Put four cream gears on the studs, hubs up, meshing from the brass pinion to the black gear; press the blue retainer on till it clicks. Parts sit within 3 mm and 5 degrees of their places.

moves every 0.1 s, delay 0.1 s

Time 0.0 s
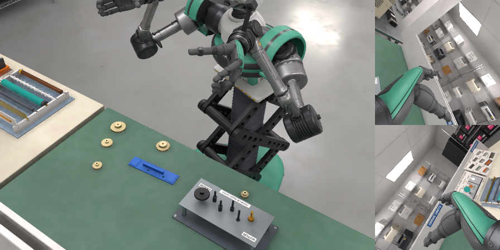C542 R447650553495490401400498505096t515488623i521606624m504606625r487607622l472604602e456733631 L511641457412493453454490588096t515512623i521394624m504394625r487393622l472396602e587711483

hold
B500502500
B499508500
L501500499 B498517500
B496525500
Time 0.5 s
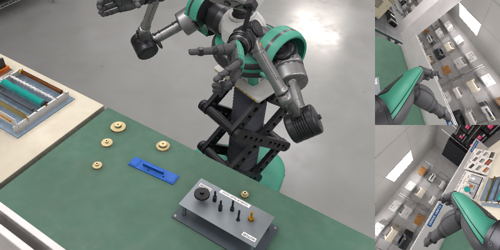C542 R448650551495490401400498505096t515488623i521606624m504606625r487607622l472604602e459733628 L512641456412493453454490588096t515512623i521394624m504394625r487393622l472396602e589711481

B495533500
R503499498 B495540500
B494546499
B493550499
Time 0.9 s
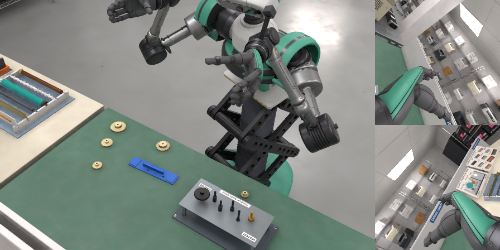C542 R460650539495490401400498505096t515488623i521606624m504606625r487607622l472604602e470733616 L524641443412493453454490588096t515512623i521394624m504394625r487393622l472396602e600711469

B493553500
B493555500
B493557500
B493556500
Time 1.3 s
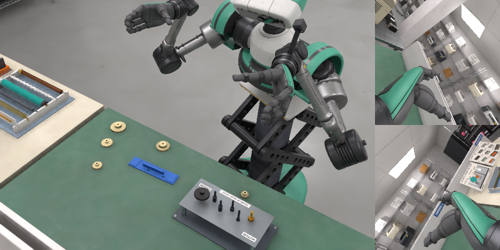C542 R474650524495490401400498505096t515488623i521606624m504606625r487607622l472604602e481733604 L538641428412493454454490588096t515512623i521394624m504394625r487393622l472396602e612711456

B493554500
B493550499
B494545499
B495539500
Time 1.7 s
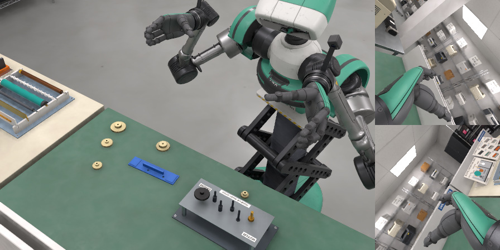C542 R489650507495490401400497505096t515488623i521606624m504606625r487607622l472604602e497733587 L553641411412493454455490588096t515512623i521394624m504394625r487393622l472396602e627711439

B496533500
B497525500
B498516500
B499508500
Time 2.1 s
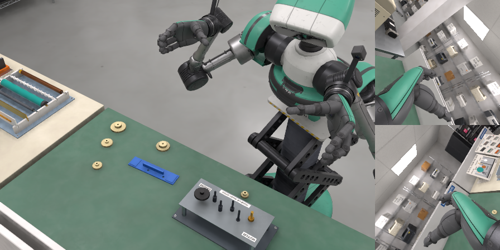C542 R498650497495490401400497505096t515488623i521606624m504606625r487607622l472604602e507733576 L562641401412493454455489588096t515512623i521394624m504394625r487393622l472396602e638711428

hold
hold
hold
hold
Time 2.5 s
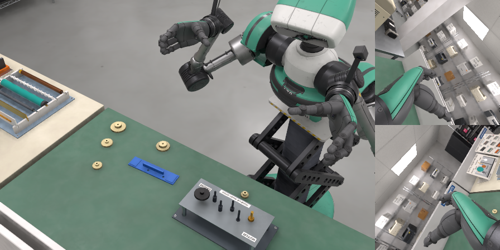C542 R498650498495490401400498505096t515488623i521606624m504606625r487607622l472604602e508733575 L561641402412493454455490588096t515512623i521394624m504394625r487393622l472396602e638711427

hold
Ri499500500m500496500
Ri497500500m500476497r500484501l500495502
Ri496500500m501450480r500456492l502471507
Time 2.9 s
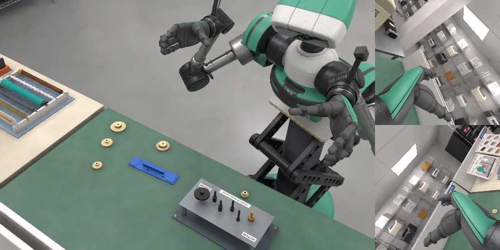C542 R498650497495490401400498505096t515488623i520606624m504597625r487602622l472603603e508733575 L562641401412493454454490588096t515512623i521394624m504394625r487393622l472396602e638711427

Ri495500500m502446456r502439465l506443491
Rm502468457r503454448l507443463
Rm501489475l504469455
Rr501497482l500493469
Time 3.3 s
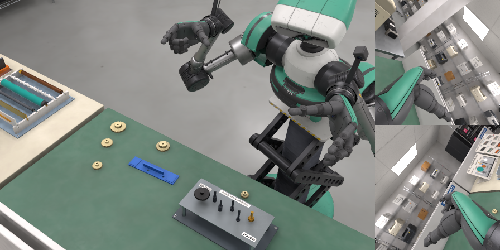C542 R498650497495490401400498505072t515488623i515605624m506545579r490539574l479538572e508733575 L562641401412493454454490588096t515512623i521394624m504394625r487393622l472396602e638711427

Rm500499495l500500490
Rr500501496l501501495
hold
Rl500501499
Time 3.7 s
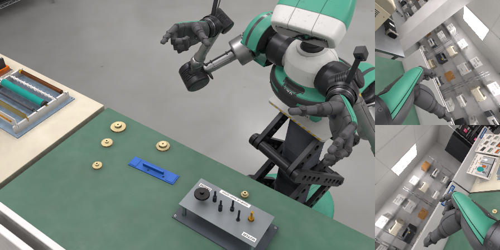C542 R498650497495490401400498505072t515488623i515605624m506544574r490540568l479539560e508733575 L562641401412493454454490588096t515512623i521394624m504394625r487393622l472396602e638711427

Rr500500499l500500499
Rl500499500
Rl501500500
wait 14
R495509504503501500500t500505502i500490502
R488519509506501499500t500510502i500484502
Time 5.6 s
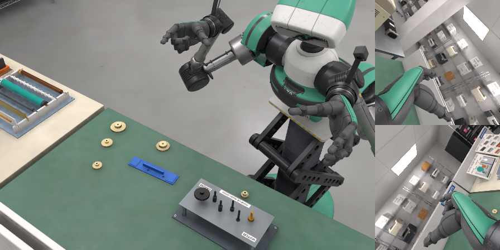C542 R498650497495490401400497505071t515488623i515605624m506544574r490540566l479539560e508733575 L562641401412493454454490588096t515512623i521394624m504394625r487393622l472396602e638711427

R481529514510502498500t500511501i500485501
R477536517512502498500t500512500i500489500
R474540519514502498500t500510500i500490500
R473542520515503497500t500510500i500496500e505510537
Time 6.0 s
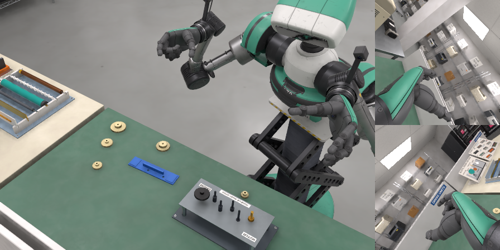C542 R488666505492508401400499508045t515504625i515584626m506544574r490540566l479539560e510739588 L562641402412493454455490588096t515512623i521394624m504394625r487393622l472396602e638711427

R473543520515503497500t500510500i500496500e506508537
R473543519515503497500t500504500i500494500r500500499e508508534
R472543519515503498500t501518498i502478497m500500498r500500497l500500498
R472543519515503498500t500501500i500500499m500500501r499500500l499500500
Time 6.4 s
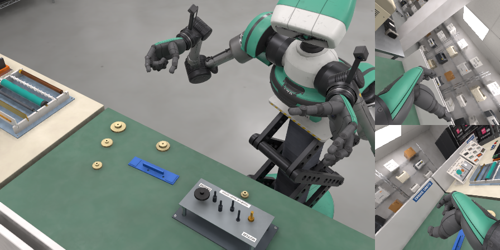C542 R476686513489529405401501512028t515515625i516573625m506544573r490540565l479539559e513743603 L562641402412493454455490588096t515512623i521394624m504394625r487393622l472396602e638711427

R473544519515503497500t499499500i499507500m500500501r500500501l500500501
R473543519515503497500t499494500i499511501l500500501
R473543519515503498500
R473543519515503498500
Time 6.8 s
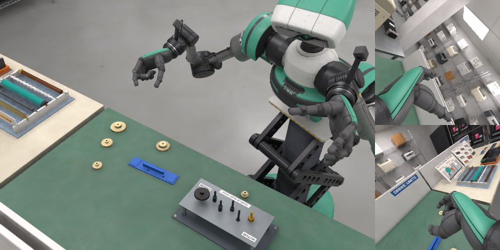C542 R465705522487549414401502516032t515514624i515580625m506544574r490540566l479539560e518744613 L562641402412493454455490588096t515512623i521394624m504394625r487393622l472396602e638711427

R473544519515503497500
R473544518515503497500e503494516
R473544517515503498500
R473544517515503498500
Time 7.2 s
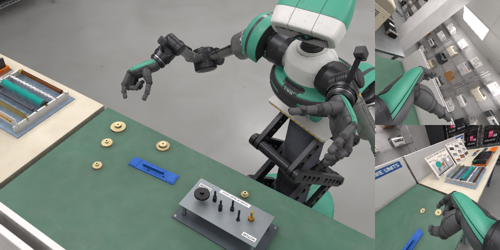C542 R453724530486567427402502521032t515514624i515580625m506544574r490540566l479539560e520742620 L562641402412493454455490588096t515512623i521394624m504394625r487393622l472396602e638711427

R476543516514503498500
R478540515513503498500
R482534512512502498500
R484527510510502499500
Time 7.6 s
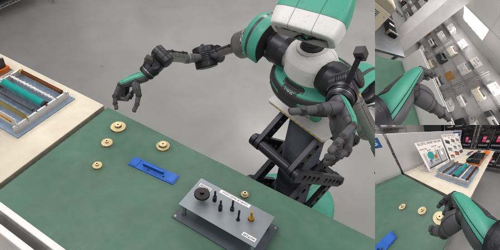C542 R445740536486579440403501524032t515514624i515580625m506544574r490540566l479539560e520742621 L562641402412493454455490588096t515512623i521394624m504394625r487393622l472396602e638711427

R488521508507502499500
R492516506505501499500
R496508503
R499502501501501500500
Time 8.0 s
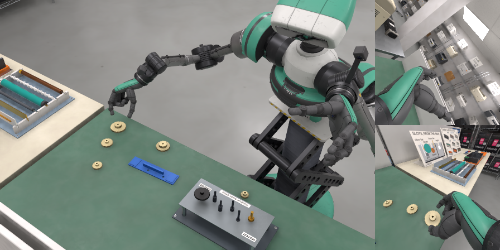C542 R440749540487585449403500525032t515514624i515580625m506544574r490540566l479539560e519742621 L562641402412493454454490588096t515512623i521394624m504394625r487393622l472396602e638711427

hold
hold
hold
hold
R496507497
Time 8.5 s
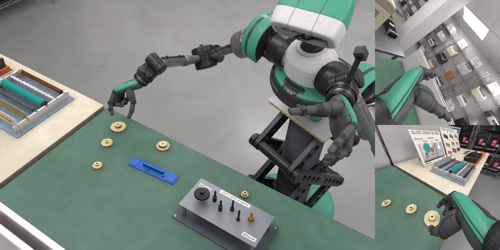C542 R440749540486585449403500526032t515514624i515580625m506544574r490540566l479539560e519742621 L562641402412493454454490588096t515512623i521394624m504394625r487393622l472396602e638711427

R492515494
R492519493500499500500
R495518495
R497515498e502502501
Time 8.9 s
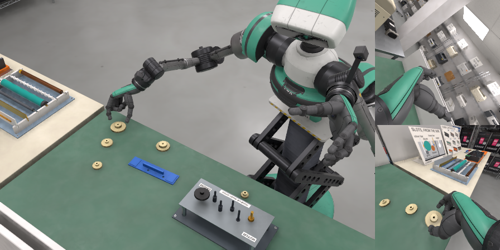C542 R438755538487585449403500525032t515514624i515580625m506544574r490540566l479539560e520744618 L562641401412493454454490588096t515512623i521394624m504394625r487393622l472396602e638711427

R499511500
hold
hold
hold
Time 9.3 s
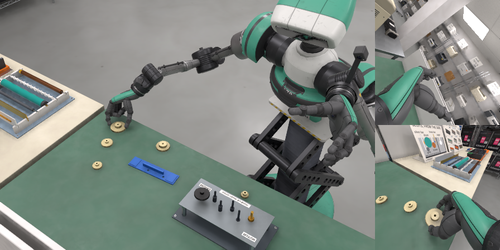C542 R437759537487585449403500525032t515514624i515580625m506544574r490540566l479539560e520744619 L562641402412493454454490588096t515512623i521394624m504394625r487393622l472396602e638711427

Rt500506500i500495500
Ri500490500
Ri500495500
Rt500504500i500495500
Rt500503500
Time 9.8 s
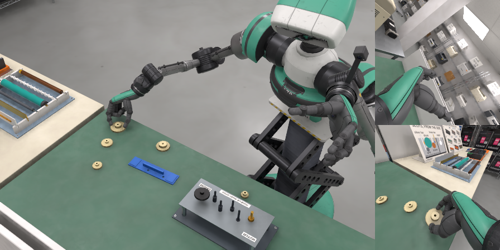C542 R437759537487585449403500525024t515519624i515573625m506544574r490540566l479539560e520744619 L562641402412493454454490588096t515512623i521394624m504394625r487393622l472396602e638711427

Rt500503500
Ri500496499
Rt501509498i501490498m500500497r500500498l500500498
Rt501515497i502485496r500500497l501500497
Rt500510498i501489498m500500497r500500497
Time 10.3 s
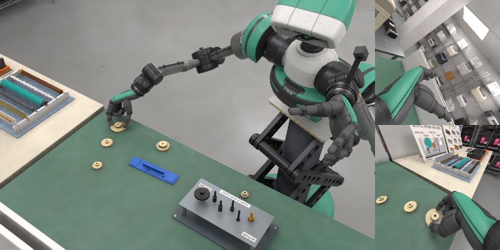C542 R437759537487585449403500525022t515521624i515572625m506544574r490540566l479539559e520744619 L562641402412493454454490588096t515512623i521394624m504394625r487393622l472396602e638711427

R500497500t500506499i500493499m500500497r500500497l501501497
R501491499m500500497r500500497
R504484496500499501500m500500497r500500497l500500498
R509481490500496500500m500500497r500500497l500500498
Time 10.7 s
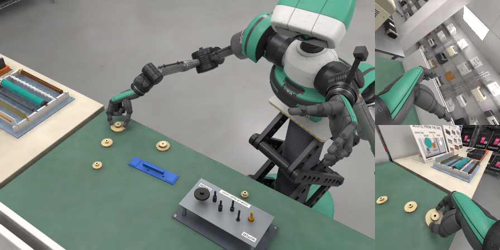C542 R437757537487585449403500525022t515520624i515572625m506544569r490540561l479540555e519743618 L562641402412493454454490588096t515512623i521394624m504394625r487393622l472396602e638711427

R509484489500495500500
R506492494m500500497r500501498l500501498
hold
hold
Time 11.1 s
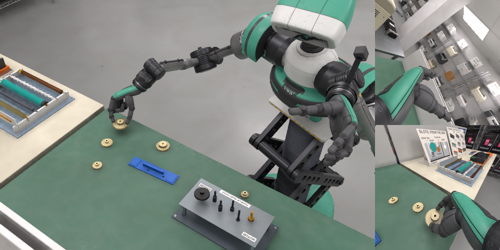C542 R440752534489585448402500521022t515520624i515572625m506544565r491540558l479541553e518743617 L562641401412493454454490588096t515512623i521394624m504394625r487393622l472396602e638711427

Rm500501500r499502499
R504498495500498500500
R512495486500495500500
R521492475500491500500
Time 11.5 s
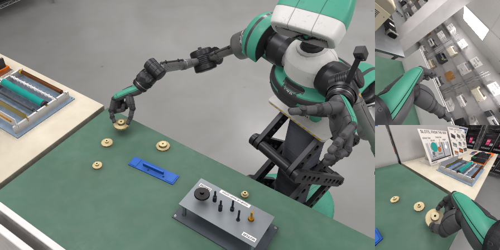C542 R441751532490585448402500519023t515520624i515572625m506545565r490542557l479541552e518743617 L562641402412493454454490588096t515512623i521394624m504394625r487393622l472396602e638711427

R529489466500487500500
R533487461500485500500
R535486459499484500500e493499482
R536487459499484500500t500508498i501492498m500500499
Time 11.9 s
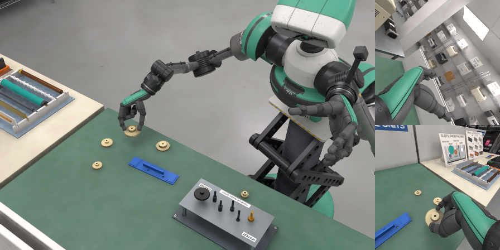C542 R456746515501585447400500497017t515524624i515568625m506545565r490542557l479541552e516743610 L562641401412493454454490588096t515512623i521394624m504394625r487393622l472396602e638711427

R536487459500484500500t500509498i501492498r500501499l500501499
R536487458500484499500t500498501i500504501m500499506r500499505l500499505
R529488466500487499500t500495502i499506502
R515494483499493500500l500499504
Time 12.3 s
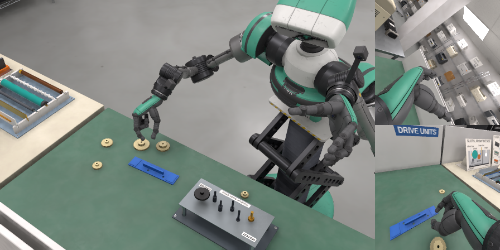C542 R469742500512585448403500478012t515528623i516566625m506544567r490542560l478540555e514743602 L562641402412493454454490588096t515512623i521394624m504394625r487393622l472396602e638711427

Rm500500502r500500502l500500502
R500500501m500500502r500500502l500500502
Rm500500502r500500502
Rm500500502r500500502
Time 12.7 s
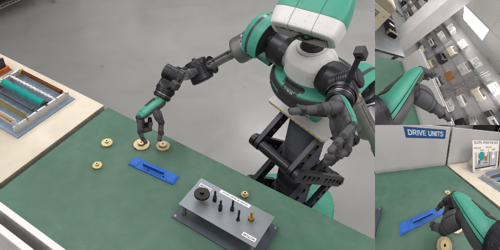C542 R471741498514584448403500474018t515524625i515570626m506543572r490541564l478540558e513744599 L562641402412493454454490588096t515512623i521394624m504394625r487393622l472396602e638711427

R499501502t500497500i500503500m500500502
R495505510t500492500i500509500m500500502r500499501l501499501
R491510518t500491500i500509500r500499501
R487514525
R485516527501500500500
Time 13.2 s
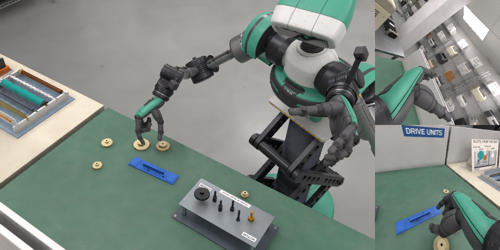C542 R469743501514584448403500474028t515517625i515577626m506543574r490540566l479539559e514744602 L562641401412493454455490588096t515512623i521394624m504394625r487393622l472396602e638711427

R486516526
R489514522
R492511517
R494508511
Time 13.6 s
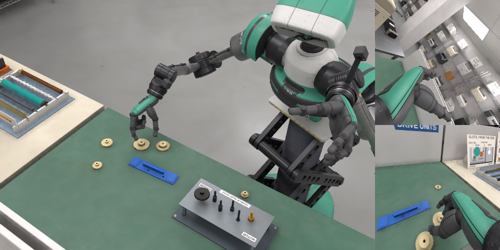C542 R464749512514585449403500474032t515514625i515579626m506543574r490540566l479539560e517744612 L562641402412493454455490588096t515512623i521394624m504394625r487393622l472396602e638711427

R497505506
hold
hold
R496505498
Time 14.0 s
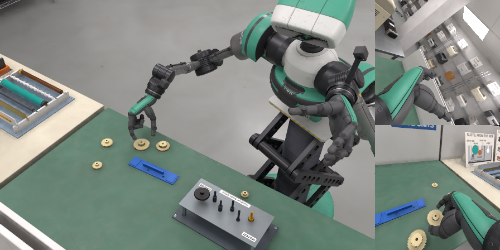C542 R462752515514585449403500474032t515514625i515579626m506543574r490540566l479539560e519744615 L562641402412493454454490588096t515512623i521394624m504394625r487393622l472396602e638711427

R493510497
R494513497
R496512498
R498511499
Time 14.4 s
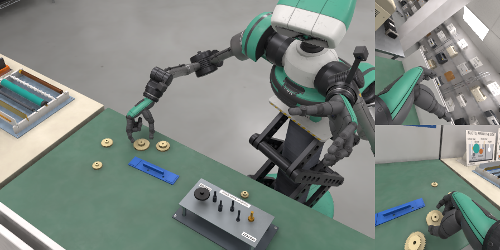C542 R460755514514585449403500474032t515514625i515579626m506543574r490540566l479539560e519745614 L562641401412493454454490588096t515512623i521394624m504394625r487393622l472396602e638711427

R500508500
R500504500
R500501500
hold
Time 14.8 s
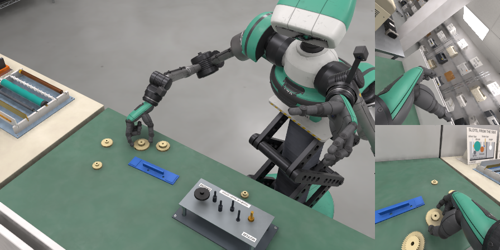C542 R460759514514585449403500474032t515514625i515579626m506543574r490540566l479539560e520746614 L562641402412493454454490588096t515512623i521394624m504394625r487393622l472396602e638711427

Rt500505500i500497500
Rt500507500i500495500
Ri500495500
Rt500505500i500494500
Rt500502499i500497499
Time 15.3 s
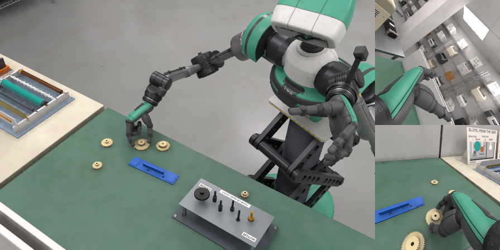C542 R460759514514585449403500474024t515520625i515575626m506543574r490540566l479539560e520746614 L562641402412493454454490588096t515512623i521394624m504394625r487393622l472396602e638711427

Rt500507499i500492499m500500499r500500499l500500499
R500499500t500508499i500492499m500500497r500500497l501500497
R501494500i501492499
R501487499500499500500m500500497r500500497l501500497
R504481496500498500500i501492498m500500497r500500497l500500497
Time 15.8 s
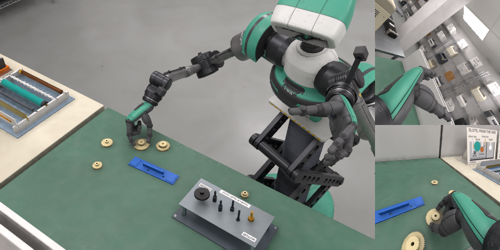C542 R460758514514585449403500474021t515521625i515572626m506543571r490540563l479539557e519746613 L562641401412493454454490588096t515512623i521394624m504394625r487393622l472396602e638711427

R507479493500496500500t501509498i501491498m500500497
R506485494m500500497r500500497l500501498
R502494497m500500497l501501498
Rt501510498m500500497r500501497
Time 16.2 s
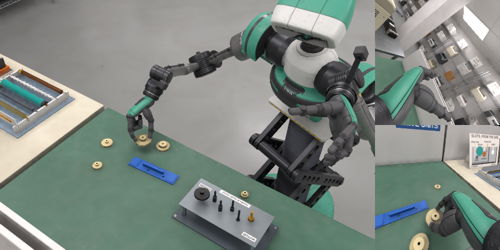C542 R462751512516585450404500470022t515521625i515572625m506543567r490540560l479539554e517744611 L562641401412493454454490588096t515512623i521394624m504394625r487393622l472396602e638711427

Ri501490498m500500497l500501498
R501499499t501511498m500501498
R507494492500497500500m500501498r500501499
R515489483500494500500i501489498m500501499l500501499
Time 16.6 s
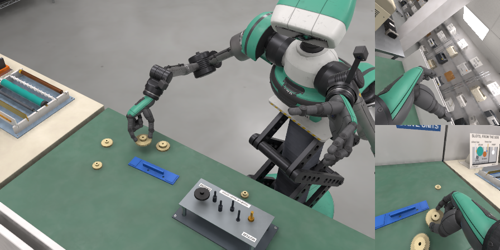C542 R462751511516585450405500470022t515521625i515572625m506544564r490541557l479541552e517744611 L562641402412493454454490588096t515512623i521394624m504394625r487393622l472396602e638711427

R522483473500492500500t501512498m500501499r500501499
R527480467500490500500r499501499
R531479463500488500500i501488497r499501499
R532480461500487500500t501514497i501486497
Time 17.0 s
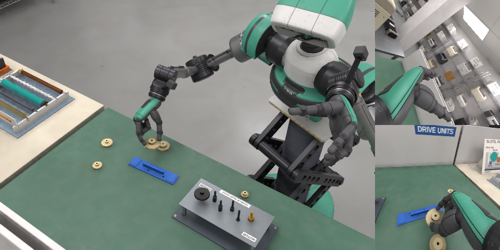C542 R474742497523585453410500456022t515521625i515572626m506545563r490542556l478542551e513743600 L562641401412493454454490588096t515512623i521394624m504394625r487393622l472396602e638711427

R533481460500487500500t501515497i502485497
R533483460500488500500
R534485460500488500500r500501500e495491465
R534487460500488500500t501516496i501485496e497490465
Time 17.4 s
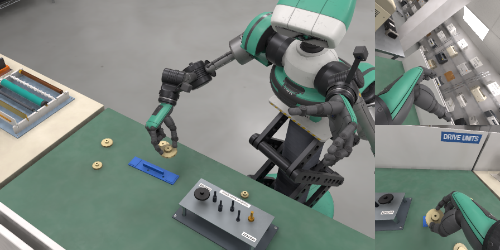C542 R488736480532585458420501440022t515521625i516572626m506545563r490543556l478542551e511740585 L562641401412493454454490588096t515512623i521394624m504394625r487393622l472396602e638711427

R534487459500487500500t501517496i501484496
R534488459499487499500
R534488459499488500500
R535489459499488500500
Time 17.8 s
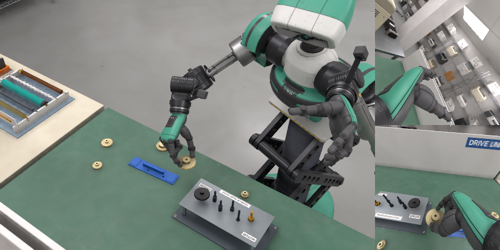C542 R502731462540585465432501426022t515521625i515572626m506545563r490543556l478542551e511736568 L562641401412493454454490588096t515512623i521394624m504394625r487393622l472396602e638711427

R535489459500488500500e502477467
R534490459500488500500e503475468
R533492459499488500500e510478465
R534495458499488500500
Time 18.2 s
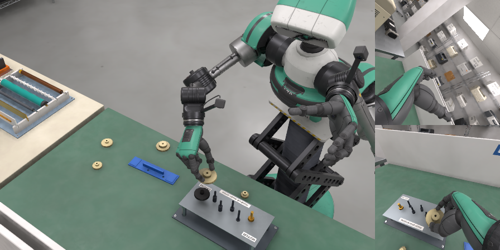C542 R515727447545585472445501417022t515521625i515572626m506545563r490543556l478542551e512728557 L562641401412493454454490588096t515512623i521394624m504394625r487393622l472396602e638711427

R533498460499489500500e516479467
R531501464500490500500e512475473
R525503470500492500500e508473479
R520503475499494500500e508476483
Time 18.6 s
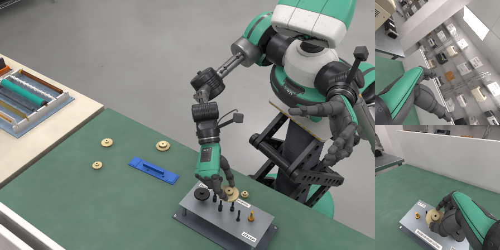C542 R530727430549585481461502408022t515521625i515572626m506545563r490543556l478542551e520716541 L562641401412493454454490588096t515512623i521394624m504394625r487393622l472396602e638711427

R514502481499495500500e508481487
R510501487499496500500e506485491
R505501493
hold
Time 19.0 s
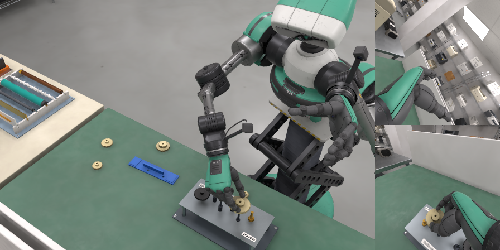C542 R535728424550585483466501406022t515521625i515572626m506545563r490543556l478542551e522710537 L562641401412493454454490588096t515512623i521394624m504394625r487393622l472396602e638711427

hold
hold
hold
R499506500500500499500
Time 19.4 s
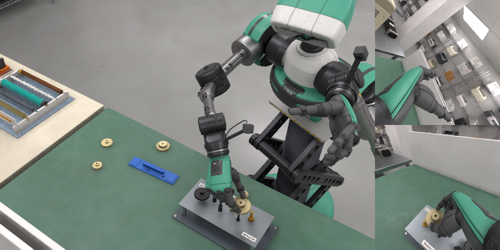C542 R535728423550585483466501406022t515521625i515572626m506545563r490543556l478542551e522710537 L562641401412493454454490588096t515512623i521394624m504394625r487393622l472396602e638711427

R498511500499500499500e497503503
R499510500e496501504
R499506500e497498503
R500505500e498498502
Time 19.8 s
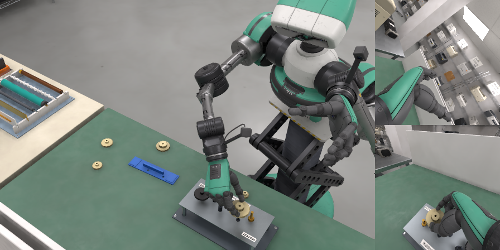C542 R534731423551584482466500406022t515521625i515572626m506545563r490543556l478542551e522711538 L562641401412493454454490588096t515512623i521394624m504394625r487393622l472396602e638711427

R500505501e497498502
R500508501e497500502
R500512500e498502502
R500514500e499502501
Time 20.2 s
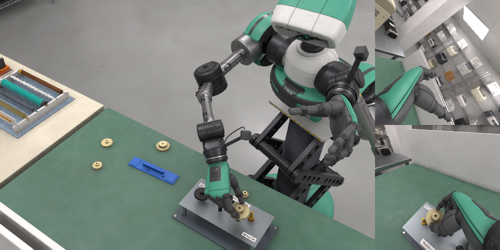C542 R534735423551584482466500406022t515521625i515572626m506545563r490543556l478542551e520710539 L562641401412493454454490588096t515512623i521394624m504394625r487393622l472396602e638711427

R500513500500500499500e499502502
R500513500e499502501
R500513500e499502501
R499509500e498500501
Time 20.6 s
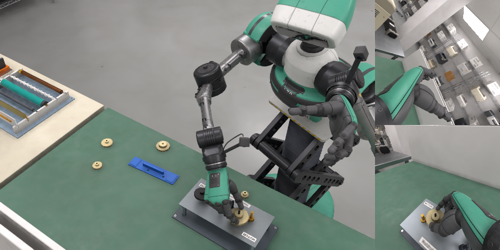C542 R534741423552584482466501406022t515521625i515572626m506545563r490543556l478542551e520711539 L562641401412493454454490588096t515512623i521394624m504394625r487393622l472396602e638711427

R499506501e498498501
hold
hold
R500500500
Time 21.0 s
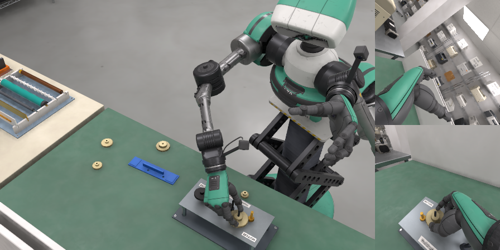C542 R534743423552584482466500406022t516521625i515572626m506545563r490543556l478542551e520711540 L562641401412493454454490588096t515512623i521394624m504394625r487393622l472396602e638711427

hold
R500500500
Rt500512497i501489497m500499503r500499502l500499501
Rt500502499i501499499m500498507r500496504l501498506
Rt499495500i500505500m500499506r500498508l501498505
Rt499494500i500507500m500499508r500499507l500499503
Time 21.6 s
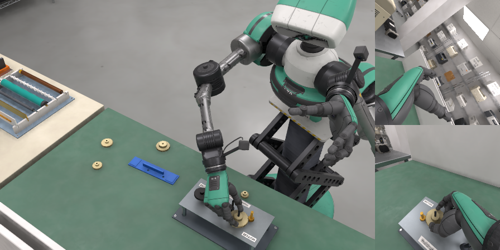C542 R534743423552584482466500406022t516521624i515572625m506543568r490540559l479540554e520711540 L562641401412493454454490588096t515512623i521394624m504394625r487393622l472396602e638711427

Rt499493500m500500506l500500502
Rt500496500r500500502
Rt500499500i500500501l500500502
R500498500t500501500i500499500r500500501
R500492500i500499500l500500502e499492500
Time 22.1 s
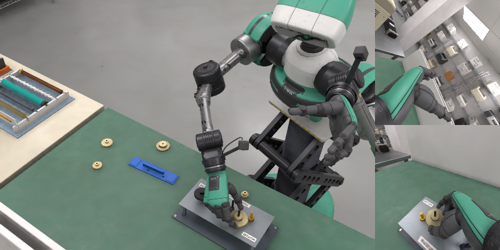C542 R534743423552584482466500406032t515514624i515579625m506543574r490540565l478539558e520711540 L562641401412493454454490588096t515512623i521394624m504394625r487393622l472396602e638711427

R500484501e496484501
R497476506500501501500l501500501e491477506
R492473514500503500500e484478514
R484476527500507500500e474482530
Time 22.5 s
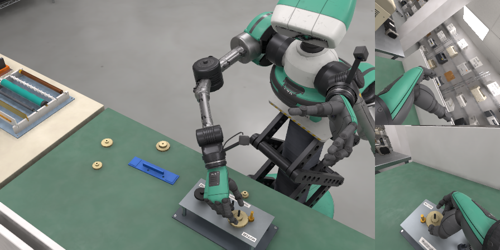C542 R534737424551584481466500406030t515515624i515578625m506543574r490540566l478539559e518705540 L562641401412493454454490588096t515512623i521394624m504394625r487393622l472396602e638711427

R478484538500512499500t500503500i500498500e468488544
R474491545499515499500t500504500i500496500m500500499e469491551
R473496548499516499500t500502500i500498500m499500500e474494552
R473499548499515498500t500504499i500495499m500500499e479495553
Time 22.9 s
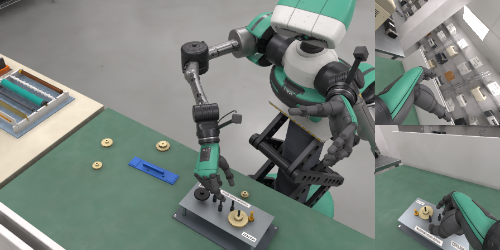C542 R525729438548583473451499413027t515517624i515576625m506543574r490540566l479539559e506699557 L561641401412493454455490589096t515512623i521394624m504394625r487393622l472396602e638711427

R473501548499515498500t500499500i500501500m500500501
R472501548500516499500t500499500i500501500
R472500548500516499500
R473500547499516499500
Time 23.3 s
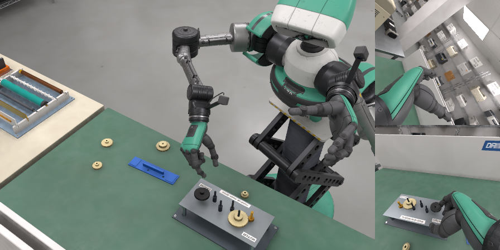C542 R513729460541582459430499428026t515518624i515575625m506543575r490540566l479539559e498698585 L562641401412493454455490589096t515512623i521394624m504394625r487393622l472396602e638711427

R473500547499516499500e500499548
R473500548499516499500e503498549
R473501547499515499500
R473507546500515499500
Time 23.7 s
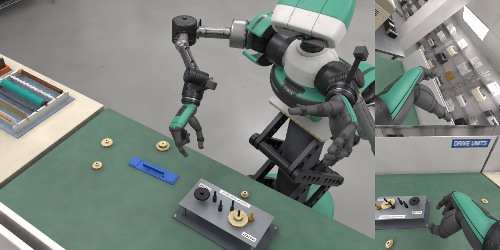C542 R503729477532580450417498444026t515518624i515575625m506543575r490540566l479539559e499698600 L562641402412493454455490589096t515512623i521394624m504394625r487393622l472396602e638711427

R473511545500516499500
R475519544499516499500
R477525541499516499500
R480529535500515499500e513506527
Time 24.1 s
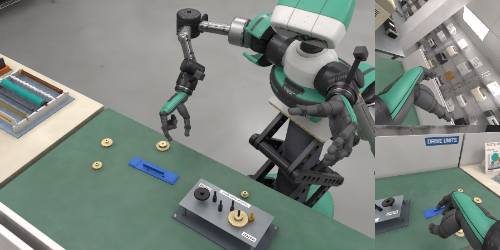C542 R490735498520579442406499467026t515518624i515575625m506543575r490540566l479539559e505702622 L562641402412493454455490589096t515512623i521394624m504394625r487393622l472396602e638711427

R484530529500513499500e511505520
R487527523499511500500e509505515
R490524519499510500500
R492517514500508500500
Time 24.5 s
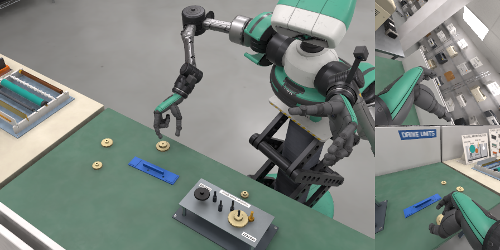C542 R484746509511578439401500483026t515518624i515575625m506543575r490540566l479539559e509703628 L562641402412493454455490588096t515512623i521394624m504394625r487393622l472396602e638711427

R494513510500505499500
R497507506500503500500
R499502502500501500500
R500500500
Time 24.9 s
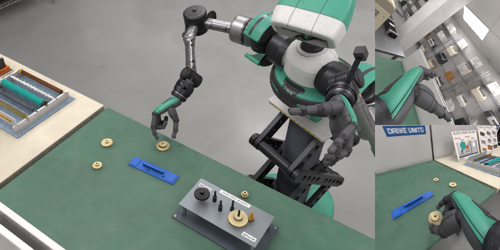C542 R481752514505578437400500492026t515518624i515575625m506543575r490540566l479539559e510705631 L562641402412493454454490588096t515512623i521394624m504394625r487393622l472396602e638711427

hold
hold
R497504497
R494509495
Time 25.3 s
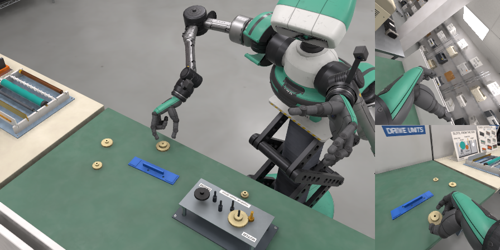C542 R481752513506578438400500491026t515518624i515575625m506543575r490540566l479539559e510705630 L562641402412493454455490588096t515512623i521394624m504394625r487393622l472396602e638711427

R494513495
R496512497
R498510499
R499508500
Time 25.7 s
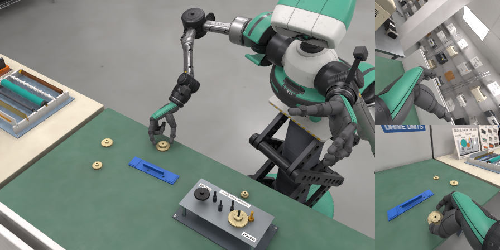C542 R479757512506578438400500491026t515518624i515575625m506543575r490540566l479539559e509707628 L561641401412493454454490588096t515512623i521394624m504394625r487393622l472396602e638711427

hold
hold
hold
Rt500505500i500495500
Rt500507500i500493500
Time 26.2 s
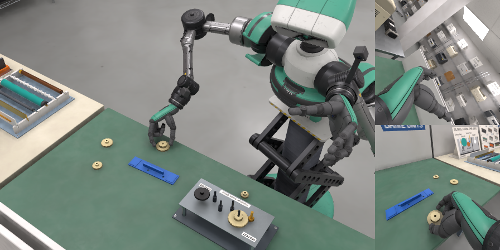C542 R479758512506578438400500491026t515518624i515575625m506543575r490540566l479539559e509707628 L562641401412493454454490588096t515512623i521394624m504394625r487393622l472396602e638711427

Rt500505500i500496500m500500499r500500499
Rt500500501r500500499
Rt500503500i500496500r501500500
Rt500504500r500500501
Rt500506499i500495499r499500500
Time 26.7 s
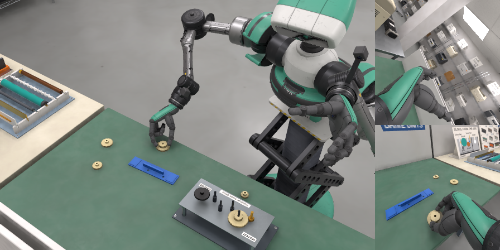C542 R479758512506578438400500491016t515524625i515569625m506543574r491540566l479539559e509707628 L562641401412493454454490588096t515512623i521394624m504394625r487393622l472396602e638711427

Rt501511497i501489497m500500497r500500497l500500498
Rt501517495i502484495r500500497
Ri502484496m500500497r500500497l501500497
R501497500m500500497r500500497
R501491500m500500497r500500497l501501498
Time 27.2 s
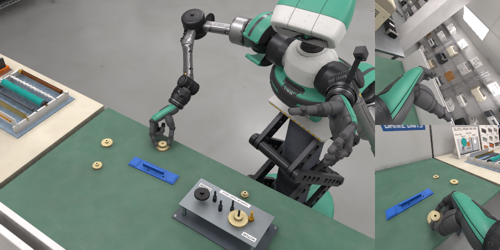C542 R479758512506578438400500491016t515525624i515569626m506543570r490540562l479539556e509707628 L562641402412493454454490588096t515512623i521394624m504394625r487393622l472396602e638711427

R502483497m500500497r500500497l500500498
R504477493500501501500
R506480493500502501500m500500497r500501497l500500498
R504490496
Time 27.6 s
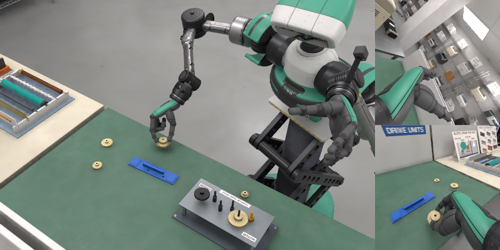C542 R480751510504578437400500493016t515525624i515569626m506543566r490540559l479540554e508706627 L562641402412493454454490588096t515512623i521394624m504394625r487393622l472396602e638711427

Rm500500497r500501498l500501498
hold
Rm500501498r500501498l500501498
R503497495500501500500
R509491487500502500500e492496484
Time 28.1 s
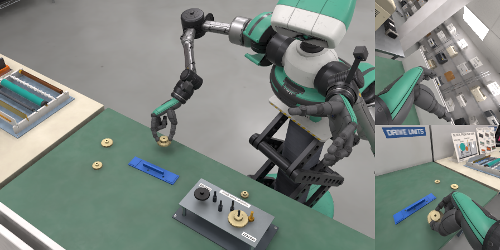C542 R480750509504578437400500493016t515525624i515569626m506544563r490541557l478541552e508706626 L562641402412493454454490588096t515512623i521394624m504394625r487393622l472396602e638711427

R517484477500504500500m500501500r499502499l500501500
R523478468500505500500
R527477461500506500500
R529477458500507500500
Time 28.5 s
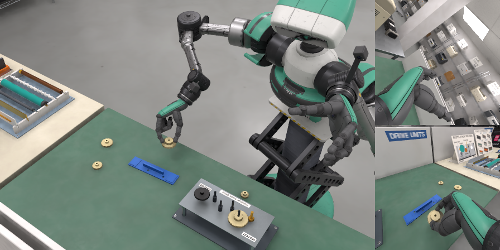C542 R486744501501578437400500498017t515525624i515569626m506545563r490543556l478542551e503705616 L562641402412493454454490588096t515512623i521394624m504394625r487393622l472396602e638711427

R530480457500507500500e490494437
R531482457500507500500e495492435
R531484456500507500500e501493434
R531487455500507500500e508495433
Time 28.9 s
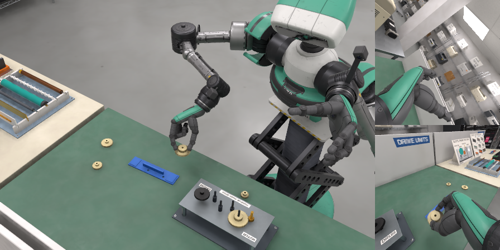C542 R498735482495578437400500508017t515525624i515569626m506545563r490543556l478542551e498703591 L562641402412493454454490588096t515512623i521394624m504394625r487393622l472396602e638711427

R531487455500507501500e514494435
R532489455500507501500e520494438
R533490455500506500500e525494441
R532491455499506500500e531494443
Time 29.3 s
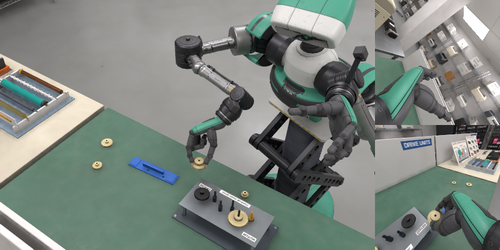C542 R512730461488578439402500520017t515525624i515569626m506545563r490543556l478542551e506700557 L562641401412493454454490588096t515512623i521394624m504394625r487393622l472396602e638711427

R531494456499507501500e535496448
R529497458499506501500e538490453
R526500464500505500500e536487462
R522502470500504500500e533492470
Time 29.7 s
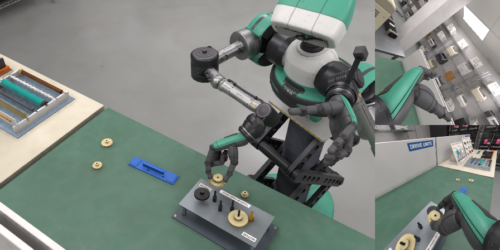C542 R523728444483578440404500528017t515525624i515569626m506545563r490543556l478542551e517698541 L562641401412493454454490588096t515512623i521394624m504394625r487393622l472396602e638711427

R517503476499504500500e529498476
R512502482
R507502489499501500500
R503500495
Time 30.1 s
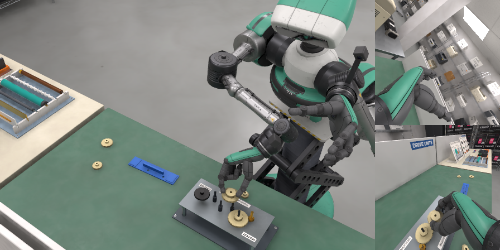C542 R531730434479578441406500533017t515525624i515569626m506545563r490543556l478542551e530696530 L562641401412493454454490588096t515512623i521394624m504394625r487393622l472396602e638711427

hold
R501499501500500500500
hold
hold
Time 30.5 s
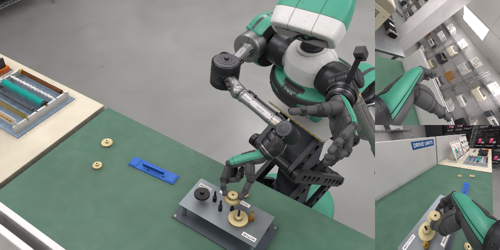C542 R532730432479578441406500534017t515525624i515569626m506545563r490543556l478542551e531696529 L562641402412493454454490588096t515512623i521394624m504394625r487393622l472396602e638711427

hold
R500502500
R501504500
R502505500
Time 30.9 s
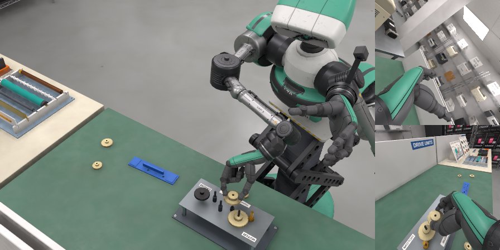C542 R532731432479578441406500534017t515525624i515569626m506545563r490543556l478542551e531696529 L562641401412493454454490588096t515512623i521394624m504394625r487393622l472396602e638711427

R501505500
R500505500
R500505500
R500509501
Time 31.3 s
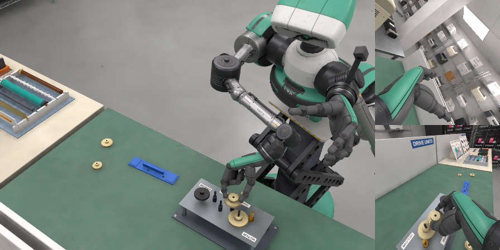C542 R532733432479578441406500534017t515525624i515569626m506545563r490543556l478542551e532698529 L562641401412493454454490588096t515512623i521394624m504394625r487393622l472396602e638711427

R500513501501500500500
R500515500
R500514500
R500510500
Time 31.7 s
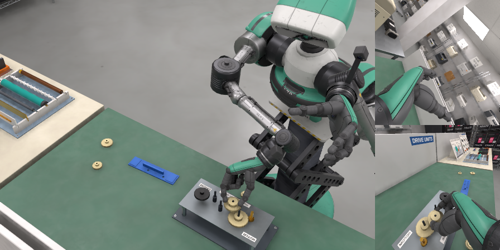C542 R532739432479578441406500534017t515525624i515569626m506545563r490543556l478542551e532701529 L562641401412493454454490588096t515512623i521394624m504394625r487393622l472396602e638711427

R500506500
hold
hold
hold
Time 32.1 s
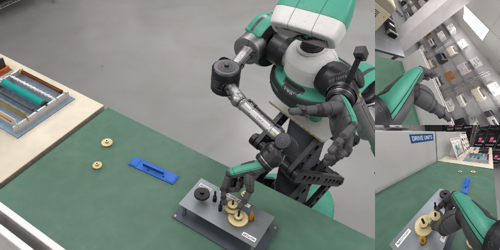C542 R532740432479578441406500534017t515525624i515569626m506545563r490543556l478542551e532701528 L562641401412493454454490588096t515512623i521394624m504394625r487393622l472396602e638711427

Rt501514497i502486496m500500501r500500501
Rt501506499i501493498m500499505r500498504l501498503
Rt500497500i500502500m500500507r500498507l501498506
Rt500494500i500506500m500499509r500498508l501498507
Rt500493500
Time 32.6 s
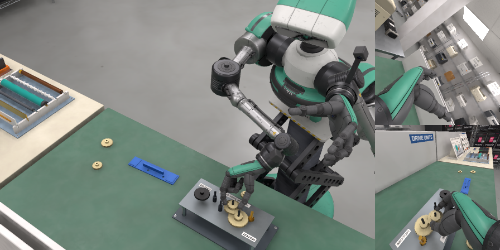C542 R532740432479578441406500534019t515523624i515571626m506544570r490541562l479540557e532701528 L562641401412493454454490588096t515512623i521394624m504394625r487393622l472396602e638711427

Rt500496500m500499504r500499503
Rr500500502l500500501
hold
R499496501
R499488501
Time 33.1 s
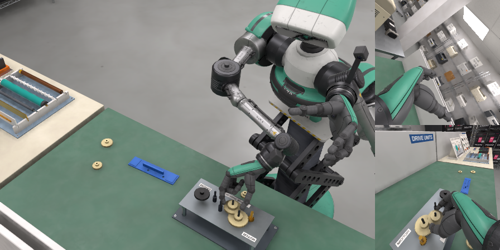C542 R532740432479578441406500534024t515519624i515574625m506543574r490540566l479539559e532701528 L562641401412493454454490588096t515512623i521394624m504394625r487393622l472396602e638711427

R496480504e495488503
R490476509e487485510
R479479518500499500500
R468485526
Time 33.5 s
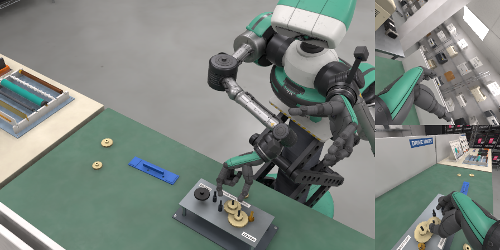C542 R529732435479578441406500534025t515519624i515575625m506543574r490540566l479539559e529697530 L562641401412493454455490588096t515512623i521394624m504394625r487393622l472396602e638711427

R461492532500498499500t500503500i500497500
R459497534t501508499i501492499m500500499r500500499l500500499e463498539
R458499535500498500500t500503500i500497500m500501500r500499500l501500500e467497541
R459499535500498500500t500499500i500501500e471499542
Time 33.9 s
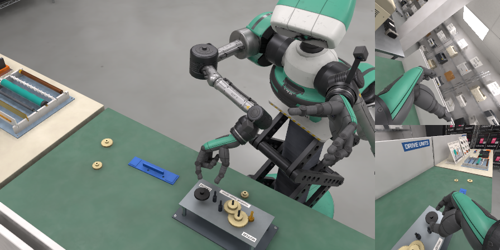C542 R511729450481578440405501531017t515524624i516569625m506543573r490540566l479539559e511696548 L561641401412493454455490589096t515512623i521394624m504394625r487393622l472396602e638711427

R459500535500498500500m500500501l500500501e474501545
R459501535500498500500e478501545
R458500535r500501500e482501545
R458499535500498500500e485501546
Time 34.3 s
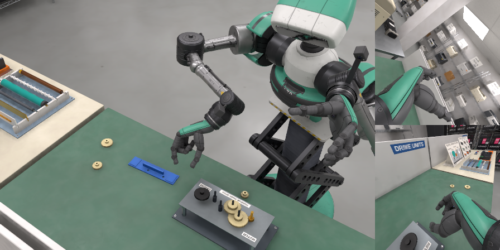C542 R496729463482578439404500528021t515521624i515572625m507544574r490540566l478539560e503696563 L562641401412493454455490589096t515512623i521394624m504394625r487393622l472396602e638711427

R458499534500498500500e489502545
R458500535500498500500e492502545
R459499535500498500500e495501545
R459500535e498502542
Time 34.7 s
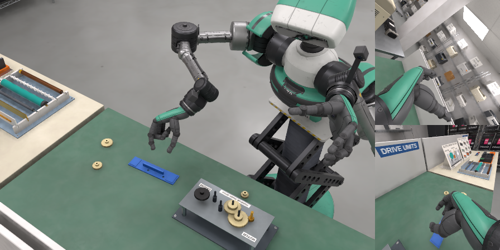C542 R476729480484578439403500525021t515521624i515572625m507544575r490540566l478539560e498697587 L562641402412493454455490588096t515512623i521394624m504394625r487393622l472396602e638711427

R458499534500498500500e501502540
R458502535500498500500e503503538
R459506535500498500500e504505535
R460511534500498500500e505506531
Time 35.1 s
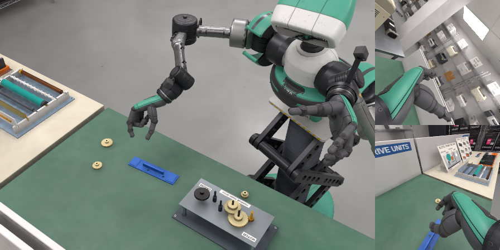C542 R459730495486578438403500522021t515521624i515572625m507544575r490540566l478539560e499698603 L562641402412493454455490588096t515512623i521394624m504394625r487393622l472396602e638711427

R461518532500498500500e506507528
R462523531e506507522
R466527528500499500500
R471528525500498500500
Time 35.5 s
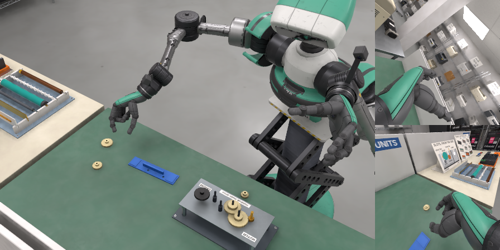C542 R443739508488578438402500520021t515521624i515572625m507544575r490540566l478539560e502701613 L562641402412493454455490588096t515512623i521394624m504394625r487393622l472396602e638711427

R475527521
R479523518499499500500
R484517514
R488513511
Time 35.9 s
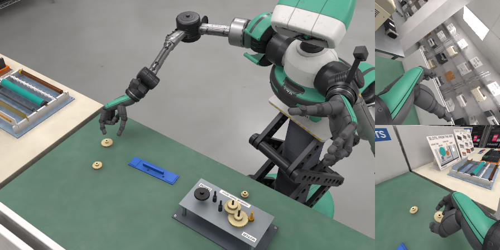C542 R434749516489577438402500518021t515521624i515572625m507544575r490540566l478539560e503704617 L561641402412493454455490588096t515512623i521394624m504394625r487393622l472396602e638711427

R492508506500500500500
R497504503
hold
hold
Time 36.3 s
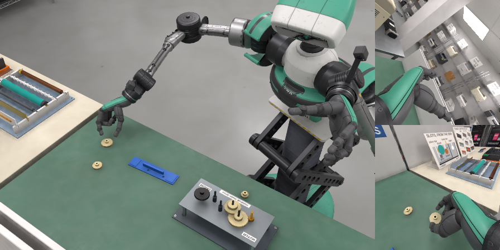C542 R432751517489577438402500518021t515521624i515572625m507544575r490540566l478539560e503705617 L562641402412493454454490588096t515512623i521394624m504394625r487393622l472396602e638711427

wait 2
R496505498
R493510497500499501500
R494513497
R496513498501500500500
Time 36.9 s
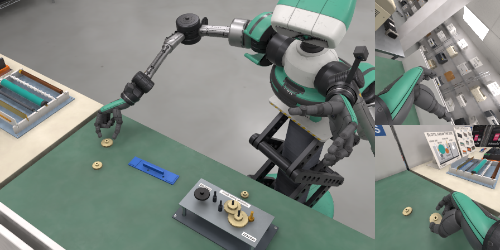C542 R430754517489577438401500517021t515521624i515572625m507544575r490540566l478539560e503706616 L562641401412493454454490588096t515512623i521394624m504394625r487393622l472396602e638711427

R498510499
R500507500
R501504500
hold
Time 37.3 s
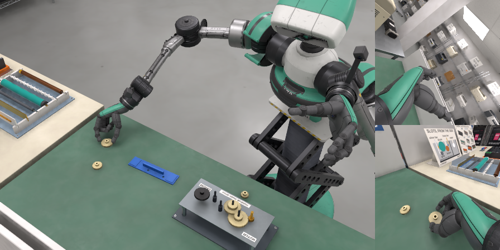C542 R429758516489578438401500517021t515521624i515572625m507544575r490540566l478539560e502708614 L562641401412493454454490588096t515512623i521394624m504394625r487393622l472396602e638711427

hold
Rt500502500i499498500
Rt500508500i500492500
Rt500501500i500499500
Rt501506499i501494499m500500499r500500499l501500499
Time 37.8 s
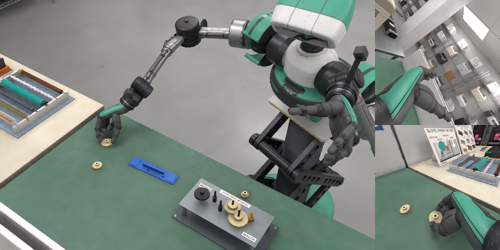C542 R430759516489578438401500517015t515526624i515568625m507543574r490540566l478539560e502708614 L562641402412493454454490588096t515512623i521394624m504394625r487393622l472396602e638711427

Rt500502500i500496500m499500500l501500500
Rr500499500
Rt500502501i500497501r500500501
Rt500503500i500497500
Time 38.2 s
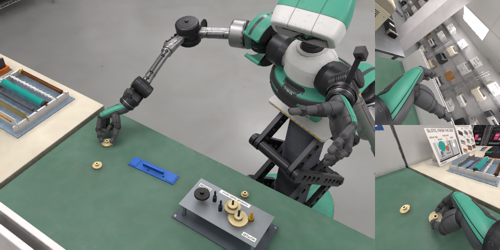C542 R430759516489578438401500517011t515528625i516564626m506543574r490540566l479539560e502708614 L562641402412493454454490588096t515512623i521394624m504394625r487393622l472396602e638711427

Rt500501500
Rt500506498i500492497m501500499r500500498l500500499
Rt501511497i502488496m501500497r500500497l500500497
Rt501514496i502486495r500500497
R500499500m500500497r500500497l501500497e500496500
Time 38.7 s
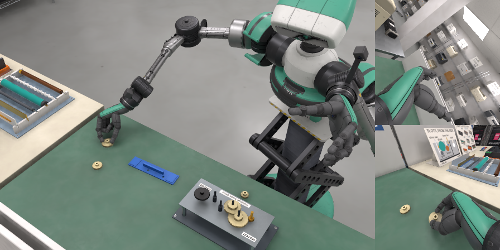C542 R430759516489578438401500517011t515527624i515563625m506543573r490540565l479539559e502708614 L562641401412493454454490588096t515512623i521394624m504394625r487393622l472396602e638711427

R500493500t500510497i501491497m500500497r500500497
R502487499t500507498i501493498m500500497r500500497l500500498
R507483495500497500500m500500497r500500497l500500498
R511482491500495500500m500500497l500500498
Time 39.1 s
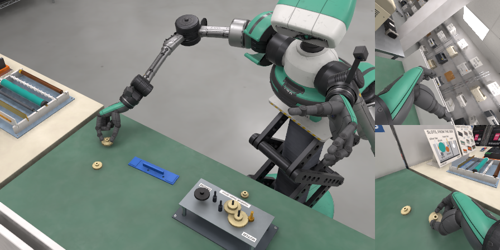C542 R430756516489578438401500517011t515527624i515563625m507544569r490540561l479540555e502706614 L562641401412493454454490588096t515512623i521394624m504394625r487393622l472396602e638711427

R509487492m500500497r500501498l500501498
hold
hold
Rm500501499r500501499l500501499
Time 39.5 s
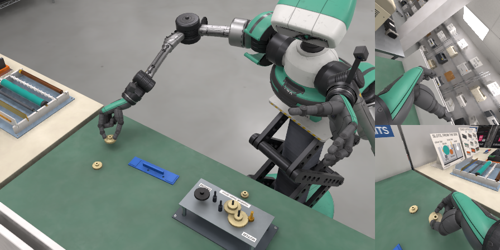C542 R433751513492578438401500513011t515527624i515563625m507544566r490541558l479540553e502705615 L562641401412493454454490588096t515512623i521394624m504394625r487393622l472396602e638711427

R501499499500499500500
R509496492500496500500
R518493483500493500500
R529490474500490500500
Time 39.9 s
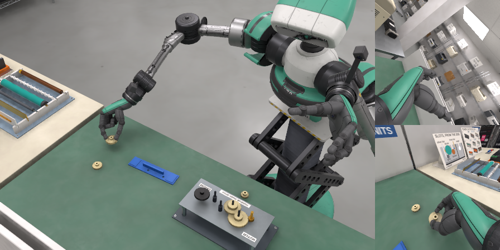C542 R435750511494578438400500509012t515527624i515563625m507545565r490542558l478541552e502705614 L562641402412493454454490588096t515512623i521394624m504394625r487393622l472396602e638711427

R536487468500488500500e497494492
R539486464500486500500e496492488
R540485463500485500500e495494484
R540485463500485500500e495495482
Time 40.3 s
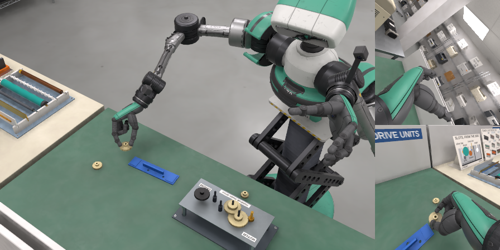C542 R453744495507578438401500488012t515527624i515563625m507545565r490542558l478541552e501702609 L562641402412493454454490588096t515512623i521394624m504394625r487393622l472396602e638711427

R541486464500485499500e496495482
R540485463500486499500e496495478
R540485463500486500500e496495475
R540486463500485500500e497495475
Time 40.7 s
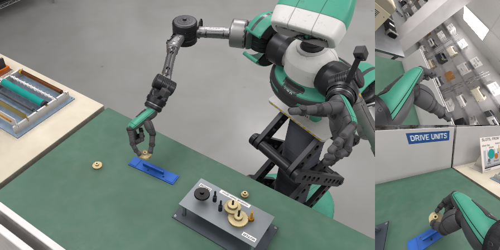C542 R468739481519578440404500471012t515527624i515563625m507545565r490542558l478541552e499701603 L562641402412493454454490588096t515512623i521394624m504394625r487393622l472396602e638711427

R540485463500485500500t501509498i501492498r499501500e498494472
R540485463500485500500t501508498i501493498e499494470
R541486463501485500500e500495468
R540486463500486500500e502495466
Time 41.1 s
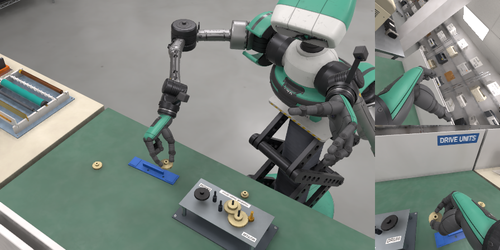C542 R487732463533579447415501448012t515527624i516563625m507545565r490542558l478541552e498698587 L562641402412493454454490588096t515512623i521394624m504394625r487393622l472396602e638711427

R541487462500486499500e504496464
R541489462500486499500e507497462
R541493462500486500500e509500461
R539496464500486500500i501492498e511501462
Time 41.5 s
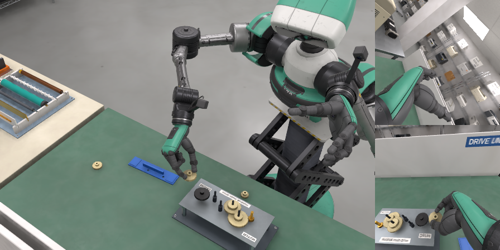C542 R505728447543578455427501432012t515527624i516563625m507545565r490542558l478541552e501696571 L562641402412493454454490588096t515512623i521394624m504394625r487393622l472396602e638711427

R537501467500487500500t501510498i501490497m500500499r500500499e512504464
R531501471499489500500t501512498i502489497r500501499l500500499e513504468
R526503476499492500500t501513497i502487496m500500499
R519502482499494500500t501515496i502486495r500501499
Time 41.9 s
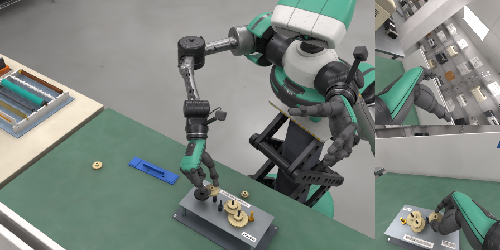C542 R517729436550578463439502421012t515527625i516563625m507545564r490543557l478541551e505698560 L561641401412493454454490588096t515512623i521394624m504394625r487393622l472396602e638711427

R514502488500495500500t501510497i501490497m500500499
R507501494t501507498i501493498
R502500498m499500500
Rm500500501r500499500l501500501
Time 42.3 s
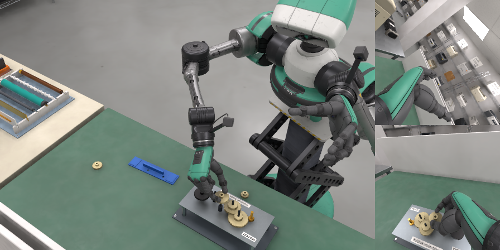C542 R522730431552578466443502418012t515527624i516563625m507545563r490543556l478541551e508699553 L562641401412493454454490588096t515512623i521394624m504394625r487393622l472396602e638711427

Rr500499501
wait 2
R500502500
R500505501499500500500
R500506501
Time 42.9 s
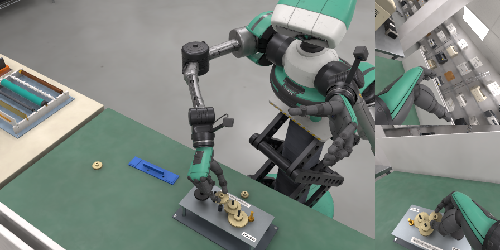C542 R522730431552578465443501418012t515527624i516563625m507545564r490542557l479541552e508700554 L562641401412493454454490588096t515512623i521394624m504394625r487393622l472396602e638711427

R500505500
R500504500
R500505500
R500507500
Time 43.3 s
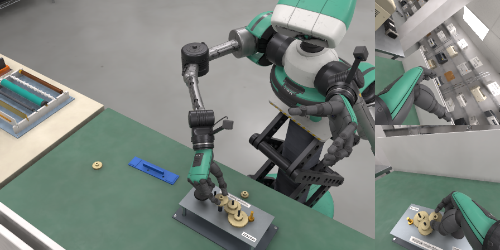C542 R522733431552578465443501418012t515527624i516563625m507545564r490542557l479541552e508701554 L562641401412493454454490588096t515512623i521394624m504394625r487393622l472396602e638711427

R500508500
R501509500
R501509500
R500507500
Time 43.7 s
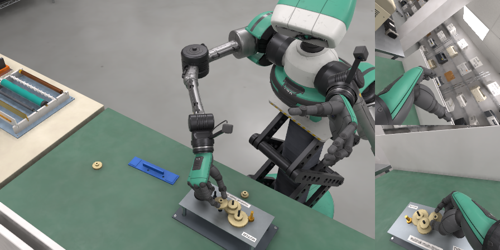C542 R522737431552578465443501418012t515527624i516563625m507545564r490542557l479541552e508703554 L562641401412493454454490588096t515512623i521394624m504394625r487393622l472396602e638711427

R500505500
hold
hold
hold
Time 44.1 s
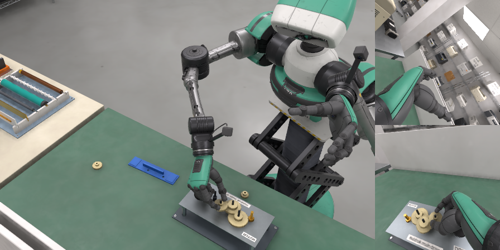C542 R522738431552578465443501418012t515527624i516563625m507545564r490542557l479541552e508704554 L562641401412493454454490588096t515512623i521394624m504394625r487393622l472396602e638711427

hold
hold
R500499501
hold
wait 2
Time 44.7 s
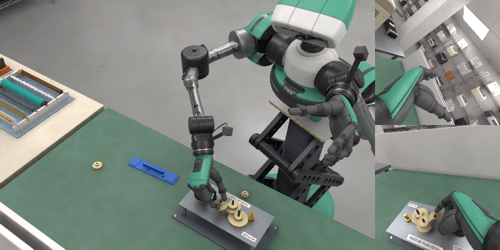C542 R522738431552578465443501418012t515527624i516563625m507545564r490542557l479541552e508704554 L562641401412493454454490588096t515512623i521394624m504394625r487393622l472396602e638711427

Rt500506498i500494498m500500501r500500501l500500501
Rt500502499i500499499m500500502r500500502l501499503
Rt500498500i500505500m499499507r500498507l500499503
Rt500496500i500507500m499499505r500499505l500498505
Rr500500502l500499504
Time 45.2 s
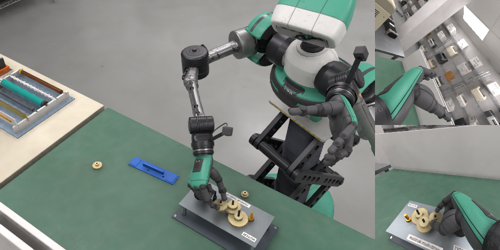C542 R522738431552578465443501418015t515526624i516568625m506543569r490541563l478540556e508704554 L562641401412493454454490588096t515512623i521394624m504394625r487393622l472396602e638711427

Rm500500502r500500502l501499504
R500495500m500500502
R499487501m500500502
R494481505500501500500m500500502r500499501e497488503
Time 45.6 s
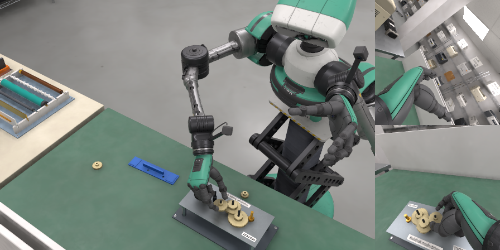C542 R522736432552578465443501418019t515523624i515571625m506543571r490541565l479539560e508703554 L562641401412493454454490588096t515512623i521394624m504394625r487393622l472396602e638711427

R484480511500504500500m500500502
R472484518500508500500m500500502
R462490524499510500500
R457495528499512500500
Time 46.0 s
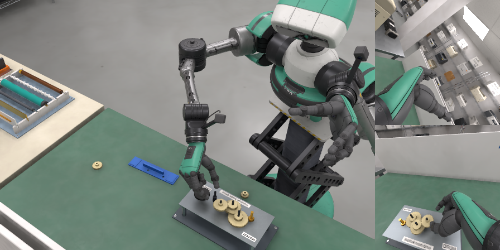C542 R514729437549578461437501423019t515523624i516571625m506543573r490540566l479539560e505699559 L562641401412493454455490588096t515512623i521394624m504394625r487393622l472396602e638711427

R455498530499513499500t500504500i500496500l500500499e488496532
R454499530500513499500t500501500i500499500l500501500e490496531
R454500529500512500500t500502500i500498500e492498528
R454500529500512500500t500507499i500493499m500500499r500501499l500500499e494499527
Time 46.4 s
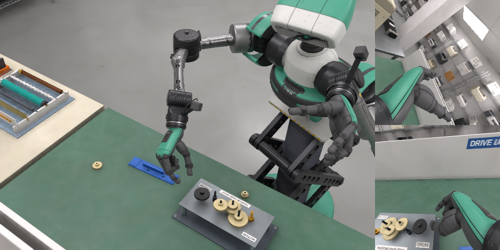C542 R492729451540577451422500437016t515525624i516569625m506543574r490540566l479539560e500698575 L562641402412493454455490588096t515512623i521394624m504394625r487393622l472396602e638711427

R454499529499513500500t500501500i500499500m500500501r500501500l500499500e496499526
R454500530499513500500t500506499i500493499m500500499r500500499l500500499e497500525
R454500530499513500500t499497501i499502501m500501501r500500501l500500501e498500523
R454501529500513499500e499501521
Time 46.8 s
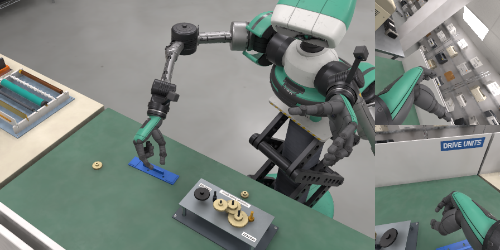C542 R472729463530576443412499453009t515530624i515564625m506543573r490540565l478539559e498698585 L562641402412493454455490588096t515512623i521394624m504394625r487393622l472396602e638711427

R454500529500513500500t500496501r500500501e499500517
R455504529499513500500i500501500e499502516
R455507528499513500500e500503514
R456515528499513500500e500506510
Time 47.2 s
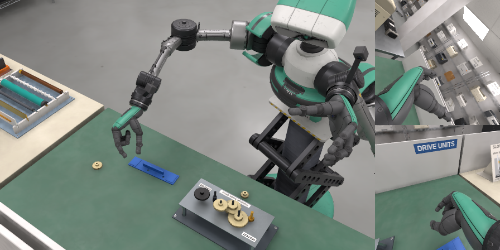C542 R455730474520576438405500468015t515526625i515568626m506544574r490540566l478539560e498698591 L562641401412493454455490588096t515512623i521394624m504394625r487393622l472396602e638711427

R459521526499513500500e500508508
R463527524500512500500e500510505
R468530520500512500500e500511502
R473528517499511500500e501510501
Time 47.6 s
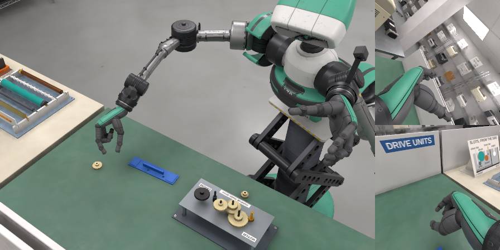C542 R436741485508575435401500488015t515526625i515568626m506544574r490540566l478539560e498702595 L562641402412493454454490588096t515512623i521394624m504394625r487393622l472396602e638711427

R478526514499509500500
R483520511499507500500
R488516508500505500500
R492509505500504500500
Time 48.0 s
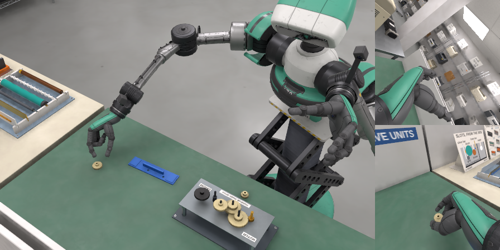C542 R428750490501574433400500498015t515526625i515568626m506544574r490540566l478539560e498706594 L562641402412493454454490588096t515512623i521394624m504394625r487393622l472396602e638711427

hold
hold
R501500500
hold
hold
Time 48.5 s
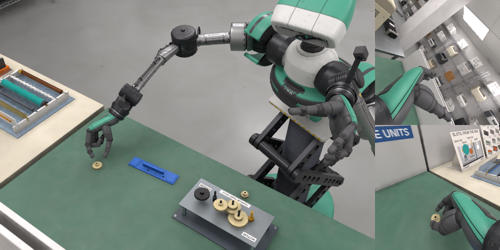C542 R427751491500574433400500500015t515526625i515568626m506544574r490540566l478539560e499707594 L562641402412493454454490588096t515512623i521394624m504394625r487393622l472396602e638711427

R497505498
R494510496500499501500
R494514496
R495513498
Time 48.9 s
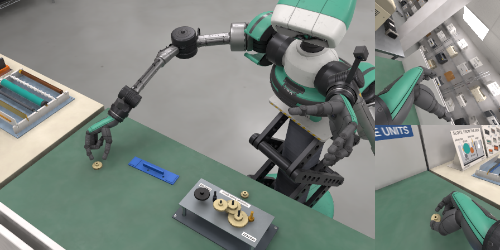C542 R426754490500574433400500500015t515526625i515568626m506544574r490540566l478539560e499708592 L562641402412493454454490588096t515512623i521394624m504394625r487393622l472396602e638711427

R498511499
R499508500
hold
hold
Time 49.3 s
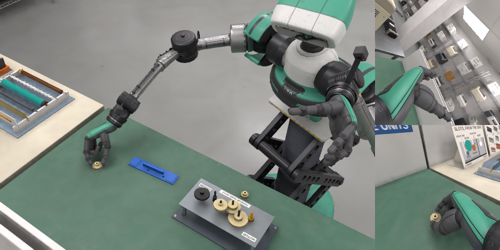C542 R425759489500574433400500499015t515526625i515568626m506544574r490540566l478539560e499710590 L562641402412493454454490588096t515512623i521394624m504394625r487393622l472396602e638711427

hold
Rt500506500i500494500
hold
Rt500506500i501493500
Rt500505500i501494500
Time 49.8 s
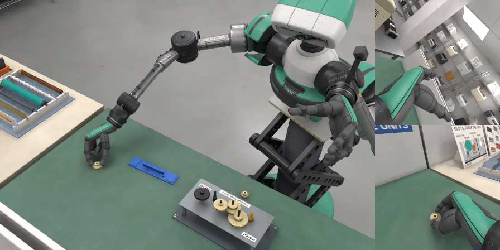C542 R425759489500574433400500499009t515530625i515563626m506544574r490540566l478539560e499710590 L562641401412493454454490588096t515512623i521394624m504394625r487393622l472396602e638711427

Rt500502499i500496499
Rt500507498i501492497m500500499r500500499l501500499
Rt501513496i502486495m500500497r500500497l501500497
Rt502517495i503484494
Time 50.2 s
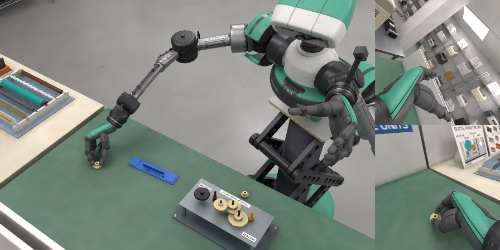C542 R425759489500574433400499499005t515532625i516560626m506544574r490540566l479539560e499710590 L562641401412493454454490588096t515512623i521394624m504394625r487393622l472396602e638711427

R501497500m500500497r500500497l501500497
R501491500t501517494m500500497r500500497l501500497
R504485498500499500500m500500497r500500497
R510481495500498500500m500500497r500500497l500500498
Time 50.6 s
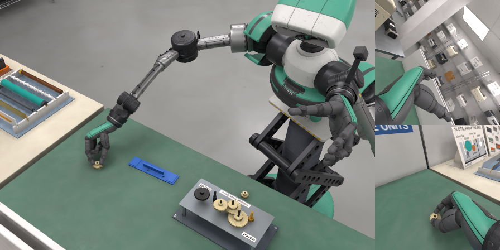C542 R425757489500574433400500499005t515532625i516560626m506544570r490540562l479539556e499710590 L562641401412493454454490588096t515512623i521394624m504394625r487393622l472396602e638711427

R511484495500498500500m500500497r500500497l500500498e499490504
hold
R502498499t502516495m500500497r500501498l500501498
hold
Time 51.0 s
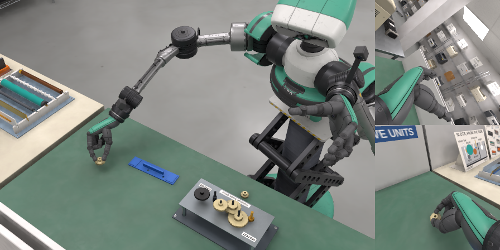C542 R428751488501574433400499497005t515532624i517560626m506544567r490540558l479539553e498706592 L562641401412493454454490588096t515512623i521394624m504394625r487393622l472396602e638711427

Rm500500497
Rm500501498r499501499l500501499
R502499500
R510496495500498500500
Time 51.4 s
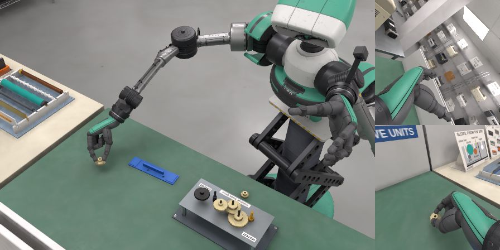C542 R429751487502574433400500497005t515532624i517560626m506545563r490541557l478541551e498707592 L562641401412493454454490588096t515512623i521394624m504394625r487393622l472396602e638711427

R520492490500496500500r500502499l500501499
R531488484500494500500
R540485480501492499500
R544484478501491499500
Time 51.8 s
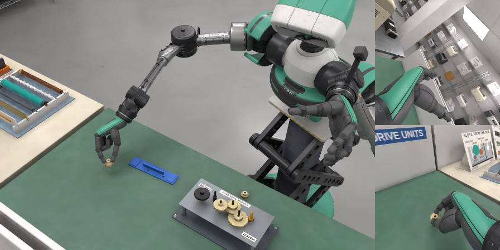C542 R438748482506574434400500491005t515532624i517560626m506545563r490543556l478542550e498706593 L562641402412493454454490588096t515512623i521394624m504394625r487393622l472396602e638711427

R545484477501491500500e499491497
R546484477500491500500e499491494
R546484476500491499500e500492493
R546483476500491499500e500493489
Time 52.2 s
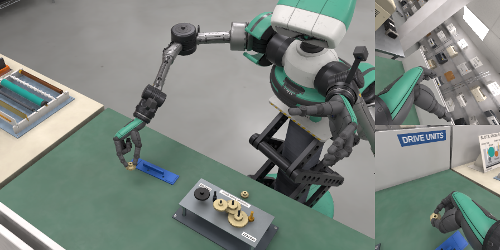C542 R458741472515575435402500478005t515532624i517560626m506545563r490543556l478542550e498703592 L562641401412493454454490588096t515512623i521394624m504394625r487393622l472396602e638711427

R547484476501491500500e500494487
R546484477501491500500e500494485
R546484476500491499500e501493483
R545484476500491499500e502492481
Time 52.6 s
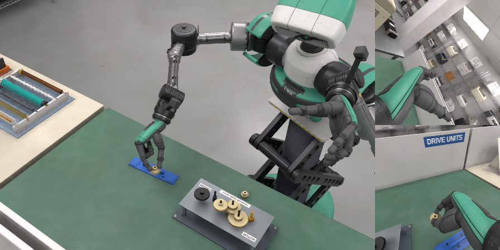C542 R477735462523575438406501466005t515532624i517560626m506545563r490543556l478542550e498700586 L562641401412493454454490588096t515512623i521394624m504394625r487393622l472396602e638711427

R546484476501491500500e503493479
R547487476501491500500e504494477
R547490476500491499500e505495476
R544495478500492499500e505497477
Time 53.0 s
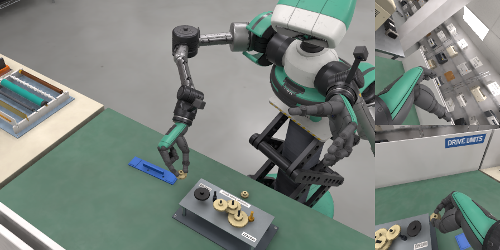C542 R497729452531576443411502454005t515532624i517560626m506545563r490543556l478542550e499697578 L562641402412493454454490588096t515512623i521394624m504394625r487393622l472396602e638711427

R540499480500492500500e505499479
R534502482500493500500e506501479
R528502485500495500500e506501483
R522502489500496500500e505501487
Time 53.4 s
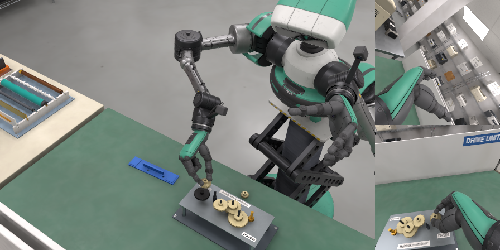C542 R515728443538576447417502444005t515532624i517560626m506545563r490543556l478542550e502697566 L561641401412493454454490588096t515512623i521394624m504394625r487393622l472396602e638711427

R516503493500497500500e503501491
R508501496
hold
R500499500
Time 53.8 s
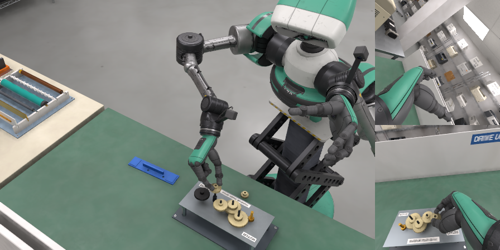C542 R519729440539576448418502442005t515532624i517560626m506545563r490543556l478542550e503697564 L562641401412493454454490588096t515512623i521394624m504394625r487393622l472396602e638711427

hold
hold
R501502500499500500500
R501505500
R500506500499500500500
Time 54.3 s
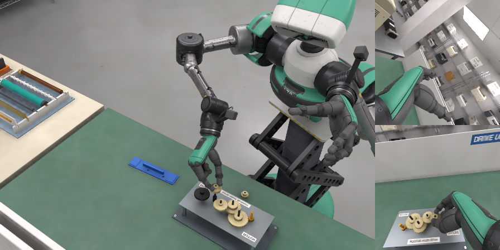C542 R519730440539575447418502442005t515532624i517560626m506545563r490543556l478542550e503698564 L562641401412493454454490588096t515512623i521394624m504394625r487393622l472396602e638711427

R500505500
R500504501
R500504501
R500507500
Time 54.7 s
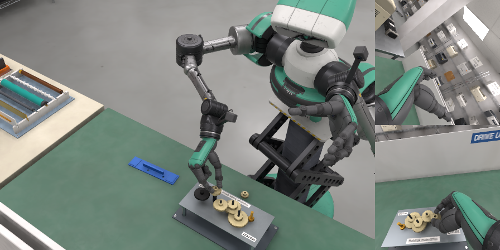C542 R519732440539575447418501442005t515532624i517560626m506545563r490543556l478542550e503699564 L562641401412493454454490588096t515512623i521394624m504394625r487393622l472396602e638711427

R500509500
R500509500
R500509500
R500507500
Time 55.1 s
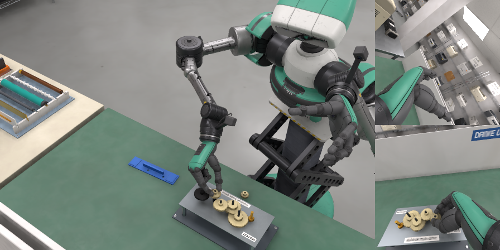C542 R519736440539575447418501442005t515532624i517560626m506545563r490543556l478542550e503701564 L562641401412493454454490588096t515512623i521394624m504394625r487393622l472396602e638711427

R500505500
hold
hold
hold
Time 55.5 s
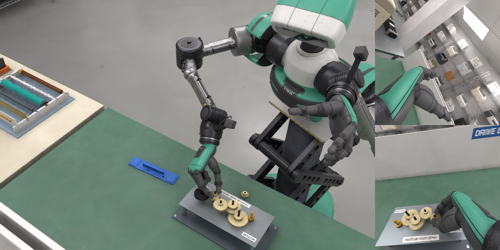C542 R519738440539575447418501442005t515532624i517560626m506545563r490543556l478542550e503702564 L562641401412493454454490588096t515512623i521394624m504394625r487393622l472396602e638711427

Rt502514496i502486495m500499501r500500501l500500501
Rt501507497i500494497m500499504r500499502l501498502
Rt501498499i499503499m500499508r500499505l501497505
Rt500495500i498506500m500499509r500498505l501498508
Ri499507500
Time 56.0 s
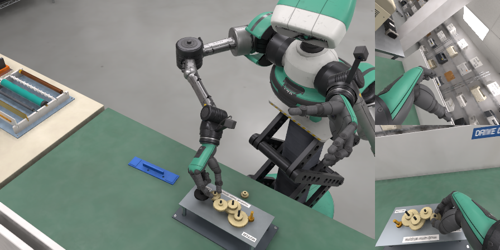C542 R519738440539575447418501442008t515530624i516563625m507544570r490542561l479539556e503702564 L562641401412493454454490588096t515512623i521394624m504394625r487393622l472396602e638711427

Ri499504501r500500502
R500496501i500501500m500500502r500500502
R500489501r500500502
R495484505500499500500r500500502
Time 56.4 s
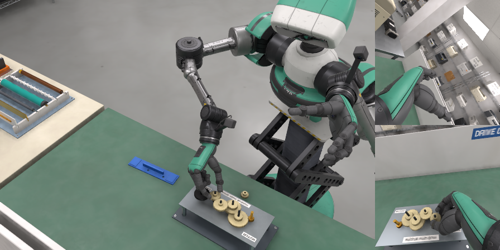C542 R519736440539575447418501442013t515527624i515567625m507543574r490541563l479539559e503701564 L562641401412493454454490588096t515512623i521394624m504394625r487393622l472396602e638711427

R487483513500497500500r500500502e495489515
R476489522500495500500e492492526
R468497529500493500500r500499501e491498533
R464505533500491500500t500494500i500506500r500499501
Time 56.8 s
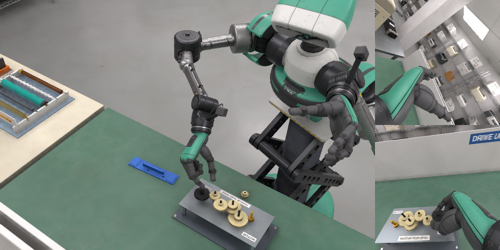C542 R512732447541575449421501438013t515527624i515567625m507543574r490541565l479539559e501698570 L562641401412493454455490588096t515512623i521394624m504394625r487393622l472396602e638711427

R462508535501490501500
R462510535501490501500
R462510535500490501500
R462511535500490501500
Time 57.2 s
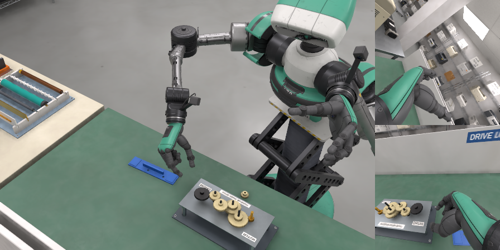C542 R496735462547576455430501428021t515522624i515572625m507543574r490540566l479539559e498701585 L562641401412493454455490588096t515512623i521394624m504394625r487393622l472396602e638711427

R463513535500490501500
R465516533501490501500e501513515
R468519529501491500500e502512511
R473519524500492500500e502512505
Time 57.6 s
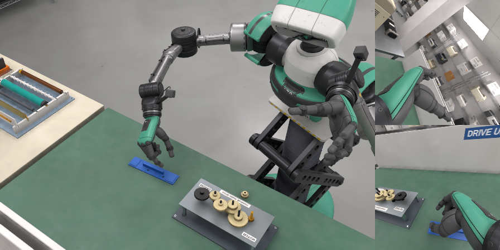C542 R481741477551577462441500419022t515521624i515573625m507543574r490540566l479539559e499707594 L562641402412493454455490588096t515512623i521394624m504394625r487393622l472396602e638711427

R479518519500493501500
R484516515500494501500
R488514511500496501500
R493509507500498500500
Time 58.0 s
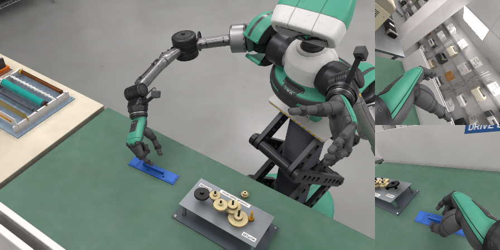C542 R472750485554577467449500414022t515521624i515573625m507543574r490540566l479539559e500713595 L562641402412493454455490588096t515512623i521394624m504394625r487393622l472396602e638711427

hold
R500500500
hold
hold
R499507497
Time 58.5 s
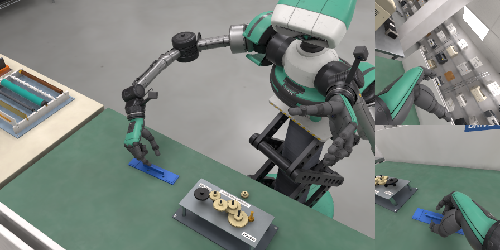C542 R472751486555577468449500414022t515521624i515573625m507543574r490540566l479539559e500713595 L562641401412493454454490588096t515512623i521394624m504394625r487393622l472396602e638711427

R497514493501500501500
R498518493
R499516496
R500513499
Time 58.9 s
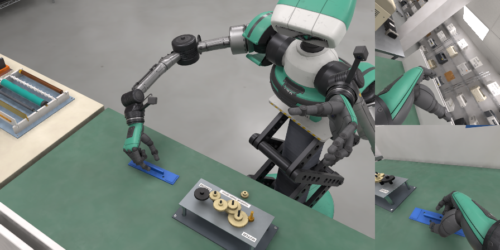C542 R471755484554578469449501414022t515521624i515573625m507543574r490540566l479539559e500715592 L562641401412493454454490588096t515512623i521394624m504394625r487393622l472396602e638711427

R499509500
R500505500
hold
hold
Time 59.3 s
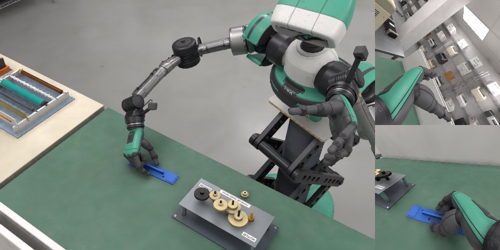C542 R471760484554578469449500414022t515521624i515573625m507543574r490540566l479539559e500717591 L562641402412493454454490588096t515512623i521394624m504394625r487393622l472396602e638711427

Rt500503500i499498500
Rt500509500i500492500
Rt500502500i500498500
Rt500506499i501494499m500500498r500500499l500500499
R500500500t500509498i501491498m500500497r500500497l500500497
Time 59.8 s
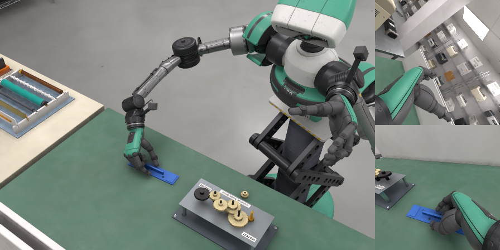C542 R471760484554578469449500414015t515526624i515569626m507543574r490540566l479539559e500717591 L562641402412493454455490588096t515512623i521394624m504394625r487393622l472396602e638711427

R500494500t500510498i501490498m500500497
R501487500m500500497r500500497l501500497
R503479498t501508498i501493498m500500497r500500497e497489502
R505476496m500500497r500500497l501501498e497487501
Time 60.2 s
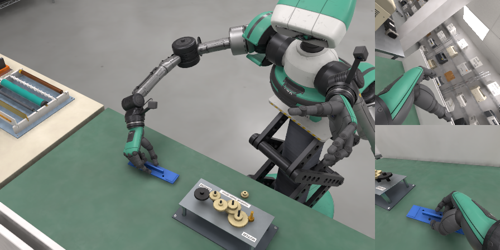C542 R471756483554578469449501414013t515527624i516567625m507543570r490540562l479539556e500715592 L561641401412493454454490588096t515512623i521394624m504394625r487393622l472396602e638711427

R504483497m500500497r500500497l500501498
hold
Rm500500497r500501497l500500498
hold
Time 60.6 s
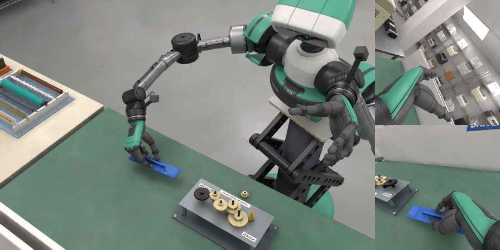C542 R472751482554578469449500414013t515527624i516567625m507544567r490540559l479540554e499713592 L562641401412493454454490588096t515512623i521394624m504394625r487393622l472396602e638711427

R501498499m500500497l500501498
R506490495
R512481490500501500500m500501498r499501499
R518471484
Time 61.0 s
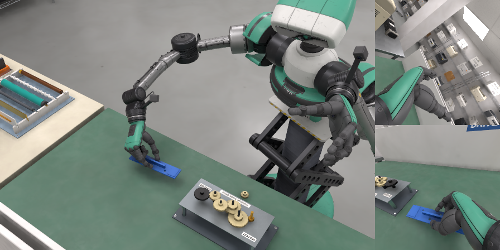C542 R473750481554578469449500414013t515527624i516567625m507544564r491541557l479541552e499712592 L561641402412493454454490588096t515512623i521394624m504394625r487393622l472396602e638711427

R523464480500502500500
R528463475r500502499
R532468472501502500500e499480484
R536475468e500481480
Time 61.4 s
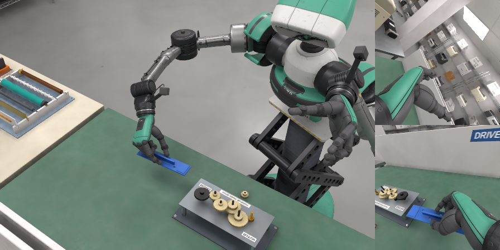C542 R482736473553578467447500415013t515527624i516567625m507545563r490542556l478541551e498707588 L562641402412493454454490588096t515512623i521394624m504394625r487393622l472396602e638711427

R538482466500502500500e501484476
R540490465e503489474
R541494465500502500500e505490472
R541498464500502500500e507491469
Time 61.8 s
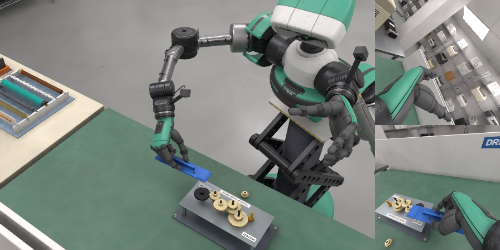C542 R497728459553578467445501416013t515527624i516567625m507545563r490543556l478541551e499700579 L562641401412493454454490588096t515512623i521394624m504394625r487393622l472396602e638711427

R540500464500502500500t501509498i501491498e509492468
R537502466500502500500e511493469
R534503469500502500500t501511497i501490497e512494471
R529503474t501513497i501488497
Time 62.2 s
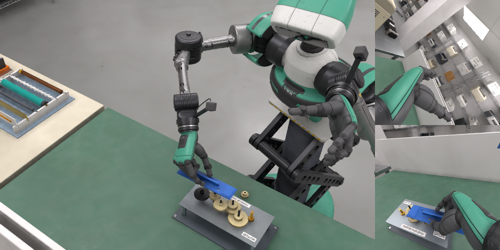C542 R514728443553578466444502417013t515527624i516567625m507545563r490543556l478541551e502696565 L562641401412493454454490588096t515512623i521394624m504394625r487393622l472396602e638711427

R525505479500501500500t501515496i501486496
R518504484t501513497i501488497l500501500
R513502488499501500500t500508498i501492498m500501500
R507501494t501508498
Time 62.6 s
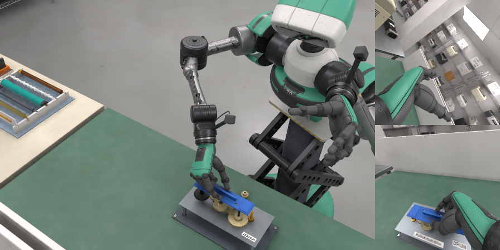C542 R525730433552578465442502418013t515528624i515567625m507545563r490543556l478542551e507696555 L562641401412493454454490588096t515512623i521394624m504394625r487393622l472396602e638711427

R503500499500501500500
hold
hold
R500502500499499501500
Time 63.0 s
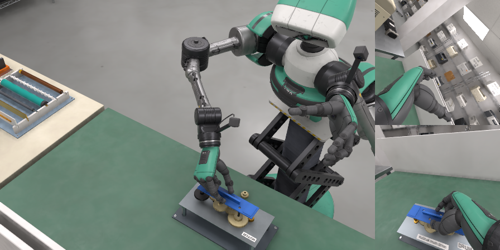C542 R527730432552578464442502419014t515528624i515567625m507545563r490543556l478542551e508696554 L562641402412493454454490588096t515512623i521394624m504394625r487393622l472396602e638711427

R500503500498498502500
R500505501
R499505501
R499505501
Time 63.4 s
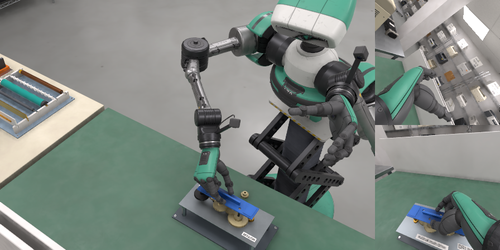C542 R527732432551578464443500418014t515528624i515567625m507545563r490543556l478542551e507697555 L562641401412493454454490588096t515512623i521394624m504394625r487393622l472396602e638711427

R500505500
R500504500
R500504500
hold
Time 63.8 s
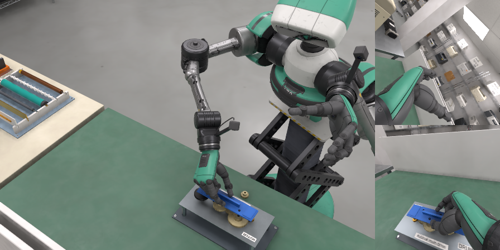C542 R526734432551578464443500418014t515528624i515567625m507545563r490543556l478542551e507698555 L562641401412493454454490588096t515512623i521394624m504394625r487393622l472396602e638711427

hold
hold
R500503501
R501507501
R501510500t500509498i501491498
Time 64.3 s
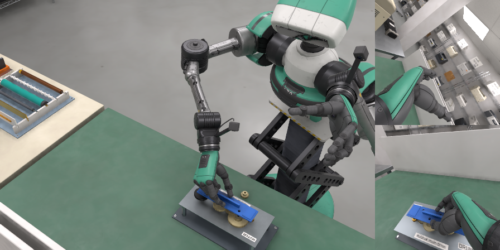C542 R526734432551578463443499418014t516528624i515567625m507545563r490543556l478542551e507698555 L562641402412493454455490588096t515512623i521394624m504394625r487393622l472396602e638711427

R501513500500499499500t500511497i501489497e500503500
R501516500t500512497i501488497e500504499
R501518500502500500500t500514496i502486496
R501518499t499516495i501484495
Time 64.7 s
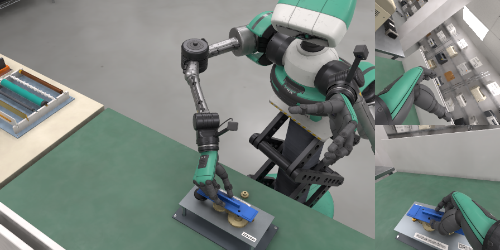C542 R526735432552577462444498417014t517528624i516567625m507545563r490543556l478542551e507699555 L562641402412493454455490588096t515512623i521394624m504394625r487393622l472396602e638711427

Rt499518495i501482495
hold
hold
R501512499504501500500
R502508500505501500500
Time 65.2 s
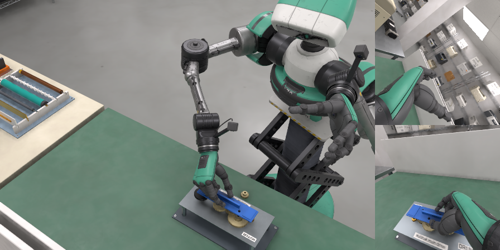C542 R526735432552577463443498418014t518527624i516567625m507545563r490543556l478542551e507699555 L562641402412493454454490588096t515512623i521394624m504394625r487393622l472396602e638711427

R501503500
R501500500
R501497501
R500496501
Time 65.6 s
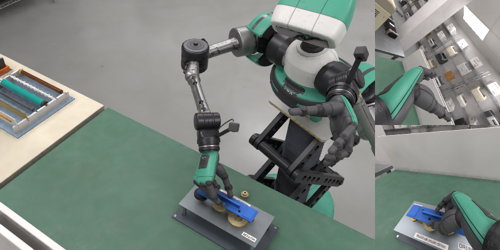C542 R527735432551578465443501418014t516527624i515567625m507545563r490543556l478542551e507697554 L562641401412493454454490588096t515512623i521394624m504394625r487393622l472396602e638711427

R500496501
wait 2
R499499501
R499501501
Rt501512496i502488496m500500502r500499502l501499501
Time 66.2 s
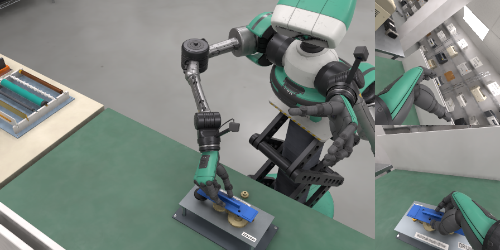C542 R527734432552578465443501418014t515528624i515567625m507545563r490543556l478542551e508697554 L562641401412493454454490588096t515512623i521394624m504394625r487393622l472396602e638711427

Rt500502499i501497499m500498507r500499504l501497503
Rt499495500i500504500m499500508r500496507l500498505
Rt500494500i500505500m499499509r500498507l500499504
Rt499494500i499506500r500499505
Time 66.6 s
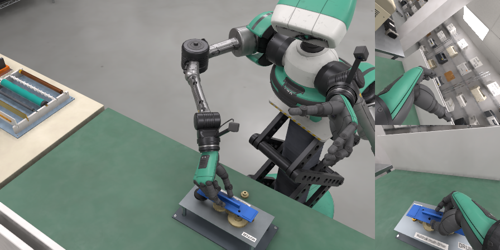C542 R526735432552578465443501418016t515526624i515568625m506544570r490540562l478540555e508698554 L562641401412493454455490588096t515512623i521394624m504394625r487393622l472396602e638711427

Rt500497500r500501503l500500502
Ri499500500r500500502
R501499500t500497500i500502500l500500502
R501490500t500492500i500508500
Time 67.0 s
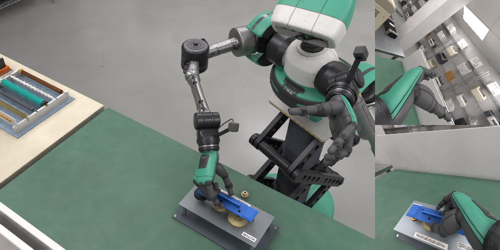C542 R526735432552578465443501418022t515521624i515573625m506544574r490540566l478540558e508698554 L562641401412493454454490588096t515512623i521394624m504394625r487393622l472396602e638711427

R500480501t500488500i500511500l501500501
R495470507500502501500t500491500
R489465515500505501500e494477514
R481465524500508500500l500499501
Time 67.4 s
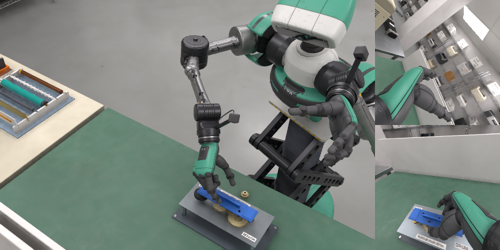C542 R524723435550579463440500420039t515510624i515584625m506544574r490540566l479540559e506692557 L562641401412493454455490588096t515512623i521394624m504394625r487393622l472396602e638711427

R475470532500509499500
R471475537500509500500
R470478539501508500500
R471481537501508500500e493489536
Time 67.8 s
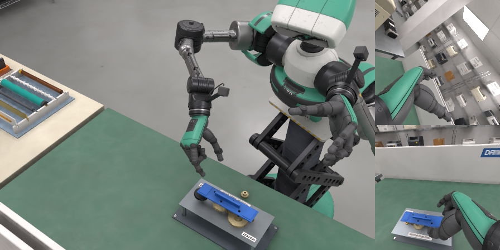C542 R513712449545578457430501429039t515509624i515584625m506544574r490540566l478539560e502686572 L562641402412493454455490589096t515512623i521394624m504394625r487393622l472396602e638711427

R474483533500507500500
R480486526500505500500
R485491519501504500500
R492495510
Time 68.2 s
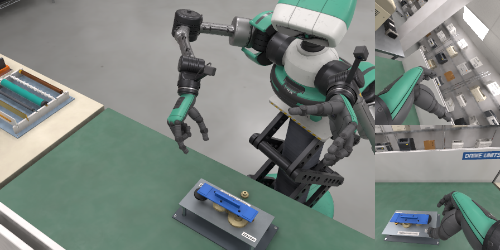C542 R505707460541578453425501434039t515509624i515584625m506544574r490540566l478539560e500684582 L562641402412493454455490588096t515512623i521394624m504394625r487393622l472396602e638711427

hold
R500500500
hold
hold
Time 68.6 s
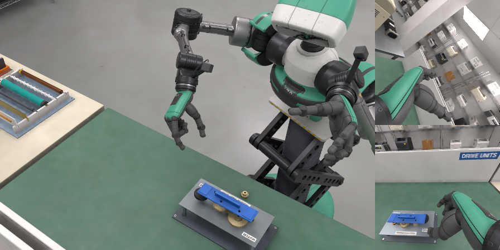C542 R503706462540579453424501435039t515509624i515584625m506544574r490540566l478539560e500684584 L562641401412493454454490588096t515512623i521394624m504394625r487393622l472396602e638711427

hold
hold
hold
hold
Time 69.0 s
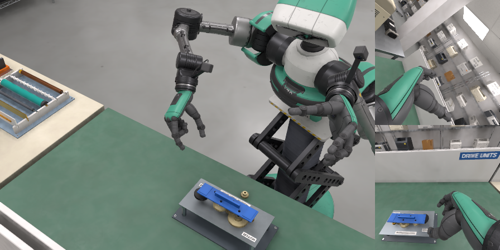C542 R503706462540579454424501435039t515509624i515584625m506544574r490540566l478539560e500684584 L562641401412493454454490588096t515512623i521394624m504394625r487393622l472396602e638711427

done
